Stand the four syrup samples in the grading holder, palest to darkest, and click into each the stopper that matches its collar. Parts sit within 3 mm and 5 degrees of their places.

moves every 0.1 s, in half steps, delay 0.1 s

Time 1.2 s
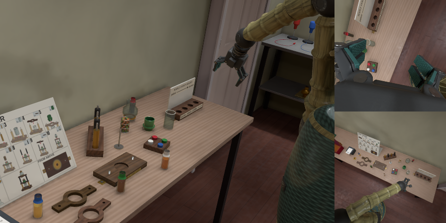C524 R588652710490590543584531455112e632539589

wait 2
R500502498500500498500
R499506496499498496500
R497512496499496494500e500498512
R497516494497496492500e500496518
R499522494497496490500e497498521
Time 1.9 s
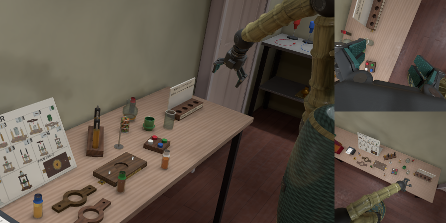C524 R587654709493590542585528456112e631539590

R497526492496494486500e493500521
R495528491496492484500e491500525
R497528492498492484500e492498527
R497532492498490482500e490498532
R495534491497488480500e489500536
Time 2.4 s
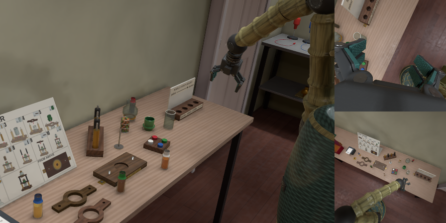C524 R587662707502592539591515461112e629539596

R493536491499488480500e487502538
R491536493499486480500e487502540
R491534495501486478500e486502544
R488532498503484479500e486504544
R483534496503482479500e486504546
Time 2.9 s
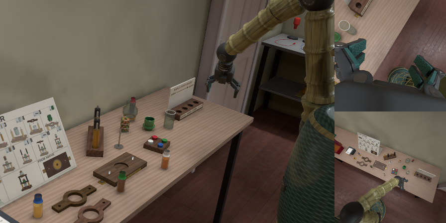C524 R584671706516590540596496473112e625539606

R480532499506480481500e486506548
R476530501508480483500e487506550
R470528502508478485500e487508550
R462528501510476487500e487510550
R458526500511476490500e487512550
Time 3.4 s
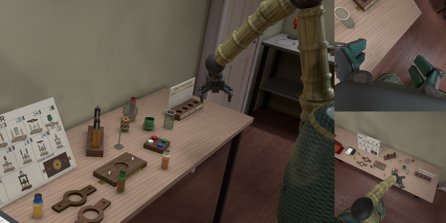C524 R577680706522584550598480491112e621541620

R452524500511476492500e487512550
R445520499512474496500e487512550
R439520498512474498500e489512550
R437518494512472502500e488514548
R432516491513472506500e490514546
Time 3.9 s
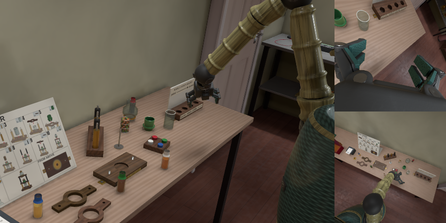C524 R561687706511576564596475513112e617545636

R432512487511474509500e492514543
R429510483510474511500e492516543
R429508479508474511500e493516541
R428506477508476513500e493516539
R430504475506476515500e495516539
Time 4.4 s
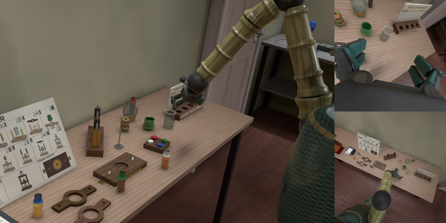C524 R543689702491571570593480532112e615548645

R434500473504478516500e497514537
R440498472504480516500e498514533
R446496473504482516500e498514531
R450494474502484516500e500512528
R456492476502484514500e500510526
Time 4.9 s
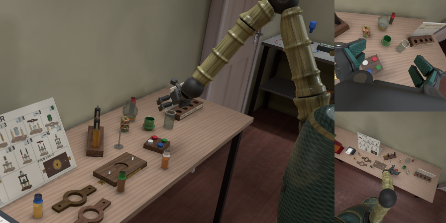C524 R526689695468565569587491548112e613553654

R463494479502486512500e499510522
R469496480499490510500e498508518
R476496483499492508500e500508516
R482496488501494506500e502506512
R489496491501496504500e501504508
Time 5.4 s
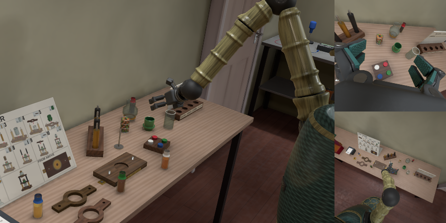C524 R517688689456561566583499556112e612555660

Re501500504
hold
hold
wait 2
R495500495500498500500
R488502489502496500500
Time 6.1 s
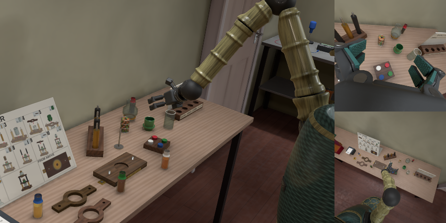C524 R516688689454560565582500557112e612555661

R479504483502494498500e486508498
R470504476502492498500e482510502
R463506469504488497500e476512501
R456510461504486497500e469516498
R449512452504484497500e465520497
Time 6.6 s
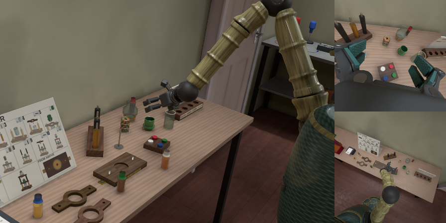C524 R510689684451560563578497563112e608557660

R444512445506482497500e461522497
R439514438506480497500e458524500
R434518430504478497500e452530500
R431520423504478497500e449532499
R430520413504476499500e447538499
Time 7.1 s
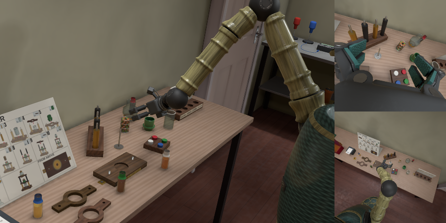C524 R494693668443559557566492574112e596563659

R429522405504474499500e447542499
R430524398504474497500e445546497
R429524393504474499500e443548498
R432524384502474500500e441552498
R433524380500472500500e443556498
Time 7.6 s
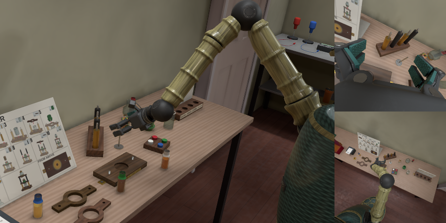C524 R475699642433558546548487587112e581575656

R437522377500472502500e443560500
R441520377500474502500e443566500
R445518376498476502500e445568497
R449518378499476504500e447570497
R453514379499478504500e449572497
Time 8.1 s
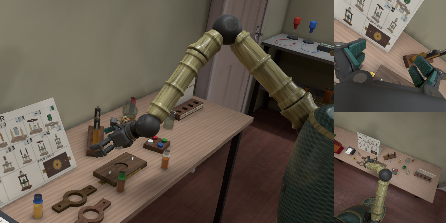C524 R457706606423558528525486596112e563594654

R456512385497480504500e453574496
R459508391495480505500e457576498
R464504398495482505500e461574497
R467502406497484504500e463574497
R468502412495486505500e465576497
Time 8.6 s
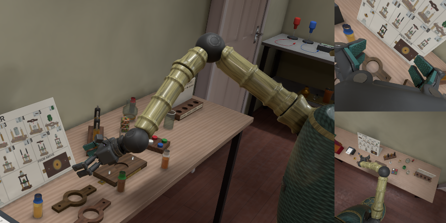C524 R447709579419556515511489599112e553610652

R469500421495488505500e469574496
R473498431494490503500e473572496
R474496439494492503500e477570497
R475496447495494505500e479568497
R476498457495496505500e484562498
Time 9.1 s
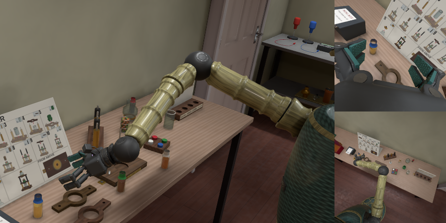C524 R439709559417555505502493600112e545629649

R477498465494496503500e485558496
R480500470e487554494
R482498474496498503500e489548493
R483500480496498503500e492546497
R486500486e494540499
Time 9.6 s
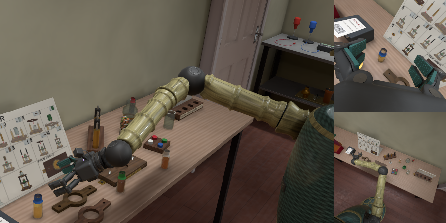C524 R433708549416554501500497600112e541644648

R487500492496500501500e496534501
R491500491e498524500
R493502495e498518498
R494500497e497512496
R498500498e500510502
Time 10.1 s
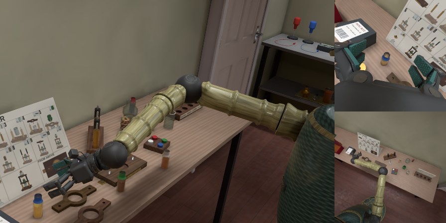C524 R430709546416554500499500600112e540652647

R500500498e500508502
Re500500500
hold
hold
R496514499500500500460
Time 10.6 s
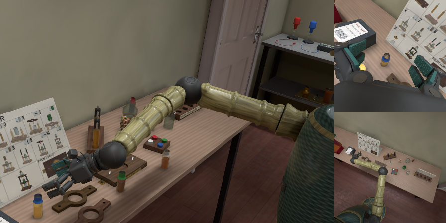C524 R429709546416554500499500600112e540653647

R492528499498500500460
R484544498498500500460e494528489
R478552499500500500461e491538481
R473558498e493540481
R471560496e493540479
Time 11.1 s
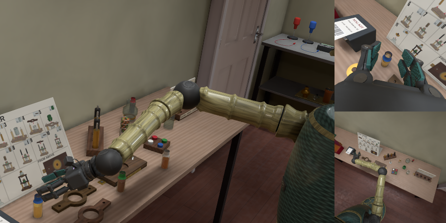C524 R426717546416554499499500600060e538658644

R471550498500500502500e495534478
R478542499e494528485
R484526500
R490516499
hold
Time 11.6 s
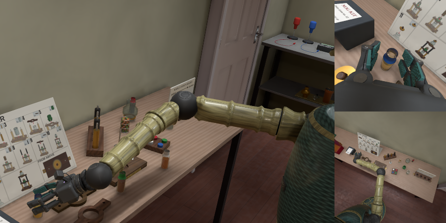C524 R419730546415553499499500600060e537667639

hold
R500498502500500500460
hold
R500500500
hold
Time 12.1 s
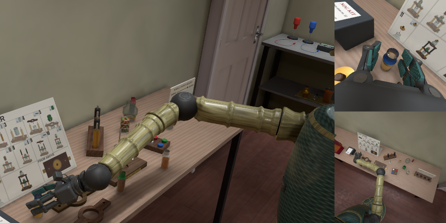C524 R418731546415553499499500600048e537667638

hold
hold
hold
hold
R500482500
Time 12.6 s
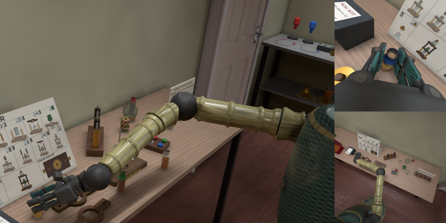C524 R418731545415553499499500600031e537667638

R502464500e501480506
R507444505
R516438512500502500500e505466522
R530444526500504500500e511464539
R548462542500506500500e518476558
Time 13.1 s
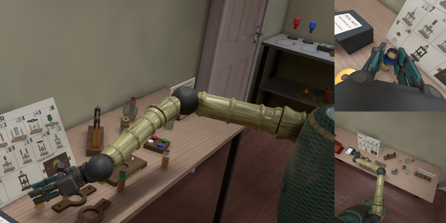C524 R420721547415553500500500600031e538661641

R563480562500508500500e524482573
R572492573500508500500e529484581
R579498574500508500500e533486582
R581498574500510500500e535492578
R579498574500510498500e536492574
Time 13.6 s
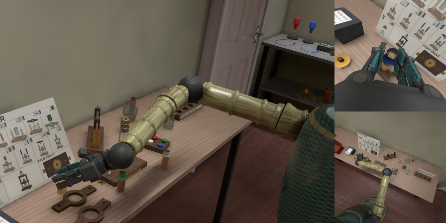C524 R437715563415553505506500600031e545655661

R579500576500510498500e540492575
R579498578500510500500e544490575
R577500578502510500500e546494572
R573500581502510498500e550498574
R570498581500510500500e552494568
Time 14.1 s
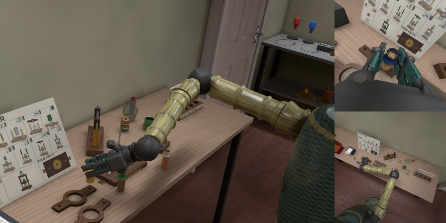C524 R458715584416553512515500599031e556653682

R570500583500510500500e555494567
R570498585500510500500e562498572
R570498585500510498500e563502566
R570500585502510498500e567502566
R570502585502512500500e569502563
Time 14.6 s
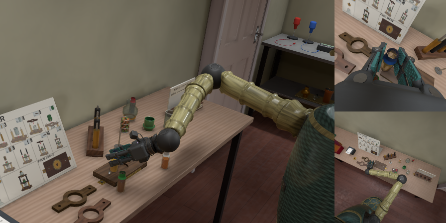C524 R479714608418553520524501597031e576653705

R568498586500512500500e575502565
R564498588500510500500e584502565
R563500590500510500500e587502561
R561500591500510500500e590504556
R559496591500510500500e596512554
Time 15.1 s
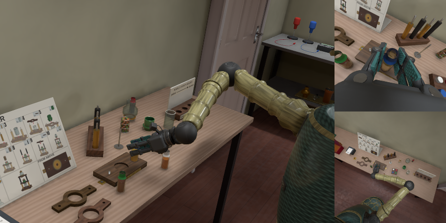C524 R495714630420553527532501595031e594653719

R557498593502510500500e602516553
R557498593502510500500
R557498593500510500500
R557496591500510500500
R555498591500510500500
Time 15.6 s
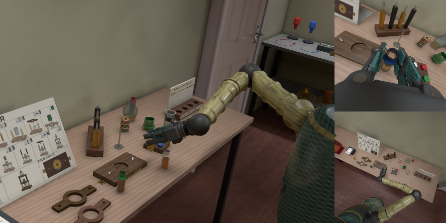C524 R511714655422553534540501592031e622656733

R553498594500510500500
R549496596500510500500
R547496597500510500500
R545496597502510500500
R543498597502510500500
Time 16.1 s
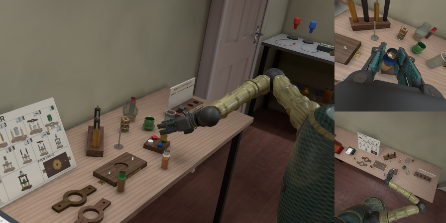C524 R525713681426553540548501588031e654661739

R543498597500510500500
R546498599500510500500
R544496599502510500500e596520491
R542496599500510500500
R540496600500510500500
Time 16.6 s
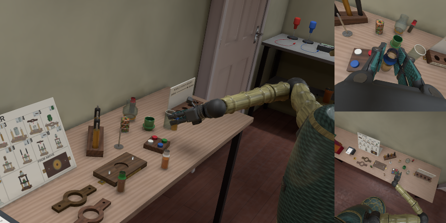C524 R537713708430553547556500583031e682668738

R538494600502510502500
R534496600502510500500
R532498601500510500500
R530496603500510500500
R532496603500510500500
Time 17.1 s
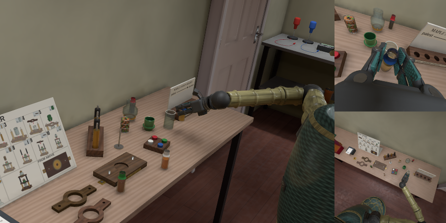C524 R548713739435554554564500577031e704673733

R532496603500510500500
R530496601502508502500
R523500596502508502500
R512502587502508500500
R492510572500506500500
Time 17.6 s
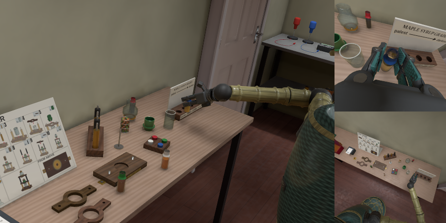C524 R554713764438553558569501573031e710675731

R474516558500504500500
R464518545
R460518536
R465514523
R474508514
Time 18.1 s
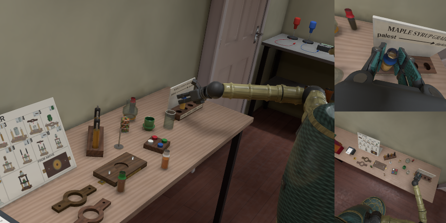C524 R548718782440554560571501570031e702673734

R486500502
hold
hold
hold
R497496490
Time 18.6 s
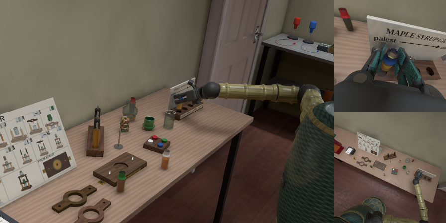C524 R545720785440553560571501570031e698672735

hold
R499498492
R497498490
R497498492
hold
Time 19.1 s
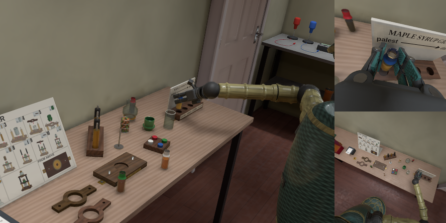C524 R545719784440553560571500570031e698672735

hold
R500502498
hold
R502502498
R503504496
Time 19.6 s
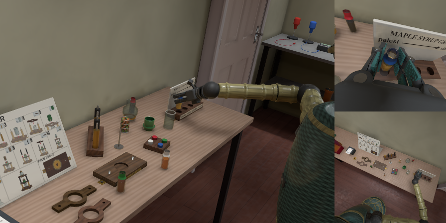C524 R544719783440553560571500570031e698672735

R505506493
R507510491
R505512493
R503514496
R501516496
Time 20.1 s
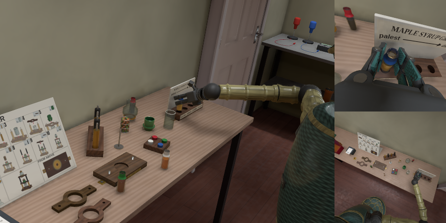C524 R546720782440553560571500570031e699672735

R502518498
R500520498
R500524498
R500522498
R500518498
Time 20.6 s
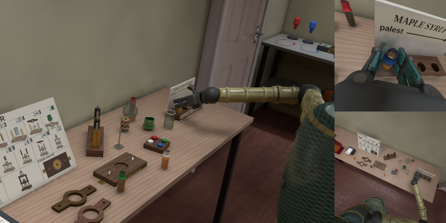C524 R546726782440553560571500570031e698672735

R499510496
hold
hold
hold
R500502498500500500513
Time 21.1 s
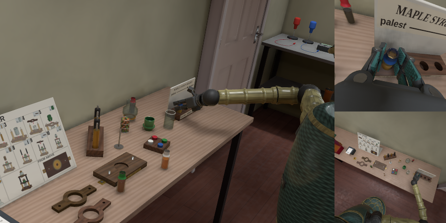C524 R546728782440553560571500570031e698672735

hold
R500500498
hold
hold
hold
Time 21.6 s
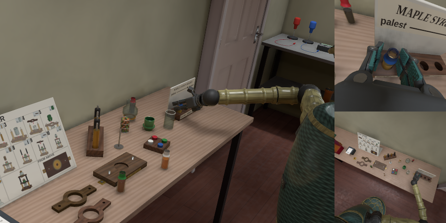C524 R546728782440553560571500570044e698672735

hold
hold
R500502500
R502504502
R502502502
hold
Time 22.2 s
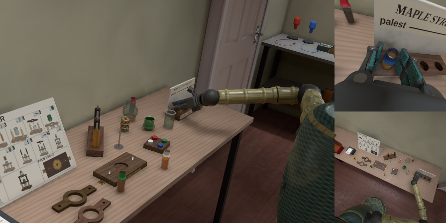C524 R546729782440553560571500570044e698672735

hold
hold
R512490486
R524476470
R534460455
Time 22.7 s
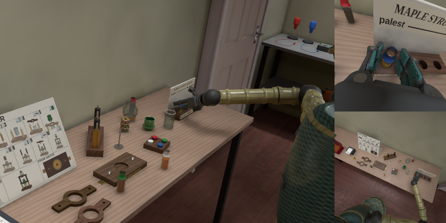C524 R548727781440553560571500570044e699673735

R536450441500500500516
R520448427
R501446417500500498500
R480448412
R465452408
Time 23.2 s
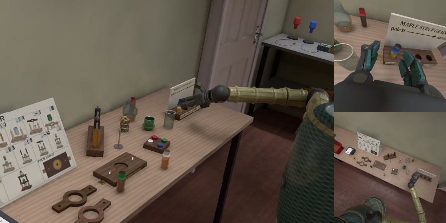C524 R553714763441554560571500570060e708674732

R461456406498502498500
R461460406
R465464406498500498500
R469470405498500498500
R471476407497502496500
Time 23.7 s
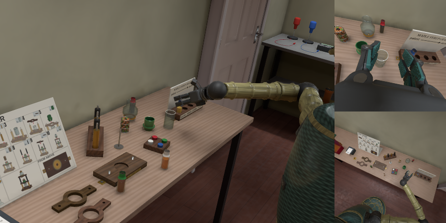C524 R544702737442555560572500570060e694671736

R471480407
R475484406498500498500
R479490406
R480494398498502498500
R481496392498502498500
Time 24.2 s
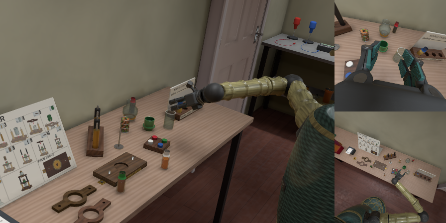C524 R537697711443557559572500569060e675665739

R483500389
R487504389498500498500
R490512392497502496500e394476490
R492518396e387482483
R496524398e384484475
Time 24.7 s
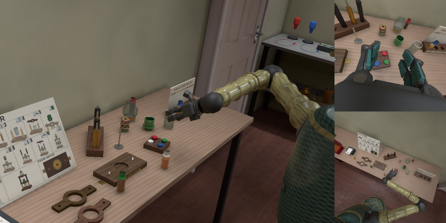C524 R533699679445559559573500568060e641656737

R498526395498500498500e385484471
R502532395497500496500e384490465
R502536399497502496500
R503540405e380472448
R504536411498500498500e389446440
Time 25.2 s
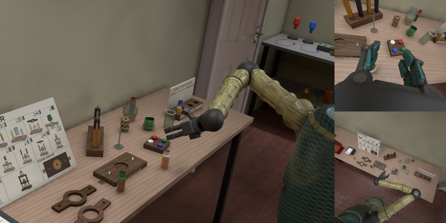C524 R533707654446560559574500567060e615653730

R506526427498500498500e410442444
R505518447e433456453
R502512473e464476473
hold
hold
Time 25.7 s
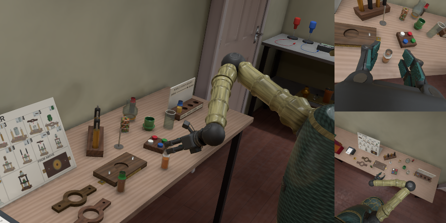C524 R534713640447561559574500567060e594642717

hold
hold
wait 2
R500498500
hold
hold
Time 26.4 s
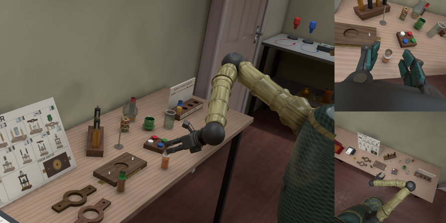C524 R534713640447561558574500567060e594642717

hold
R495514505e497490494
R487530512e495478491
R480546519e490470485
R477556521e488484487
R477558523e494508497
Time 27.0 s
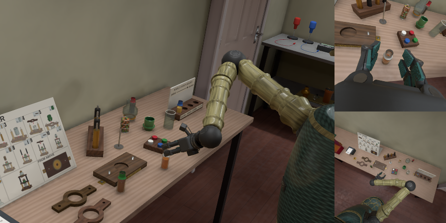C524 R532719642447561559574500567060e593638716

R479550523e498522502
R486534516e501518504
R493520509
hold
hold
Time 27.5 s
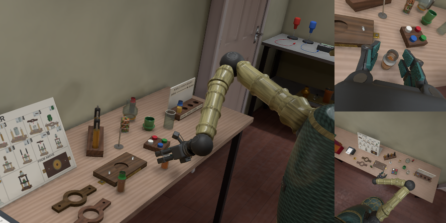C524 R527730648447561559574500567060e592641716

hold
R500500498500500500460
hold
hold
hold
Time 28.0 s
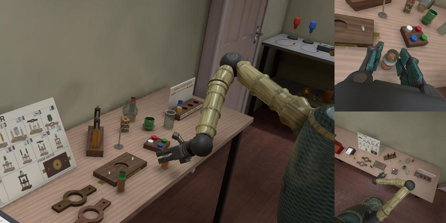C524 R527731647447561559574500567032e592641716

hold
hold
hold
hold
R500482500
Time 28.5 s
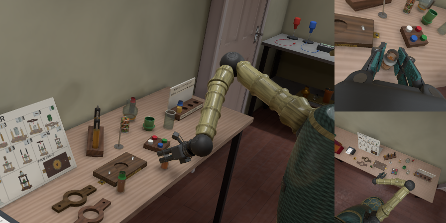C524 R527731647447561559574500567031e592641716

R500464502
R503446506e528478512
R506440513e539480519
R509448535e561486534
R516462558e583498545
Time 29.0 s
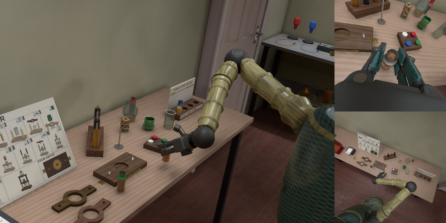C524 R527721649447561558574500567031e598637718

R523482582e606516556
R525494596e623530560
R526498599e633542557
R528498601500498500500
R528498601
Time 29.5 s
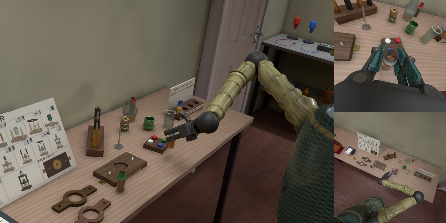C524 R533716671447562558574500567031e627642732

R528500599
R528500599502500502500
R528498601
R528498601
R528498601500498502500
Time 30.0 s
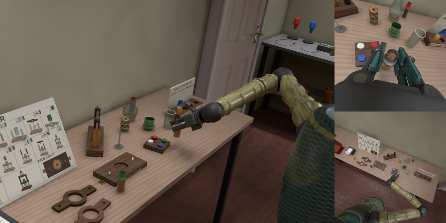C524 R541716702446562558573500568031e671665740

R526498601
R528500599e592566479
R528498601502500500500
R528498601
R528498599
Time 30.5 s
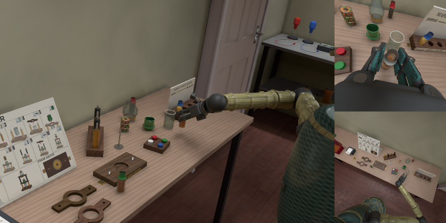C524 R548717727446562557573500569031e692681736

R528498599502498502500
R526498601
R528498601e540528481
R528498599500500500500e534522483
R528498599e526516486
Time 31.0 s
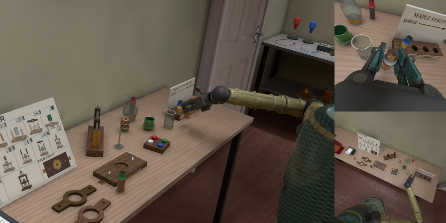C524 R555717755445561557572500570031e707690730

R525498597e521512489
R523498596e513510492
R512500589502498500500
R498502577
R482504561
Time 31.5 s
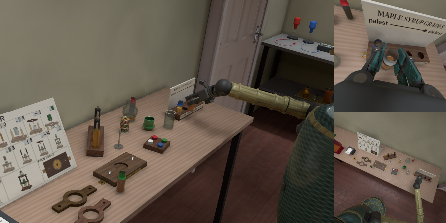C524 R561718783444562556571501571031e711693727

R470508544
R469504526
R475500511
R486496498
hold
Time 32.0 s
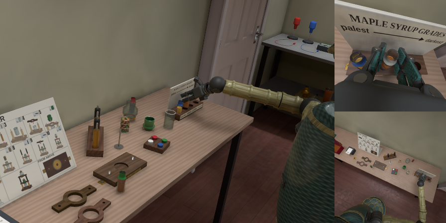C524 R555721797444562556571500571031e704687731

hold
R498492488500500500500
hold
hold
R497500492
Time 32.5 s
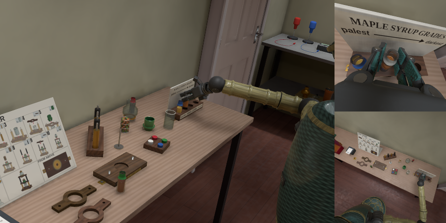C524 R555721796444561556571500570031e704687731

R497502492
R497506492
R499512494
R499518496
R500522498
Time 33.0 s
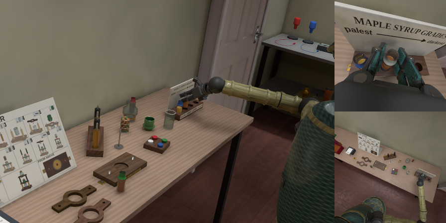C524 R554721795444561556571500570031e704687731

R498524498e496506501
R498524498
R500524498
R500518498
hold
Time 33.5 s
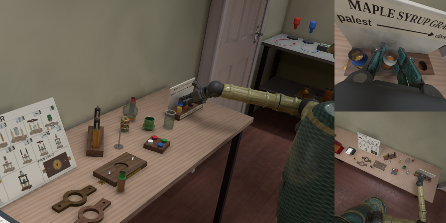C524 R554727795444561556571500571031e704688731

R499504496
hold
hold
hold
hold
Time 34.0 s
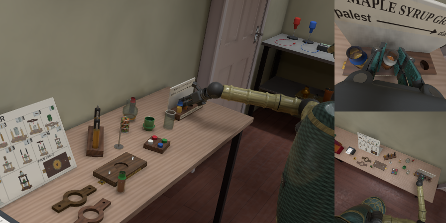C524 R555728795444561556571500571031e704688731

R499502496
hold
R499502494
hold
hold
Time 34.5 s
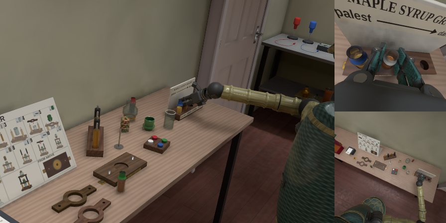C524 R555728795444561556571500570031e704688731

R499502496498500500513
hold
hold
hold
hold
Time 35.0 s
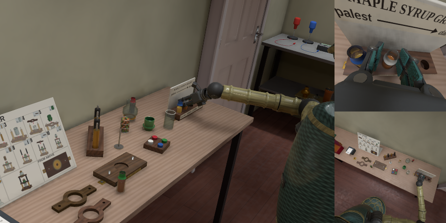C524 R555728795444561556571500570044e704688731

hold
R510490487
R524478470
R536466453
R534456437500498500516
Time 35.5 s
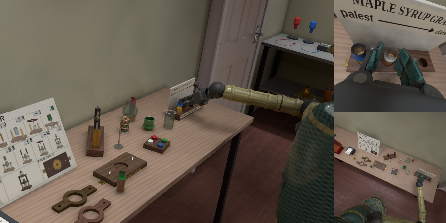C524 R557726792444561556571500570044e707690730

R520458423502496500500
R500464411502494500500e517514490
R481472402500492500500e500508498
R468478397500490500500e489496506
R462482396500488500500e483486510
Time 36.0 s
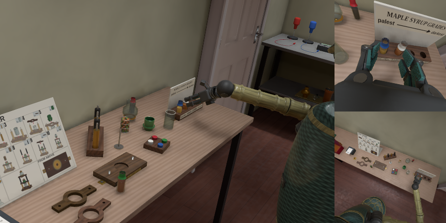C524 R561716772442561554568500573060e713694726

R460484396500488500500e477488511
R460486398498490500500e472486514
R462488400498490500500e468482514
R463492402500490500500e470480516
R463492404500488500500e464474517
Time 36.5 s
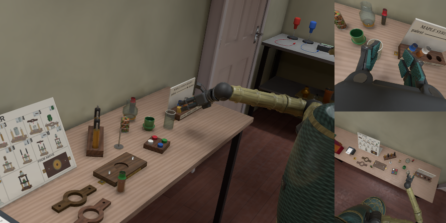C524 R551711743437560549561500579060e705689731

R465494404498488500500e458468518
R465494406498490500500e448466519
R465494404498490500500
R462490398500490500500
R461488392500488500500
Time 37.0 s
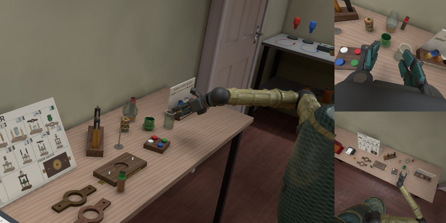C524 R541708717432560543553500585060e692680736

R463492390500488500500
R463494394500490500500
R463496394500490500500
R464498398500490500500
R464498400500488500500
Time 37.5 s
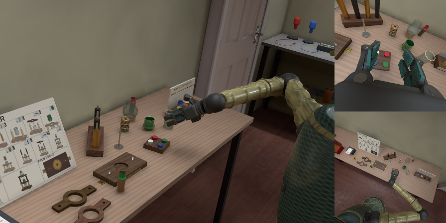C524 R530706688428559536545500589060e667662740

R462498398500488500500
R461500394500488500500
R463502394500490500500e384446475
R464504396498490500500e382452465
R464506398498490500500e383452457
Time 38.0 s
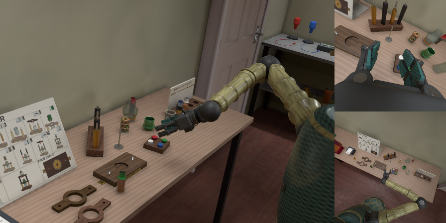C524 R520706660425559530536500593060e636644735

R464504396500488500500e387456453
R464504396500488500500e390466448
R464506398500490500500e391472442
R464508398500490500500e395478438
R464512398500488500500e400482435
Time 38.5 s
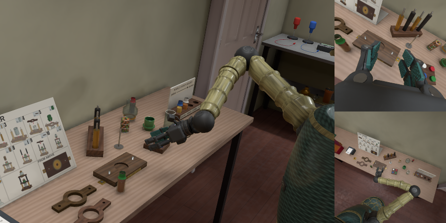C524 R510708633422559522528500596060e605633721

R464512398500488502500e404486430
R466514398500490502500e408492430
R465512402500490500500e415498427
R468510410498490500500e428502431
R476508427498492500500e446502447
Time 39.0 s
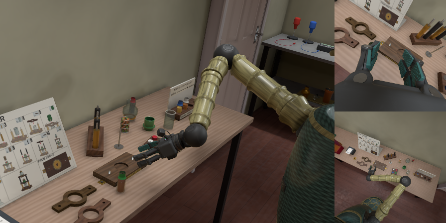C524 R500711605420558515518500598060e579630702

R483506448500494500500e463502463
R491502475e481502480
Re495500495
R500500500
hold
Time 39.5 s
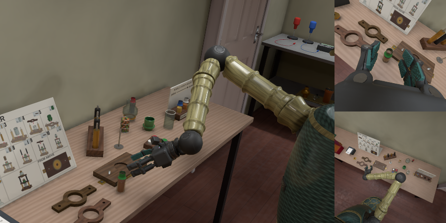C524 R496713593420558512514500599060e570630693

hold
hold
R502498502
R503498504
hold
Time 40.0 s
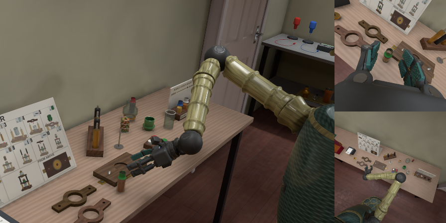C524 R496713593420558511514500599060e570630693

hold
hold
R490512499
R478528501
R464548503
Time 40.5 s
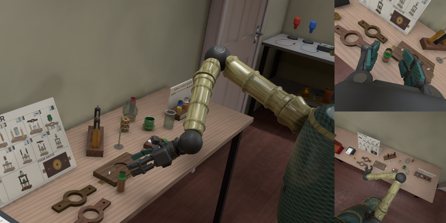C524 R496714594420558511514500599060e570630693

R460558501e478540489
R460556503e481544492
R466550505
R478536503
R488520500
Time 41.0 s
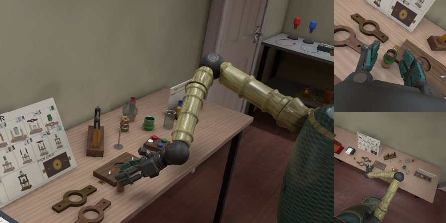C524 R486728595420559512514500599060e565639690

R494508499
hold
hold
R502500500500500500460
hold
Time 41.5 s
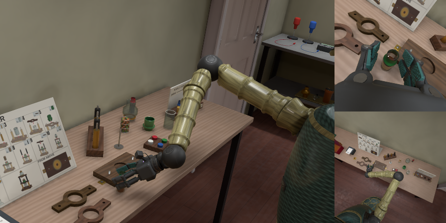C524 R484731595420558512514500599060e564640689

hold
hold
hold
hold
hold
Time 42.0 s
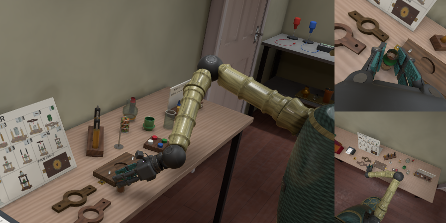C524 R484731595420558512514500599031e564641689

hold
R500482498
R500462500e511480509
R505444505e520472515
R512436516e529466522
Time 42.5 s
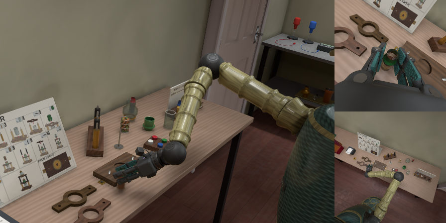C524 R484726595420559511514500599031e565638690

R523448537500504502500
R536464558500506502500
R547482576500508500500e565496564
R554494590500510500500e574508571
R557500595500510500500e583510574
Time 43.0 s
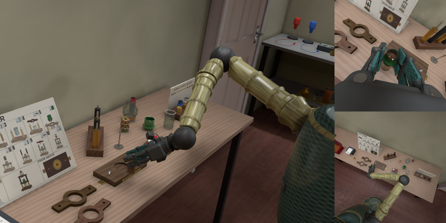C524 R493716610420558515519500598031e577632701

R557500593500510500500e586510569
R557500593500510500500e592516568
R555500593500510500500e598520566
R553500596500510500500e603522561
R552500598502510500500e611528560
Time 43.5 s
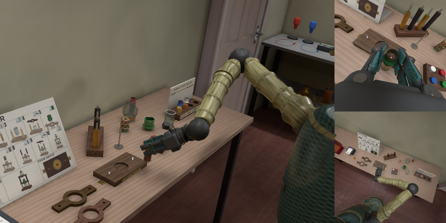C524 R508716635421558521527501596031e602636721

R551498596502510500500e614534553
R551500596500510500500e624540552
R550498598500510500500e629546545
R550500598500510500500e630554535
R549500596502510500500
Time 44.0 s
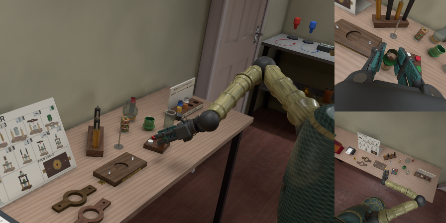C524 R522716662424558528535501594031e634646735

R547500597502510500500
R546496599500510500500
R546498601500510500500
R544500601500510500500
R542500599502510502500
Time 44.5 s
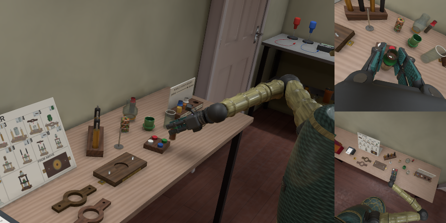C524 R535716690427559535543501590031e671665740

R544498601502510502500
R544496601500510500500e595560473
R542498601500510500500
R538500602502510500500
R538498602502510502500
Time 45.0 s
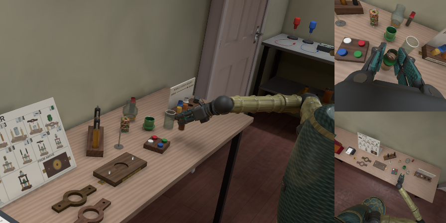C524 R547716717430559541551500586031e699684733

R538498602500510500500
R536498604500510500500
R536498602502510500500e541522478
R536498602502510500500e534518481
R534498602500510500500e526516484
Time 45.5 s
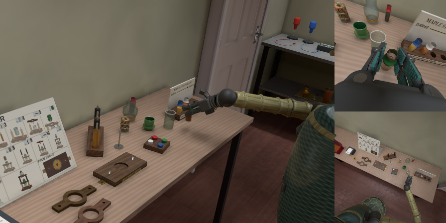C524 R558716749434558548559500581031e715692726

R532498603500510502500
R530498605502510502500
R530498605502510500500
R530498603500510500500e504502497
R528496601500510500500e500502500
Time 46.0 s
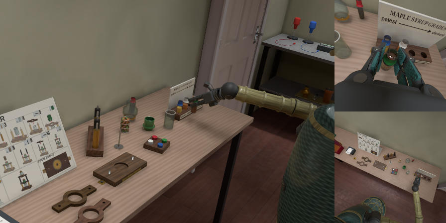C524 R565717775438558552565501576031e719693724

R526496599502510500500e496500503
R517498593502508500500
R503500580502506500500
R484504563502506500500
R468506547
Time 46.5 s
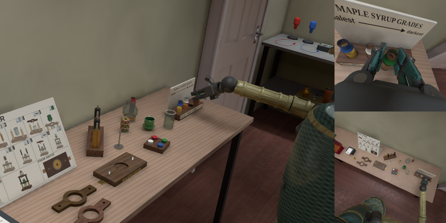C524 R569718802442559556570501571031e717691725

R467504527
R473498512
R484494498
hold
hold
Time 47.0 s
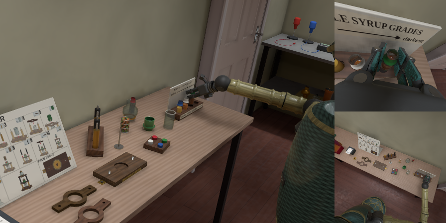C524 R564721810443558557571501570031e709687729

hold
hold
hold
R497498490
R494500489
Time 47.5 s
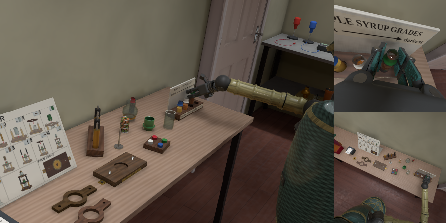C524 R563720809443558558571500570031e710687729

R494502487
hold
hold
R497504496
hold
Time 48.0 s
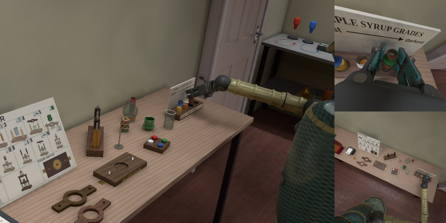C524 R563719808442558558571500570031e710687729

R497508496
R500512498e488502504
R500514498
R499518496
R497524496
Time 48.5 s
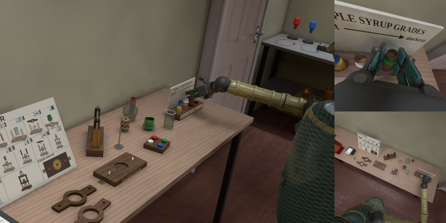C524 R563722808442558558571500570031e709688729

R497526496
R497534496
R498540500
R501546504
R502548512
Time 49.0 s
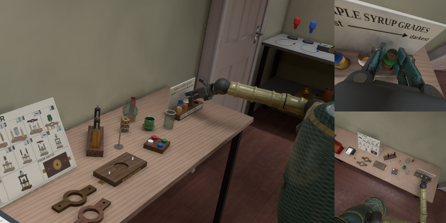C524 R563722806442556559571499571031e709688729

hold
hold
hold
R506536511
R505526509
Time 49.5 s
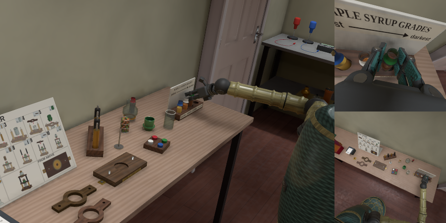C524 R562723806441556557570502571031e708688730

R505508509
R505488507
R506466499
R509448489e506504497
R519448473
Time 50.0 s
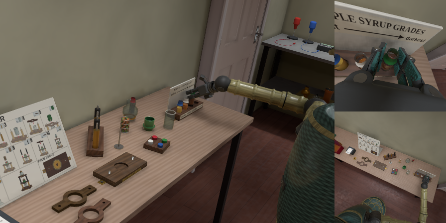C524 R564719808443558557571500571031e709687730

R525456460
R532462449
R535468443
R529474448
R520480457
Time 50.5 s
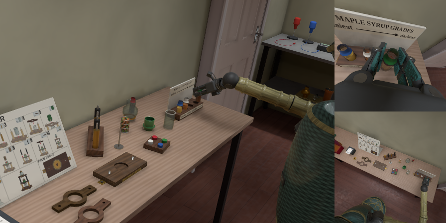C524 R572712801443558558571501570031e717691725

R508488471
hold
hold
hold
hold
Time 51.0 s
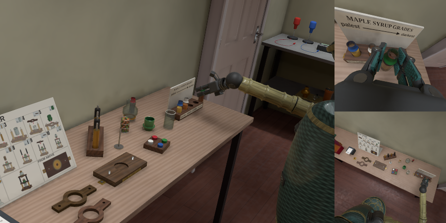C524 R574710796443558558571500570031e721693723

hold
R498504502
R499506504
R501508506
R501508506
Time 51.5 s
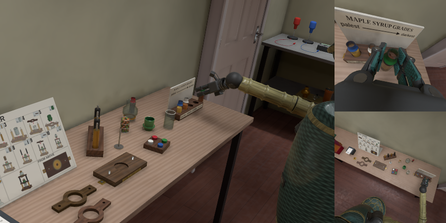C524 R574710797442558558571500570031e721692723

hold
hold
hold
R494502497 B500500499
R487502494500498500500e487502506 B500500496
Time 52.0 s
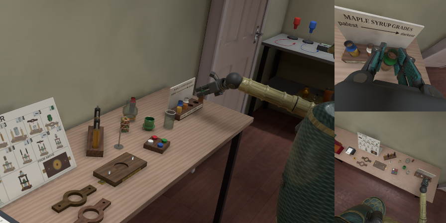C524 R574711797442558558571500570031e720692723

R483500490 B500500491
R481500491500498500500 B500500486
R476500487500496500500 B500500482
R468502484500494500500 B500500481
R459502481500494500500 B500500483
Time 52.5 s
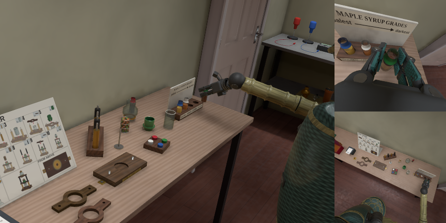C524 R580711800444558559572500569031e724692723

R453500480500494500500 B500500485
R453500478 B500500488
R459500481500496500500 B500500493
R463500483500496500500
R465498482500496500500
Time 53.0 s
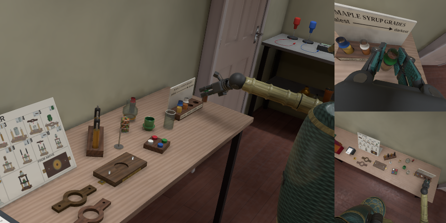C524 R580711800444558559572500569031e726687725

R474498483500496500500
R486498488
hold
R497500496
hold
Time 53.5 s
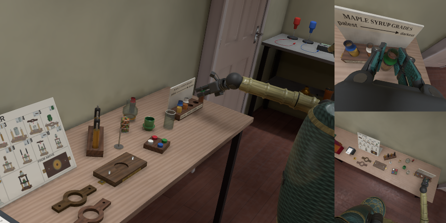C524 R575711798442558558571501571031e723685727

R497500496
R502500498
hold
R497500496
R493498495 B500500499
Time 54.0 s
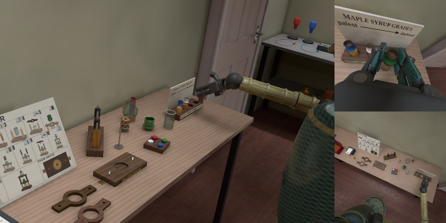C524 R575711798442558558571501571031e723685727

R493500495 B500500497
R495500495 B500500496
R493500493500498500500 B500500495
R485500492 B500500493
R481500491500498500500 B500500492
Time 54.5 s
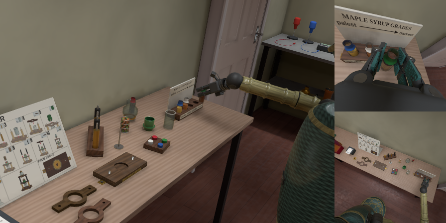C524 R576711798443558558571501570031e724684727

R478500489500496500500 B500500491
R474500485 B500500489
R468500484500496500500 B500500488
R463500483500496500500 B500500487
R457500480500494500500 B500500486
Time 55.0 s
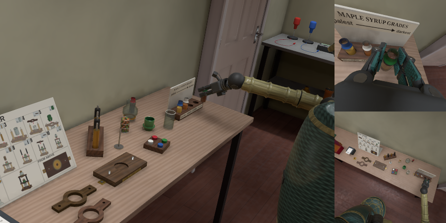C524 R579711799443558559572501569031e726682728

R455500478500494500500 B500500485
R450500476500494500500 B500500484
R448500475500494500500 B500500483
R444500475500494500500 B500500482
R440500474500492500500 B500500481
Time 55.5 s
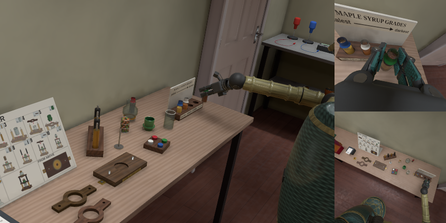C524 R580711800444558559573501569031e727677729

R435500470500492500500 B500500480
R435500470500492500500 B500500479
R431500469500492500500 B500500478
R427500469500492500500 B500500478
R423500468500490500500 B500500478
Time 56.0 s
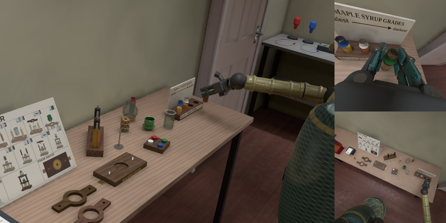C524 R582711800444558560573501568031e729669731

R423500466500490500500 B500500477
R423500466500490500500 B500500476
R421500466500490500500 B500500476
R419502467500490500500 B500500476
R417504467500490500500 B500500475
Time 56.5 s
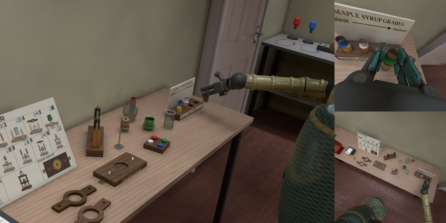C524 R582710800444557560573500568031e728660732

R419502467498490500500 B500500475
R417500467498490500500 B500500475
R415502467500490500500 B500500475
R415504467500490500500 B500500475
R417502467500490500500 B500500475
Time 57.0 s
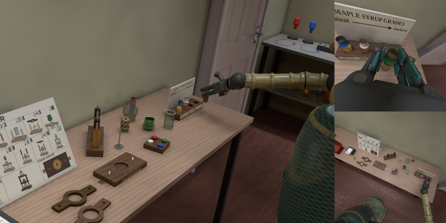C524 R582711800444558560573500568031e726650733

R419500469500490500500 B500500475
R417500467500490500500e433488515 B500500476
R412498463500490500500 B500500476
R412496461500488502500 B500500476
R416494461500488502500 B500500477
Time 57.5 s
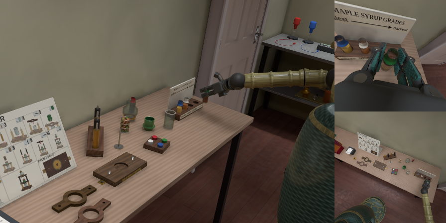C524 R581711800444558559573500568031e725646732

R419496465500490500500 B500500478
R419500467500492500500 B500500478
R421500466500490500500e441492508 B500500478
R425496466500490500500e443496508 B500500479
R427496467500492500500e443494508 B500500480
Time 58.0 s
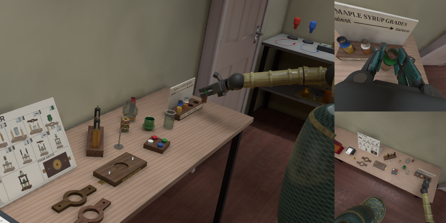C524 R580712800443558559572501569031e723642731

R427496467500492500500e443492508 B500500481
R427498469500492500500 B500500482
R433498471502492500500 B500500483
R438498472502492500500 B500500484
R442498474500492500500e456496504 B500500485
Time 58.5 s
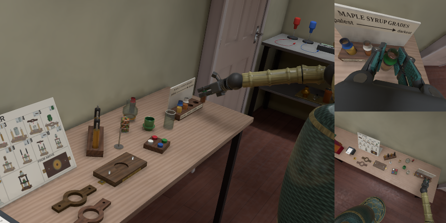C524 R578711799443558559572500569031e720640730

R444498475500492500500e460498503 B500500486
R446498477500494500500e460500503 B500500488
R451496478500494500500 B500500489
R455498480 B500500490
R461498481500496502500 B500500491
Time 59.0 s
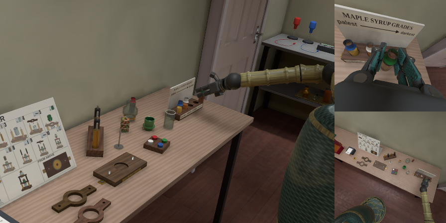C524 R575711798443558558571500570031e717639729

R465498482500496502500 B500500492
R470498486500496500500 B500500493
R472498488500496500500e480504503 B500500495
R476498489 B500500496
R481498491500498500500
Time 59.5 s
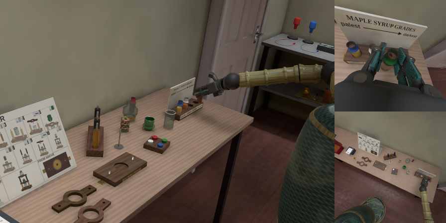C524 R573711797442558557570501571031e715639728

R493498495
R521498505500502500500
R527498506 B501500500
R514496498 B503500500
R501498492 B505500500
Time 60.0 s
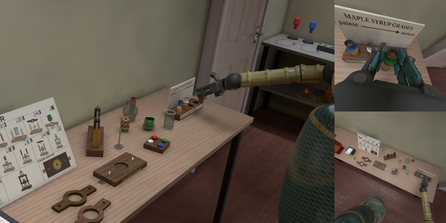C524 R576711797442558557571501571031e717639728

R501500490 B506500500
R509498489 B506500500
R512498486 B507500500
R512500484 B509500500
R510500483 B510500500
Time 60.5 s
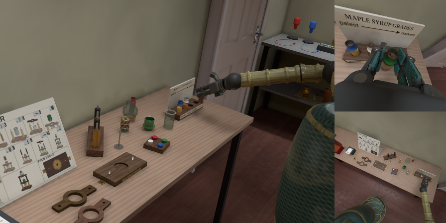C524 R575711797442558558571501571031e717639730

R512500482e520508499 B511500500
R515498480 B512500500
R517500479 B513500500
R515498478 B514500500
R517498476 B514500500
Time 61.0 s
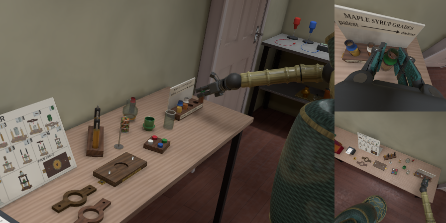C524 R575711797442558558571501570031e719640735

R519498473 B515500500
R521498473 B515500500
R519498475 B516500500
R519498473 B517500500
R519498473e526508497 B517500500
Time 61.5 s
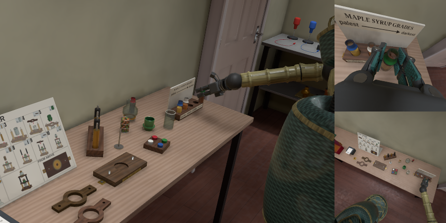C524 R575711797442558558571501571031e720640740

R520500471 B517500500
R520498471 B517500500
R521498473 B517500500
R520498471 B517500500
R520498471 B517500500
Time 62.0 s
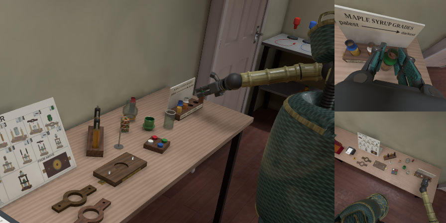C524 R575711797442558558571501570031e722641746

R521498473 B516500500
R519500473 B516500500
R519500473e524512495 B516500500
R519500475 B515500500
R517500478 B514500500
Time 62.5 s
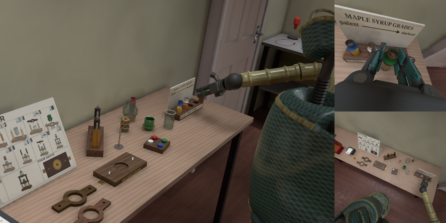C524 R575711797442558558571501570031e723642751

R517496478 B514500500
R515498478 B513500500
R513500480 B512500500
R513498480 B511500500
R512496482 B510500500
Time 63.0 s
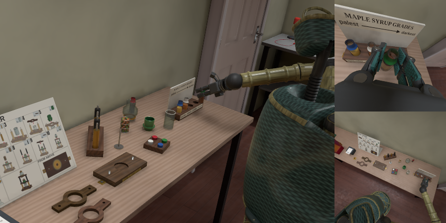C524 R575711797442558557571501571031e724643755

R510498485 B509500500
R510498487 B508500500
R509498489 B507500500
R507498489 B506500500
R503498492 B504500500
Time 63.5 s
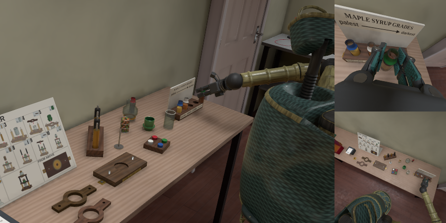C524 R575711797442558557571501571031e724643758

R501498494 B503500500
R503498496
hold
hold
R491506507
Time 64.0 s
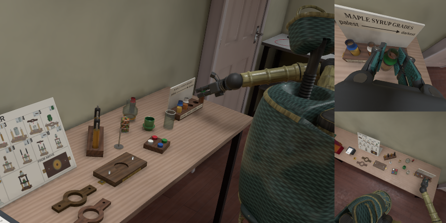C524 R575711797442558557571501571031e724643759

R480518517
R470526528500500498500
R464526535
R462524535
R464520531502500500500e457508514
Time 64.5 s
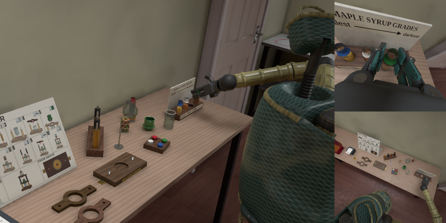C524 R569717804442558557571501571031e716643762

R473514524e469510510
R482510517e479506507
R489502510e488502504
hold
hold
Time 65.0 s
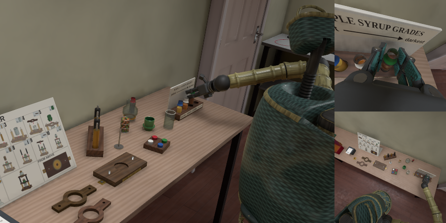C524 R563720809442558558571500571031e709645764

hold
hold
hold
R502494498
R502492498
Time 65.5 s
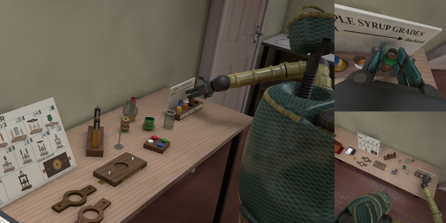C524 R563720809442558558571500571031e709645764

hold
hold
hold
R500502498
R500504498
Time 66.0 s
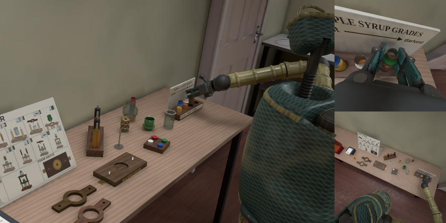C524 R563719809443558558571500571031e709644764

R498510498
R498514500
R500518500
R500518498
R500520498
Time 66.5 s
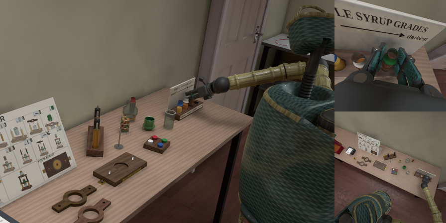C524 R563723809443558558571500571031e708646764

R500522498
R500520498
R500514498
R500508498
hold
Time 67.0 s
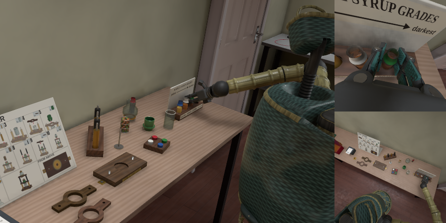C524 R563728809442558558571500571031e707649765

hold
R500502498498500498513
hold
hold
hold
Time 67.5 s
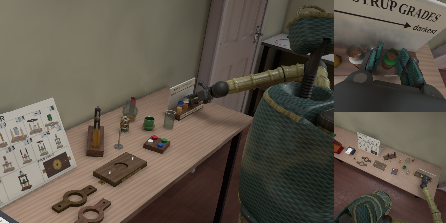C524 R563729809443558558571500571044e707648765

hold
hold
R510486487e518502496
R525474472
R535458459
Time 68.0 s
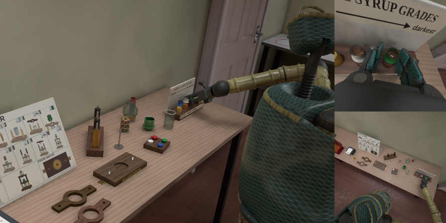C524 R565727807443559557571500571044e708648765

R531448445500498500504
R514444436500494500500
R492444428500492498500e513474492
R470444425497490496500e490472499
R449446424497486496500
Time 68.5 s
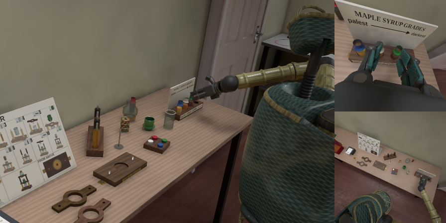C524 R568713791441559555568500573048e718643761

R437448426497484496500
R430450429497484496500
R425456435497484496500e434460507
R418464443497482496500
R411476452496482497500
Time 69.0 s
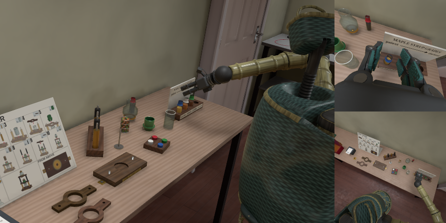C524 R551700772436562545557500582048e704632762

R404482461496482497500e412468504
R400496473497480496500e407478502
R397506486497480496500e403484501
R397520500497482496500e401492499
R399528512499482496500e403500497
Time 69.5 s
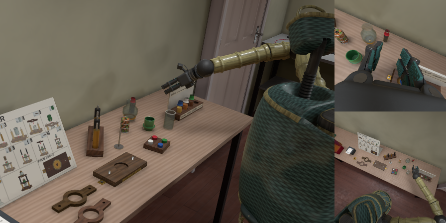C524 R524698765432566531541500591048e679624763

R404536523499482496500e409508496
R409540530500484498500e408514494
R416546534500486498500e412520494
R422544535500488498500e420526493
R440536530500492498500e439528494
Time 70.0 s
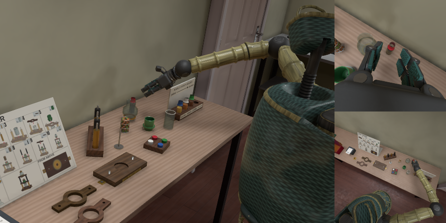C524 R499709771430569520527500596048e654625761

R457526524500494500500
R480514515
R495504507
R502500500500500500500
hold
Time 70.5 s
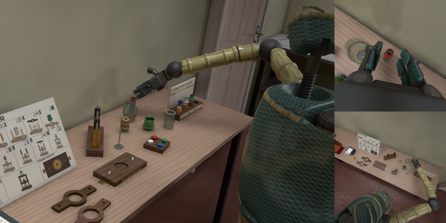C524 R491713775430569517523500597048e643630760

hold
hold
R500500500
hold
R500502502
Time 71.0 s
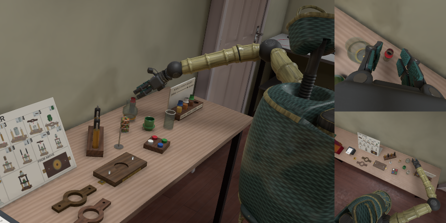C524 R491714775430569517523500597048e644630760

hold
R500500500
hold
hold
R492514501
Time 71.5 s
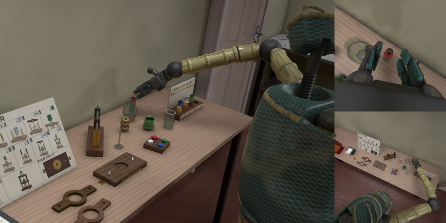C524 R491714776430569517523500597048e644630760

R482530504
R473548506
R469554508e459538497
R469556508e461542497
R473548508e467538496
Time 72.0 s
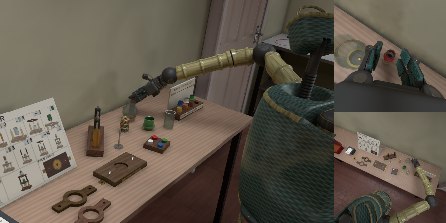C524 R485724777430570516523500597048e637636760

R480534505e479526497
R488518502e486516498
R494508501
hold
hold
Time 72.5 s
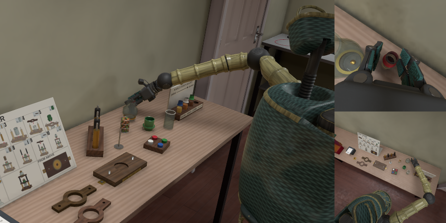C524 R481731778430569517523500597048e631643759

R500498500500500500472
hold
hold
hold
hold
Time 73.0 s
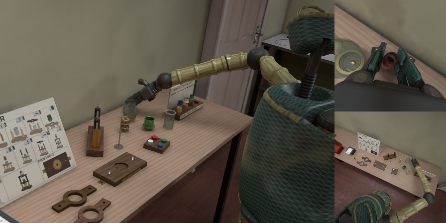C524 R481731778430569517523500597031e631643759

hold
hold
hold
R500482500
R500462500
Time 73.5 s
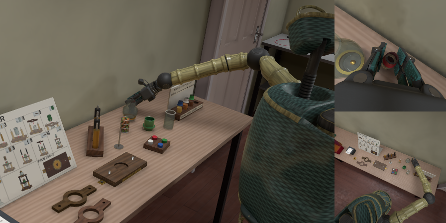C524 R481731778430570517523500597031e631643759

R502438498e510468499
R501422496e518466500
R500412500e518462498
R500410500e516460496
R500408498e516462496
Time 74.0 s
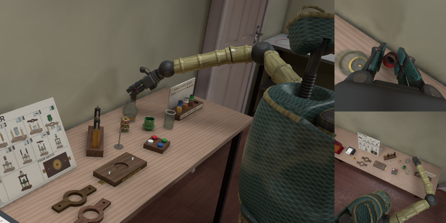C524 R481713778430570517523500597031e634634759

R502410500e518464496
R517418508500502500500e526466499
R534430516500504500500e541466503
R556444525500506500500e557468506
R575456532500508500500e572470508
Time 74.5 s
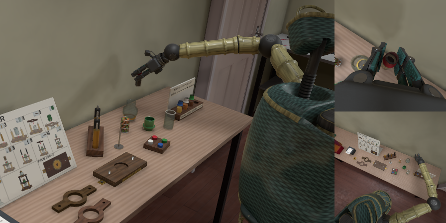C524 R486691780430570518525500597031e642624758

R588466539500510500500e584474509
R594472542500510500500e588478508
R596480541500510498500e590484506
R599484543500512498500e589488504
R599488543500512500500e589492502
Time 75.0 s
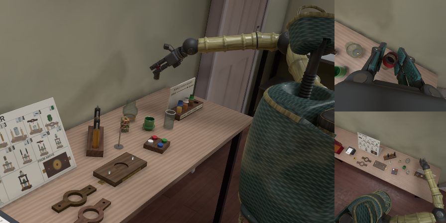C524 R511683791432569525535500594031e664617760

R599490543500510500500e589496500
R599498543500510498500e587502498
R599502545500512498500e585508499
R597508543500512500500e584510497
R597510543500512500500e582510493
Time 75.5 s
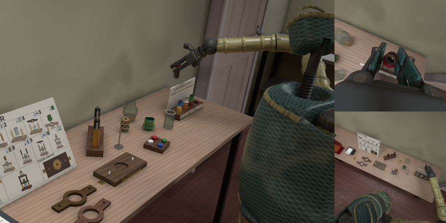C524 R540682805436569533545500589031e693618760

R596516541500510498500e580520493
R596520541500510498500e578524492
R592524542500512500500e573524490
R588530541500512500500e567528491
R571538533500508500500
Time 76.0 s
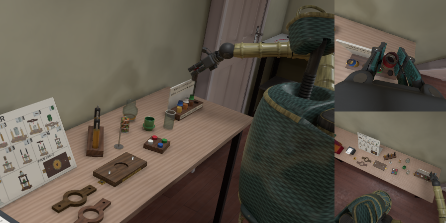C524 R564688815439569538553500585031e710623758

R552548525500506500500
R527558519
R506562511500502498500
R493566507e482524513
R489568506
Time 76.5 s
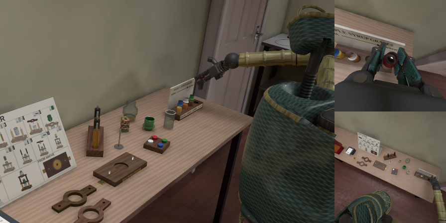C524 R573703821441570540557500582031e717629758

R491566505
R491562505
R492548503
R494534501e491520507
R498518500
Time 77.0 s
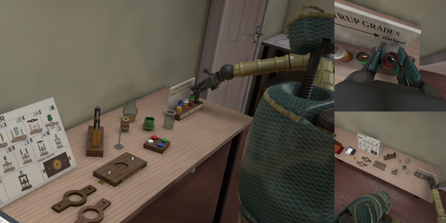C524 R571719823441570541557500582031e711635761

hold
hold
hold
hold
R500498498
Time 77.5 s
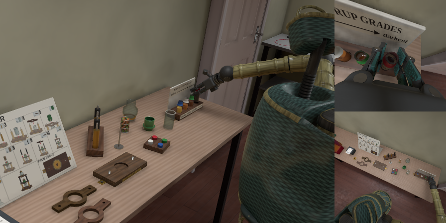C524 R571721823441570541557500582031e711636762

hold
R497496496
hold
R500498498
hold
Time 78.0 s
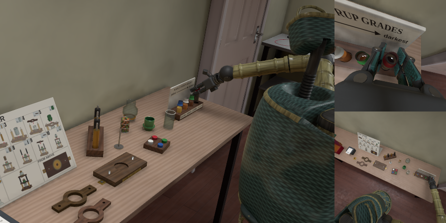C524 R571720823441570541557500582031e710636762

hold
R500500498
R500502500
R500506500
R500510500
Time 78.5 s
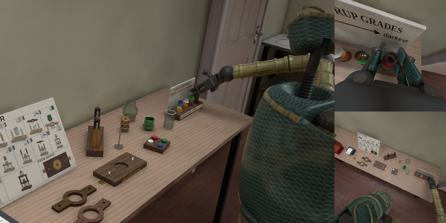C524 R571721823441570541557500582031e711636762

R500514500
R500518498
R500520498
R500520498
R500518500
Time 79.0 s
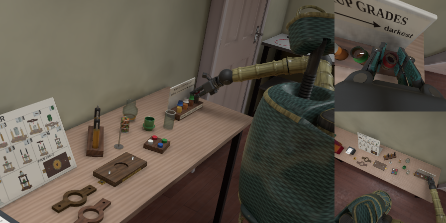C524 R571726823441570540557500582031e710638763

R500514500
R500508498
hold
hold
hold
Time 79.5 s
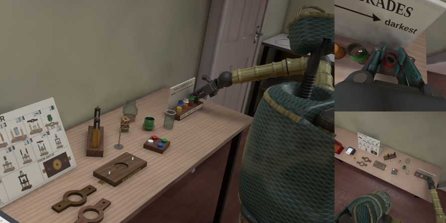C524 R571728823441570541557500582031e709640763

R500500500500500500513
hold
hold
hold
hold
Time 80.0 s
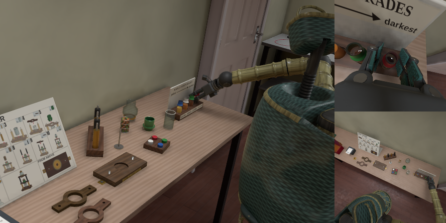C524 R571729823441570540557500582044e709640763

hold
R513488488
R529474476e545502488
R543462460
R547458445500500500492
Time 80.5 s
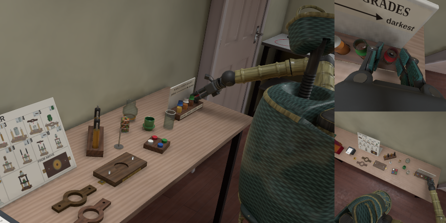C524 R575725820441570541557500582044e714640762

R531466429502498500500
R513478414
R495492400500496502500e527516492
R484500393500496502500
R477504392500496502500
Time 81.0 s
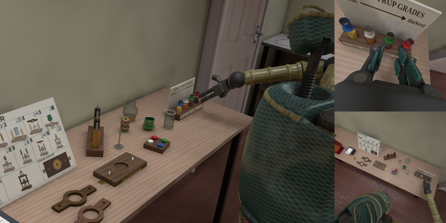C524 R580719795439568540555500583036e728641757

R471502391500496502500
R469502391500496502500e477508509
R467504391500494502500e469508512
R467504393500494502500e464508515
R464502396e450506519
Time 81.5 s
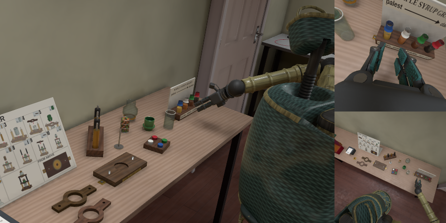C524 R572720769437567539552500585036e723643759

R462504396500496502500e442506520
R458504397502494502500e432504521
R456502397e420502523
R456504399500496502500e412502520
R452502401500496502500e406502519
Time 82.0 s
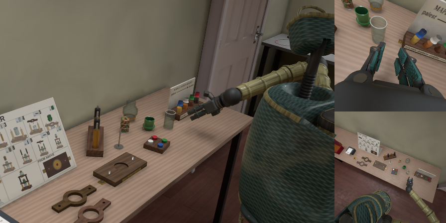C524 R562720741434566537549500587036e706644764

R450504400500496502500e393504516
R446502402500496502500e389506513
R446504402500494502500e384508506
R445502405502494502500e379508500
R443504405502496502500e372510495
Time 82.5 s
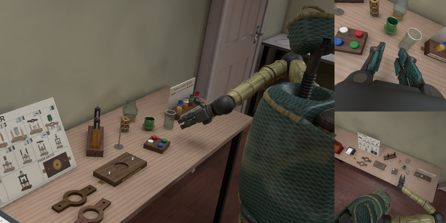C524 R548721714432564535546500589036e677645768

R439502407500496502500e371510485
R437502410500496502500e374510481
R440502413501496504500e379512474
R443502419501496504500e391512472
R453504436e411512472
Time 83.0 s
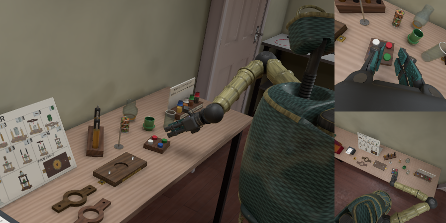C524 R531722690429562533543500590036e643647764

R466500454500498500500e441506482
R483498476
hold
hold
hold
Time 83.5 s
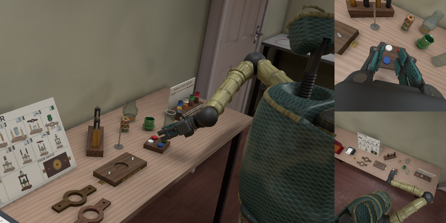C524 R525722682429562533542500591036e628649759

hold
hold
R494514501
R488526504
R484536504e490530497
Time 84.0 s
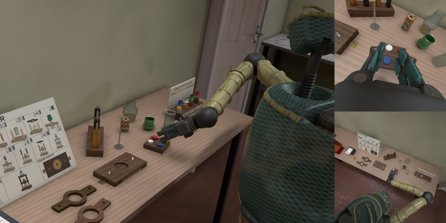C524 R524724682429562533542500591036e628649759

R484538504
R488532504
R492518503
R498510500
hold
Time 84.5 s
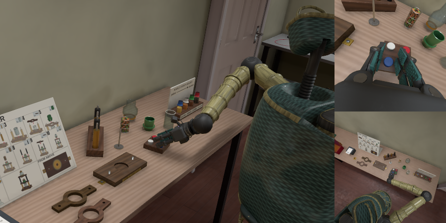C524 R521732683429562533542500591036e625655758

R500500500
R498498500500500500477
hold
R500500500
hold
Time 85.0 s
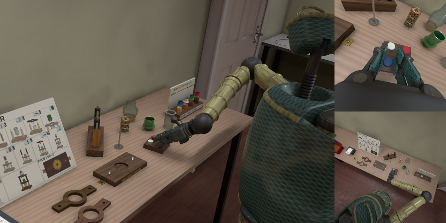C524 R521732683429562533542500591025e625655758

hold
hold
hold
R500486500
R500472500e504484499
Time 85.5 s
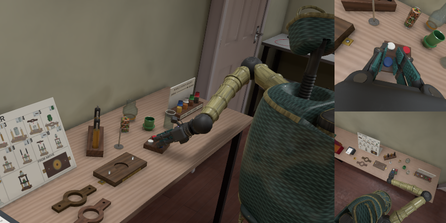C524 R521732683429562533542500591024e625655758

R505458505e519474508
R514452516e529468506
R529454534500502502500e552464515
R543464551500504500500e574470522
R554474569500506500500e594478526
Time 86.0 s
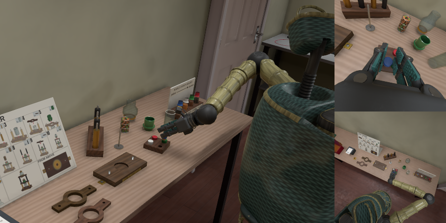C524 R526721688429561533543500590024e632648760

R559480581500508500500e606484524
R558482589502508500500e614486521
R554482590500508500500e613486515
R551484592500510500500e612488511
R547484595500510500500e610488505
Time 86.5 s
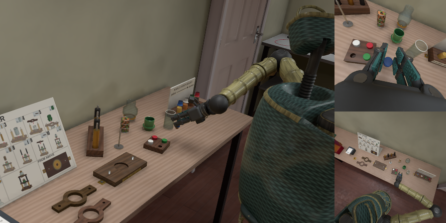C524 R541715711431561538549500587024e662643767

R541484597500508500500e605490500
R535480598500508500500e598490497
R530482599502508498500e586494494
R526484599502508498500
R522482604500510500500
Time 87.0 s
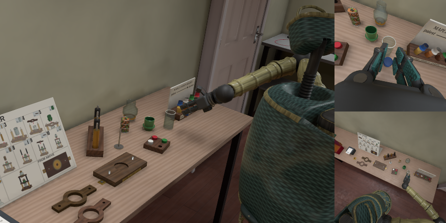C524 R551711738435562544555500583024e689641767

R518482603500510500500
R512482605500508500500e549498491
R506484602500508500500e533502493
R494488594502506500500e518500498
R483494581502506500500
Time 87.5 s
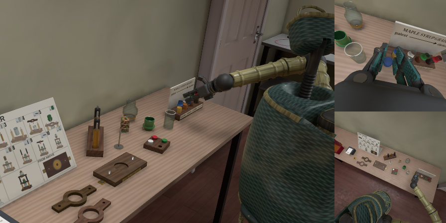C524 R555707766438562548561500579024e703639764

R470504565
R462508549
R464510533
R473508522e475508505
R485504508
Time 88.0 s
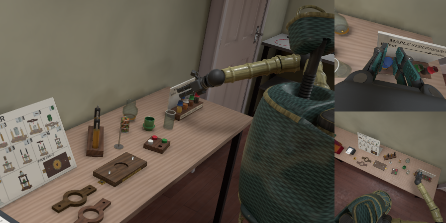C524 R547708781439562550563500578024e697638765

hold
hold
hold
R500502498
hold
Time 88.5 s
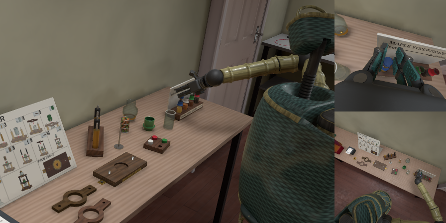C524 R546708782439562550563500578024e696639766

R500504500
R500506500
R500512500
R500514500
R500518500
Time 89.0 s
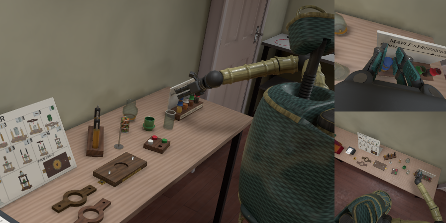C524 R546711782439562550563500578024e696640766

R498520498
R498520498
R500524500
R500528500
R498532500498500500500
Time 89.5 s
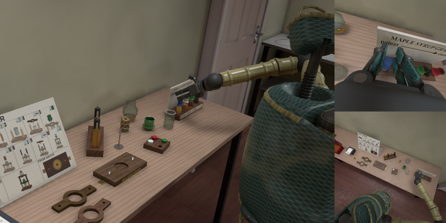C524 R546713782439561550563499578024e695642766

hold
hold
R498540500
R498546500e495522505
Re495524505
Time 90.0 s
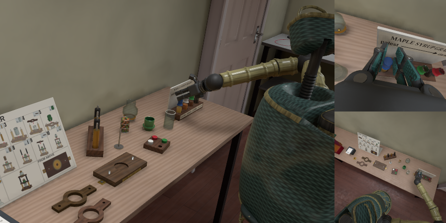C524 R546713782438560551563500578024e695642766

hold
hold
R498542502
R498534502
R498526500
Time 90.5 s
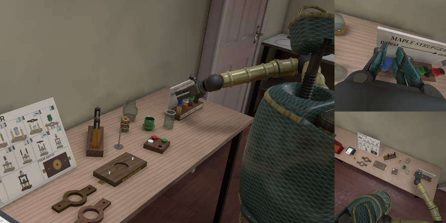C524 R546713782438559551563500578024e696644766

R498514500
R498504500
R500494500
R500488498
R500484498
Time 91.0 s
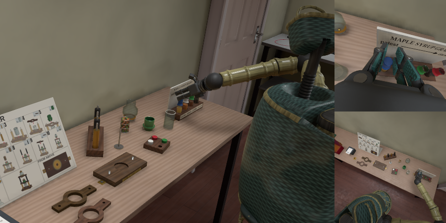C524 R546712782439561550563500578024e695641766

R500490498
R500496498
hold
hold
R500504498
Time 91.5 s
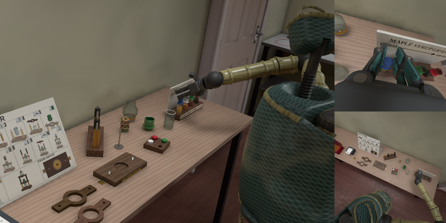C524 R546711782439561550563500578024e696640766

R500508498
R500512498e500512502
R500510498500500500518e500512502
R502506498e502510502
Re500502500
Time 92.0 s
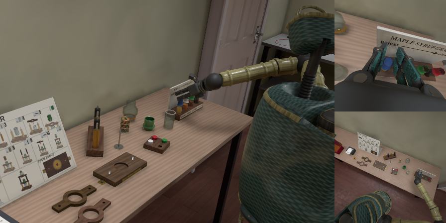C524 R546713782439561550563500578034e695642766

hold
hold
hold
R514494486
R529486472
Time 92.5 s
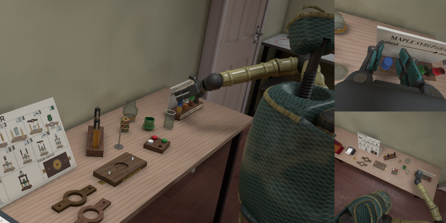C524 R547713781439561550563500578042e697642766

R536480453e533498493
R533484433500498500494e529498494
R521494416500496500500e510498497
R503502405500494500500e486498502
R488510397500492500500e465506507
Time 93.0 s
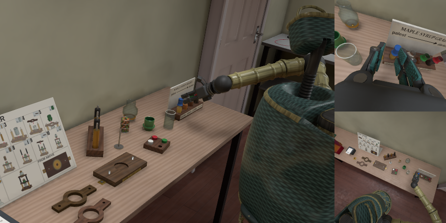C524 R554710765437561549561500579036e702641765

R480514396500492500500e449508509
R474516397500492500500e437506511
R468516397500492500500e429506512
R462514398500492500500e414508508
R460516400500492500500e408508504
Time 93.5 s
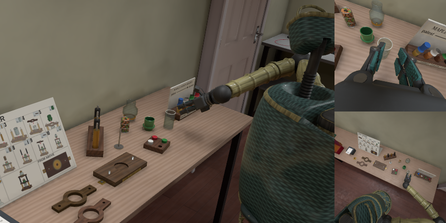C524 R548713737434561544556500583036e688643767

R455516403500490502500e403510501
R451516406500490502500e399512498
R445516407500492500500e388512493
R439514409500492500500e387514487
R436514414500492502500e388516481
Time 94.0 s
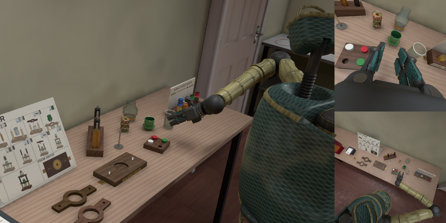C524 R534718711430560539549500587036e661645767

R436514416500492502500e392516478
R435512422500492502500e395514472
R436514430500492500500e407516472
R448512442500494500500e426512476
R462506461500496502500e449508481
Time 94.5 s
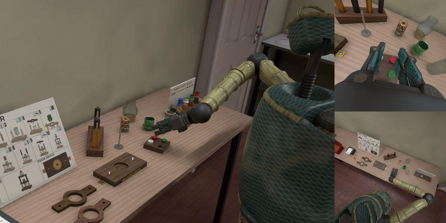C524 R517721690427559535543500590036e632649760

R481504480e474508489
R495500495e494502497
Re502498502
hold
R498502498
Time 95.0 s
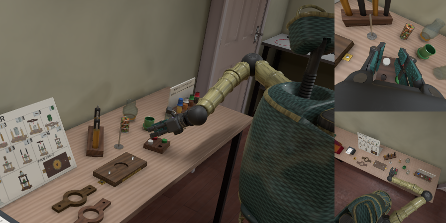C524 R513722686426559534542500591036e625650758

R494514501
R492526503e496520501
R489536506e492528497
R487540508e492532497
R489532506e494524499
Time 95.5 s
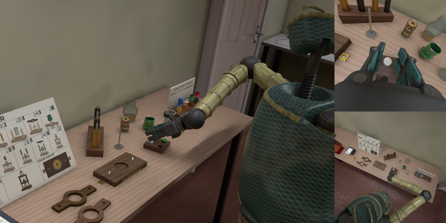C524 R511728687426559534542500591036e623654757

R494520503e496514499
Re498506498
hold
R500500500500500500477
hold
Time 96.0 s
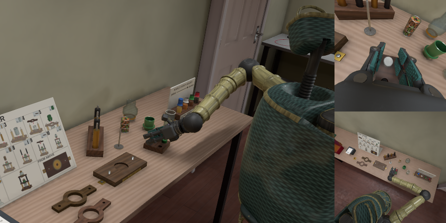C524 R510732688426559534542500591033e623658757

hold
hold
hold
hold
R500486500
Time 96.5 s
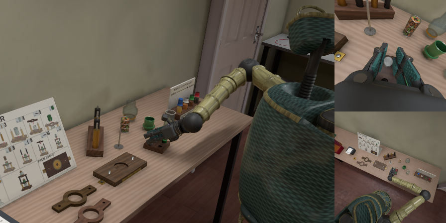C524 R510732688426559534542500591024e623658757

R500470500
R507456505e515468504
R516450514500502500500e525468507
R533456534500504500500e549470518
R549466550500506500500e570472525
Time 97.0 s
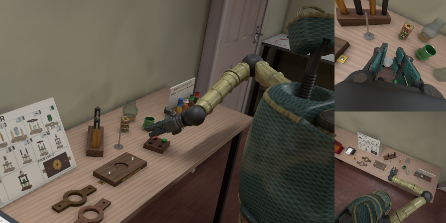C524 R512723690427559535543500590024e626652758

R561476566500508500500e586480527
R569484575500510500500e596486525
R572484581500512498500e604486524
R570486583500512498500e606488520
R564484586500510500500e607488514
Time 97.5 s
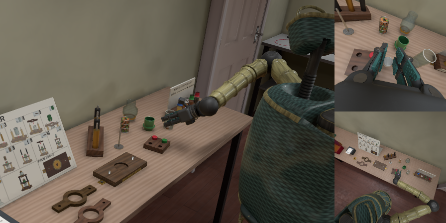C524 R530717709430559540550500586024e650646765

R560484589502510500500e606490510
R558486589502512500500e600492505
R555486591500512500500e603492502
R549484594500510500500e598494497
R547484595500510500500e594494493
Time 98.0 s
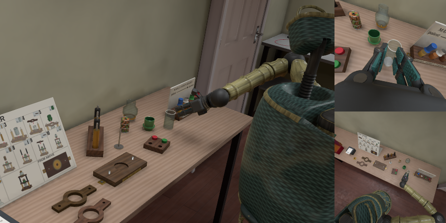C524 R546713734434559547559500581024e679644768

R543484597500512500500e582498491
R540486600500512500500e575498490
R536486602502512500500e567496489
R534484602502512500500e559498488
R530484601500510498500e553498489
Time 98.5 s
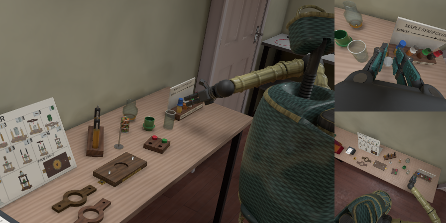C524 R557709761439558554567500575024e701643765

R524486602500510500500
R511490595500510500500
R497496585500508500500
R481504569e482504504
R471510554502502500500e471506508
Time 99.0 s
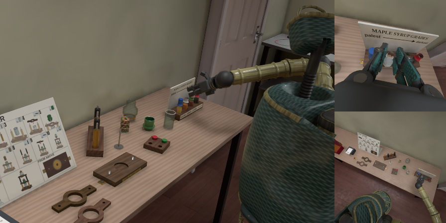C524 R561707787444559558572500569024e709642763

R471510538e471506508
R475506524
R485504510
hold
hold
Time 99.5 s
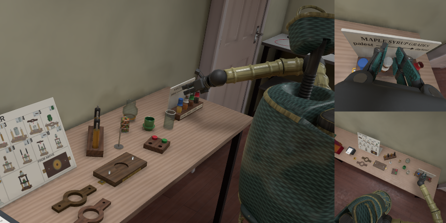C524 R555709795445559559573500569024e703643765

R500498498
hold
R500500498
R500502498
R500504500
R498508500
R498512498
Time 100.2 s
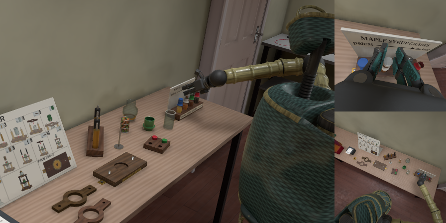C524 R555710795444559559573500569024e703643765

R498516498
R500520498
R500524500
R498524500
R498530500
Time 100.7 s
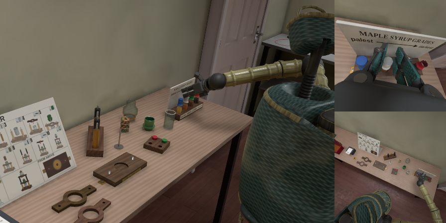C524 R555713795444558559573500569024e702645765

R498536500e499522504
R498540500e499524504
R498542502e492514503
hold
hold
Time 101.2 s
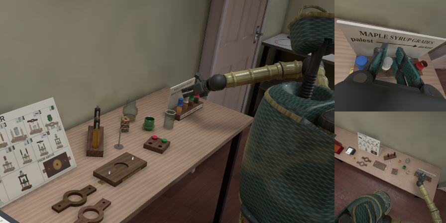C524 R555713795444556560573499569024e702646766

hold
R498536502
R498530500
R498522500
R498512500
R498502500
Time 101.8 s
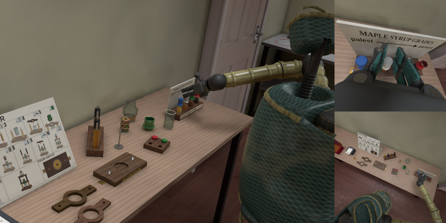C524 R555713795444557560573499569024e702646766

R498492500
R498486498
R500482498
hold
hold
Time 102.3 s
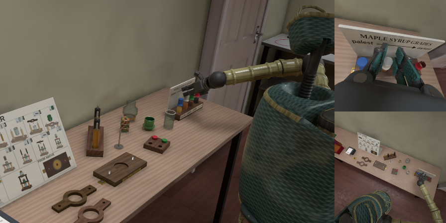C524 R555711795445559559573499569024e702643765

hold
hold
R500504498
R500508498
R500512498
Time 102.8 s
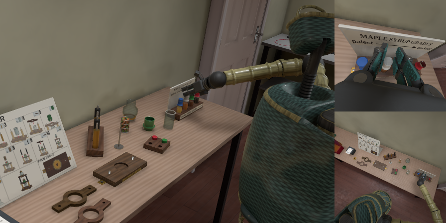C524 R555712795444559559573499569024e702643765

R500510498498500500518e504512501
R500506498
R500502498500500500500
hold
hold
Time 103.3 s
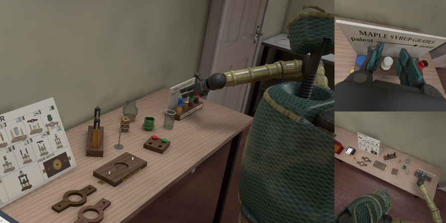C524 R555714795444559559573500569042e702645765

hold
R512492484
R526484468
R535480447500498500500
R535482427e535498491
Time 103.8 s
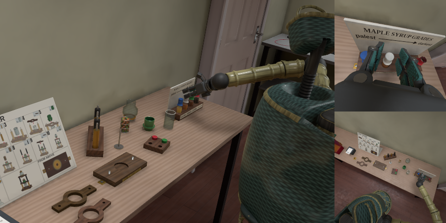C524 R559711790444559559572500569042e705644765

R522494410500494500500e524506495
R509504402500492500500e506504499
R498510395500490500500e482502502
R488514393500490498500e473504510
R481514392500490498500e457506512
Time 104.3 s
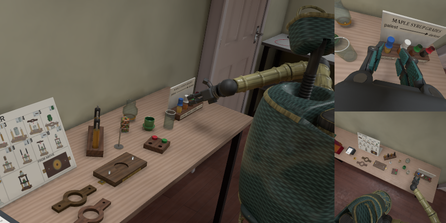C524 R562711765440559555568500574042e709644764

R477516392500490500500
R474516395500488500500
R470516397500488498500e427504512
R464516398498488498500e415508510
R458514399498490500500e404508509
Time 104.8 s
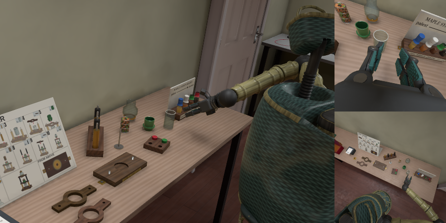C524 R556715736436559549560499580042e694645767

R454514401500490500500e400508507
R451514404500488500500e391510499
R445514407500488500500e391512497
R441514409500490500500e384510491
R440514415500490500500e389514485
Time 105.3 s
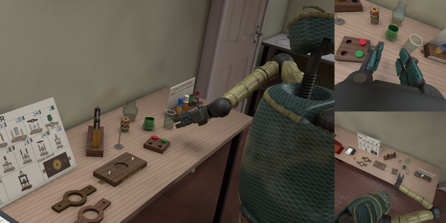C524 R542719710431559542552500586042e665648768

R443512421500490500500e399514481
R453510438498492500500e421510482
R466504458498494500500e448506487
R483504476500496500500
hold
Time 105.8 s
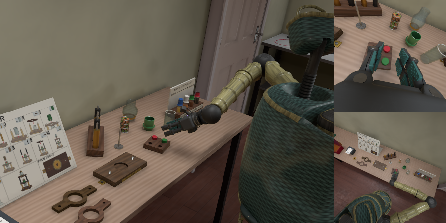C524 R530722693429560537546500589042e641651764

hold
hold
R496514503
R491528505
R487538506e492526501
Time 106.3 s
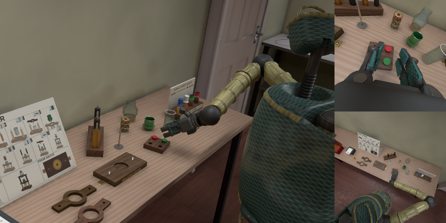C524 R529724693428560537546500589042e640651763

R487538506e492534499
R491532505
R494520503
R498508500
hold
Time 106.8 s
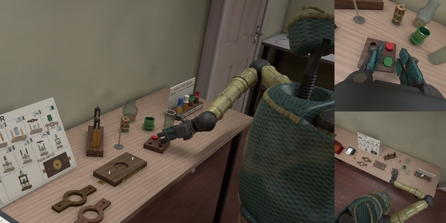C524 R526732695428559537546500589042e638658763

hold
R500498500500500500471
hold
R500500500
hold
hold
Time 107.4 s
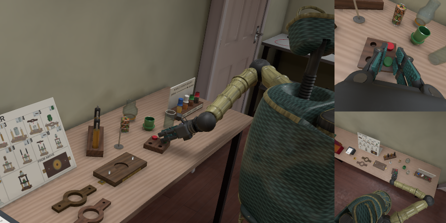C524 R526732695428559537546500589025e638658763

hold
R500488500
R500474500
R504458503e512470502
R512454513500502500500e523470503
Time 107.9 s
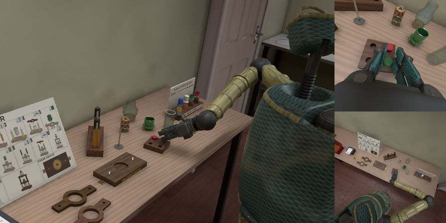C524 R526729695428559537545500589024e638655763

R524458531500504500500e546470510
R536466546500504500500e569474515
R551472564500506500500e589476516
R559482575500508500500e603484516
R559486581500508500500e609490512
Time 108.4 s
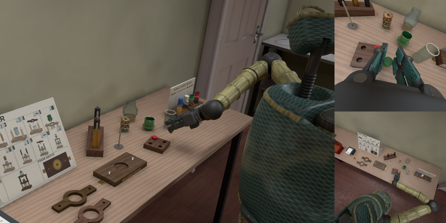C524 R534719705430559539549500587024e653648766

R560486585500510500500e608490506
R556486585500510500500e609490503
R552486586500510500500e607494500
R548486588500510500500e600494495
R547486591500510498500e596494491
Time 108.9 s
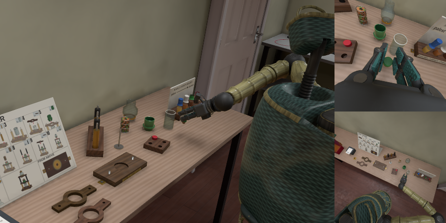C524 R550715728433559545556500583024e683646768

R545486591502508498500e591496488
R541484593502508500500e585496485
R537484594500510500500e573496484
R533486596500510500500e567498485
R529486595500510500500e559498486
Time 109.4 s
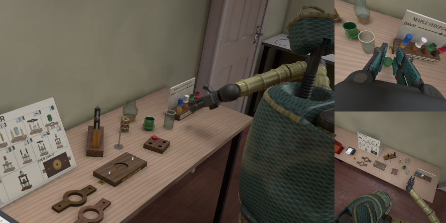C524 R562711753437560550562500578024e707644764

R527486597500510500500e546498486
R526484599502510500500e543498488
R521484598502508500500e531498490
R515486597500508500500e523498493
R511488595500508500500
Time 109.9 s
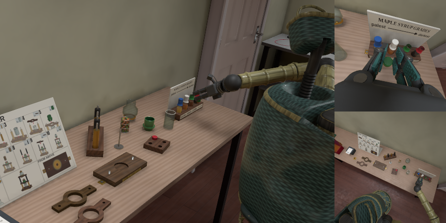C524 R569708780442560555568500573024e719644761

R502492589502508500500
R491498580502506500500
R476504564
R468510549500502500500e465506513
R470510532e465506511
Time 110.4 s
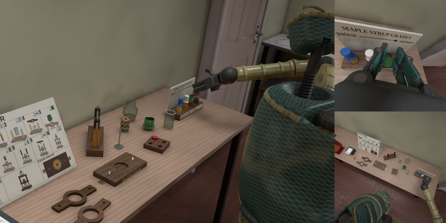C524 R568707803445560558572500569024e717642761

R477508521
R487504510
hold
hold
hold
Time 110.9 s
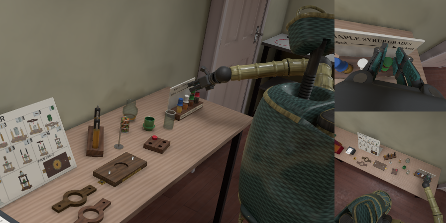C524 R564709808445560559573500569024e711643763

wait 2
R500502498
R500506498
R498508498
R498512498
R498516500
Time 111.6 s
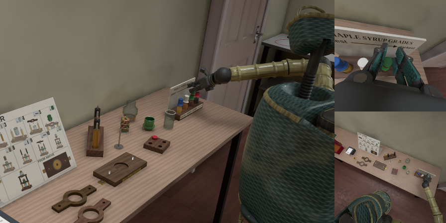C524 R564710808445560558573500569024e711643763

R500520500
R500522500
R498524500
R498532500
R498538500
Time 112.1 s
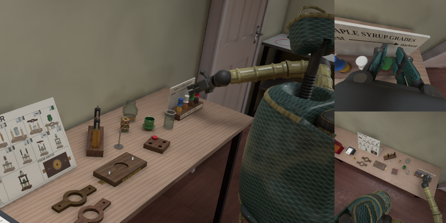C524 R564713808445559559573500569024e710645764

R498542502e497522504
Re499522504
hold
hold
R498538502
R498532502
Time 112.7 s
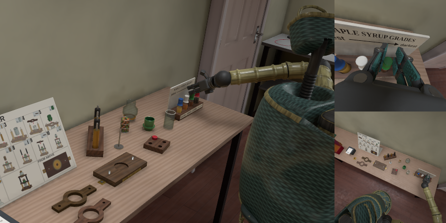C524 R564713808444558560573499569024e711647764

R498522500
R498512500
R498502500
R498494500
R500488498
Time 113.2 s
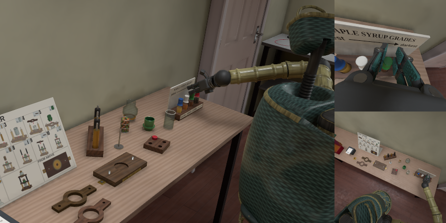C524 R563713808445559559573500569024e710646764

R500484498
R500488498
hold
hold
R500504498
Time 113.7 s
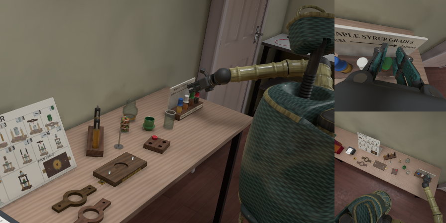C524 R563711808445560558573500569024e710644763

R500508498
R500510498
R500510498500500500518
R500506498
hold
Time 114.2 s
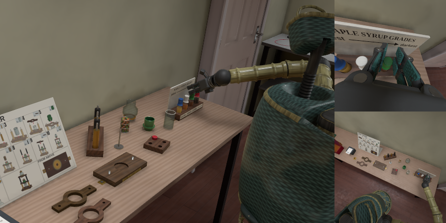C524 R564713808445560559573500569031e710645764

hold
hold
hold
R512494486
R524486469
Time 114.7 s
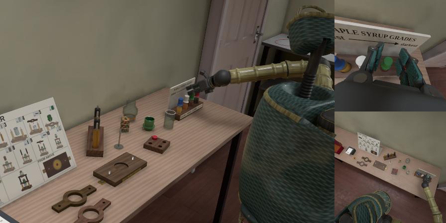C524 R564713808445560558573500569042e710645764

R530480450500498500500e541502488
R527482434
R515490419500496500500
R500498409500494500500
R485506403500492500500e488504504
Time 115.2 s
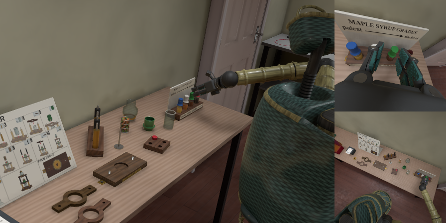C524 R570710794444559558571500570042e719645761

R474512401500492500500e473508510
R470514401500492500500e463506513
R466512400500490500500e455504514
R464512400500490500500
R463512404500490502500
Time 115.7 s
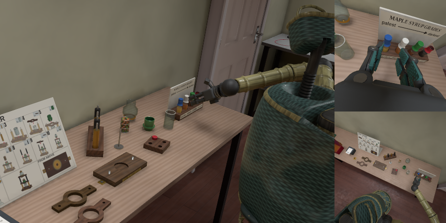C524 R564712767439559553566500575042e711646763

R457512407500490502500e433504515
R455514407500492500500e419506515
R451514408500492500500e413506514
R449510410500490500500e408504508
R448512410500490500500e404506507
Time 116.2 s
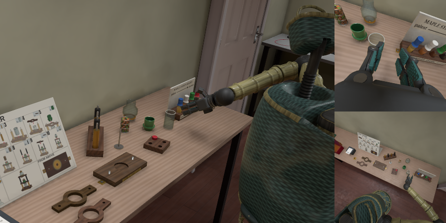C524 R552716742435558549560500580042e692646767

R444512413500490500500e400508503
R440512415500492500500e395510500
R438512418500492502500e392510494
R435512420500490502500e396512490
R433512422500490500500e397512486
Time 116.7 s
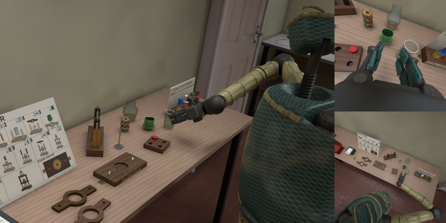C524 R537719718431558543553500585042e664648768

R436512426500492500500e399510481
R439508434500492502500e410510480
R450508446e431510485
R465506462500496500500e452508488
R483502480500496500500e477508491
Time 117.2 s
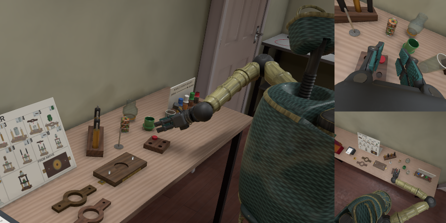C524 R519722699428557538547500588042e636652762

Re496502497
R500498500
hold
hold
hold
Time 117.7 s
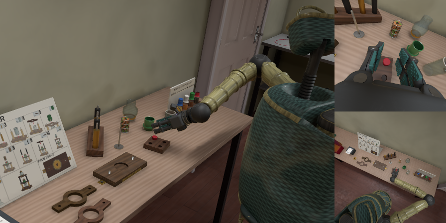C524 R518722697427557537546500589042e636652762

hold
R500502500
R500502500
hold
hold
R496512503
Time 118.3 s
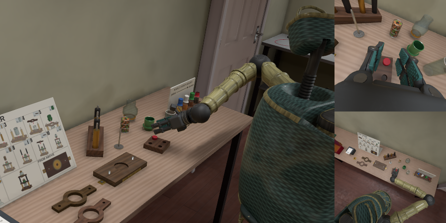C524 R518722698427557537546500589042e636652762

R491526505
R487538506e490528499
R489540506e492534499
R491532505
R494520503
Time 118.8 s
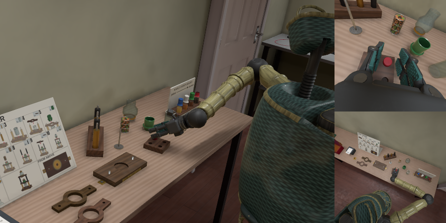C524 R515731699427557537546500589042e634657762

hold
R500502498
R500500500500500500471
hold
hold
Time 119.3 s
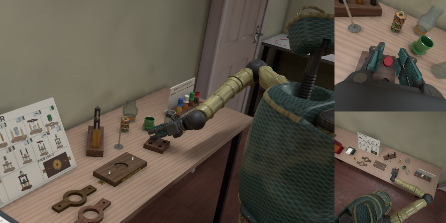C524 R515732699427557537546500589028e633659762

hold
hold
hold
R500486500
R500472500
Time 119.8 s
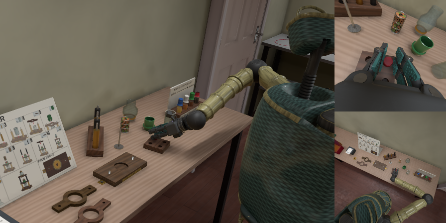C524 R515732699427557537546500589024e633659762

R507458505e514476502
R514452512500502500500
R530458530500504500500
R545466546500504500500e569474517
R559476563500506500500e594486524
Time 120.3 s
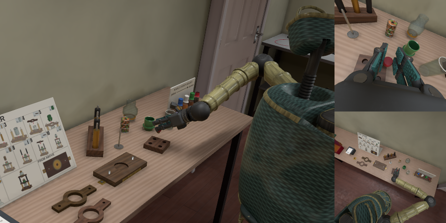C524 R521720706428557539547500588024e644650764

R568484574500508500500e602488521
R571488577500508500500e607488516
R569488579500508500500e611490511
R565488580500508500500e610492507
R564488584500508500500e609492501
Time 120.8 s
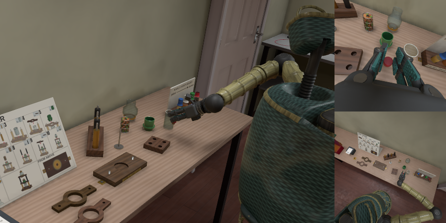C524 R538717724430557543553500585024e667648768

R562488584500508500500e602492494
R560486585502508498500e602494492
R558486587502510498500e600496491
R554488590500510500500e589496486
R551486592500508500500e584496483
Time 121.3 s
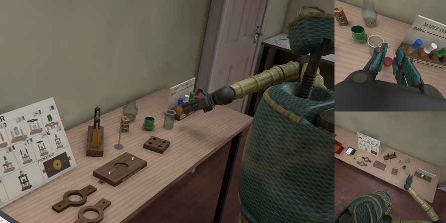C524 R555714748434557549559500581024e696646767

R549486592500508500500e580498481
R549488592500508500500e574502480
R545486595500508500500e568502481
R541486595500508500500
R539486596502510500500
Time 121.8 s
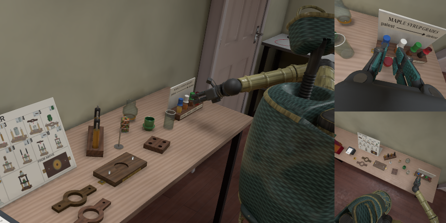C524 R568710774438558553565500576024e717646762

R537486598502510500500
R535488598500508500500e537504487
R531486599500508500500
R527488597500508500500
R514492591502506500500
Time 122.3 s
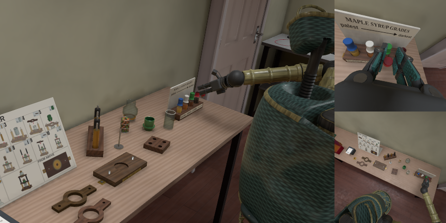C524 R577707801442558557570500571024e727646758

R501498581502506500500
R485506567e469502512
R472510550
R471510536
R475506524
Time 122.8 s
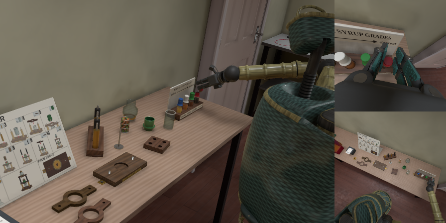C524 R575708820444557560573500569024e722645760

R487502510
R496500501
hold
hold
hold
hold
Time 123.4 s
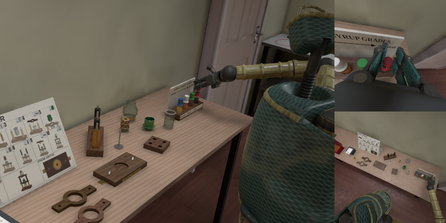C524 R573709822444557560573500569024e718644761

hold
R498498498
hold
hold
R500498498
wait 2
R500502498
R498504498
R498506498
R500510500
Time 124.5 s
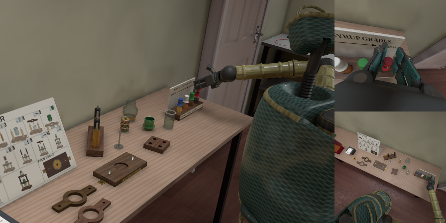C524 R573709822444557560573500569024e718644761

R500516500
R500520498
R498522498
R498522500
R498526500e498514502
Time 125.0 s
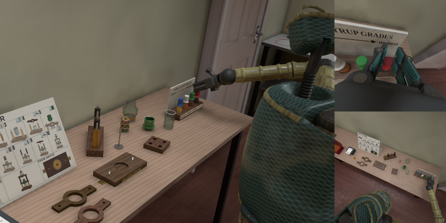C524 R572713822444557560573500569024e717646762

R498534500e497522504
R498538502
R500542502496500499500
hold
hold
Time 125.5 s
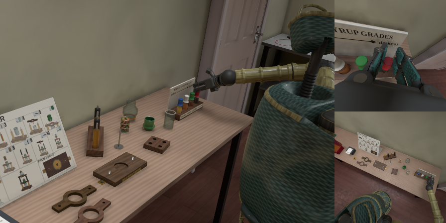C524 R572713822443555561573499569024e718648762

hold
R498536502
R498530502
R498522500
R498512500
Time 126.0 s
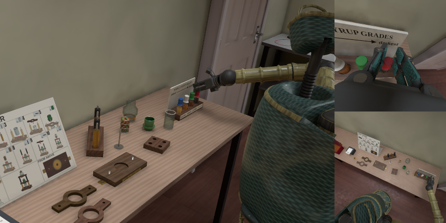C524 R572713822443555561573499569024e718648762

R500502500
R500492500
R500486498
R500484498
R500490498
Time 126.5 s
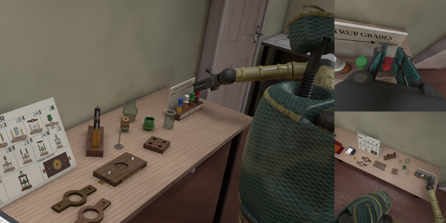C524 R572712822444557560573500569024e718646762

hold
R500498498
hold
hold
hold
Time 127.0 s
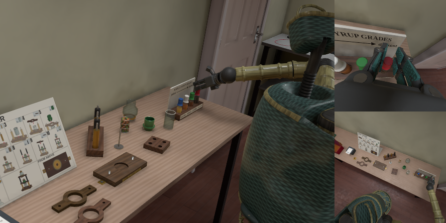C524 R572711822444557560573500569024e718645761

R500504498
R500508498
R500512498
R499510496500500500518
R499506496
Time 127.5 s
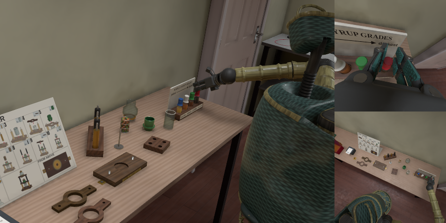C524 R572713822444557560573500569024e718646762

hold
hold
hold
hold
hold
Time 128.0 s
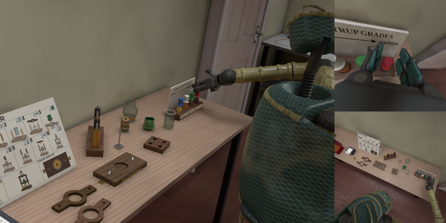C524 R572714821444557560573500569042e718646762

hold
R510488487
R525474472e533500488
R542460456e552500479
R553454444500500500538e567492471
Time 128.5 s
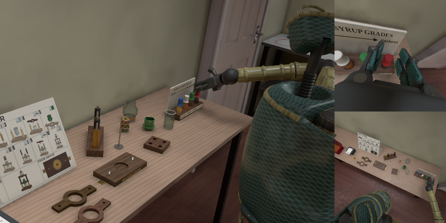C524 R576710818444557560573500569042e721646760

R556454440e568496469
R554458440e572500466
R546466449e559506472
R533476463
R515488480
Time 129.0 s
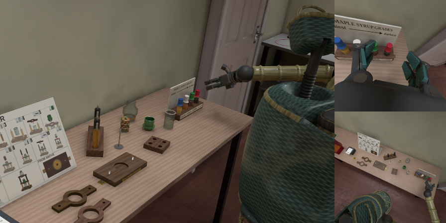C524 R590699803443557560573500569080e739646752

hold
hold
R500500500
hold
hold
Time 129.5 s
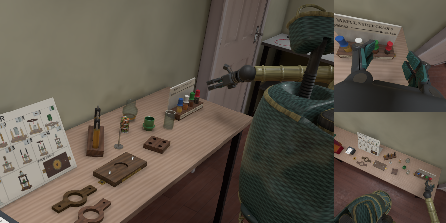C524 R591699802444557560573500569080e742646751

hold
hold
hold
hold
hold
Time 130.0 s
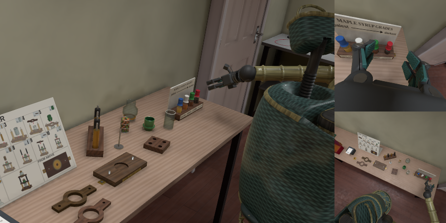C524 R591699802444557560573500569080e742646751

hold
hold
hold
hold
hold
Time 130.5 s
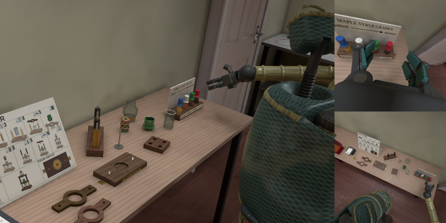C524 R591699802444557560573500569080e742646751

done
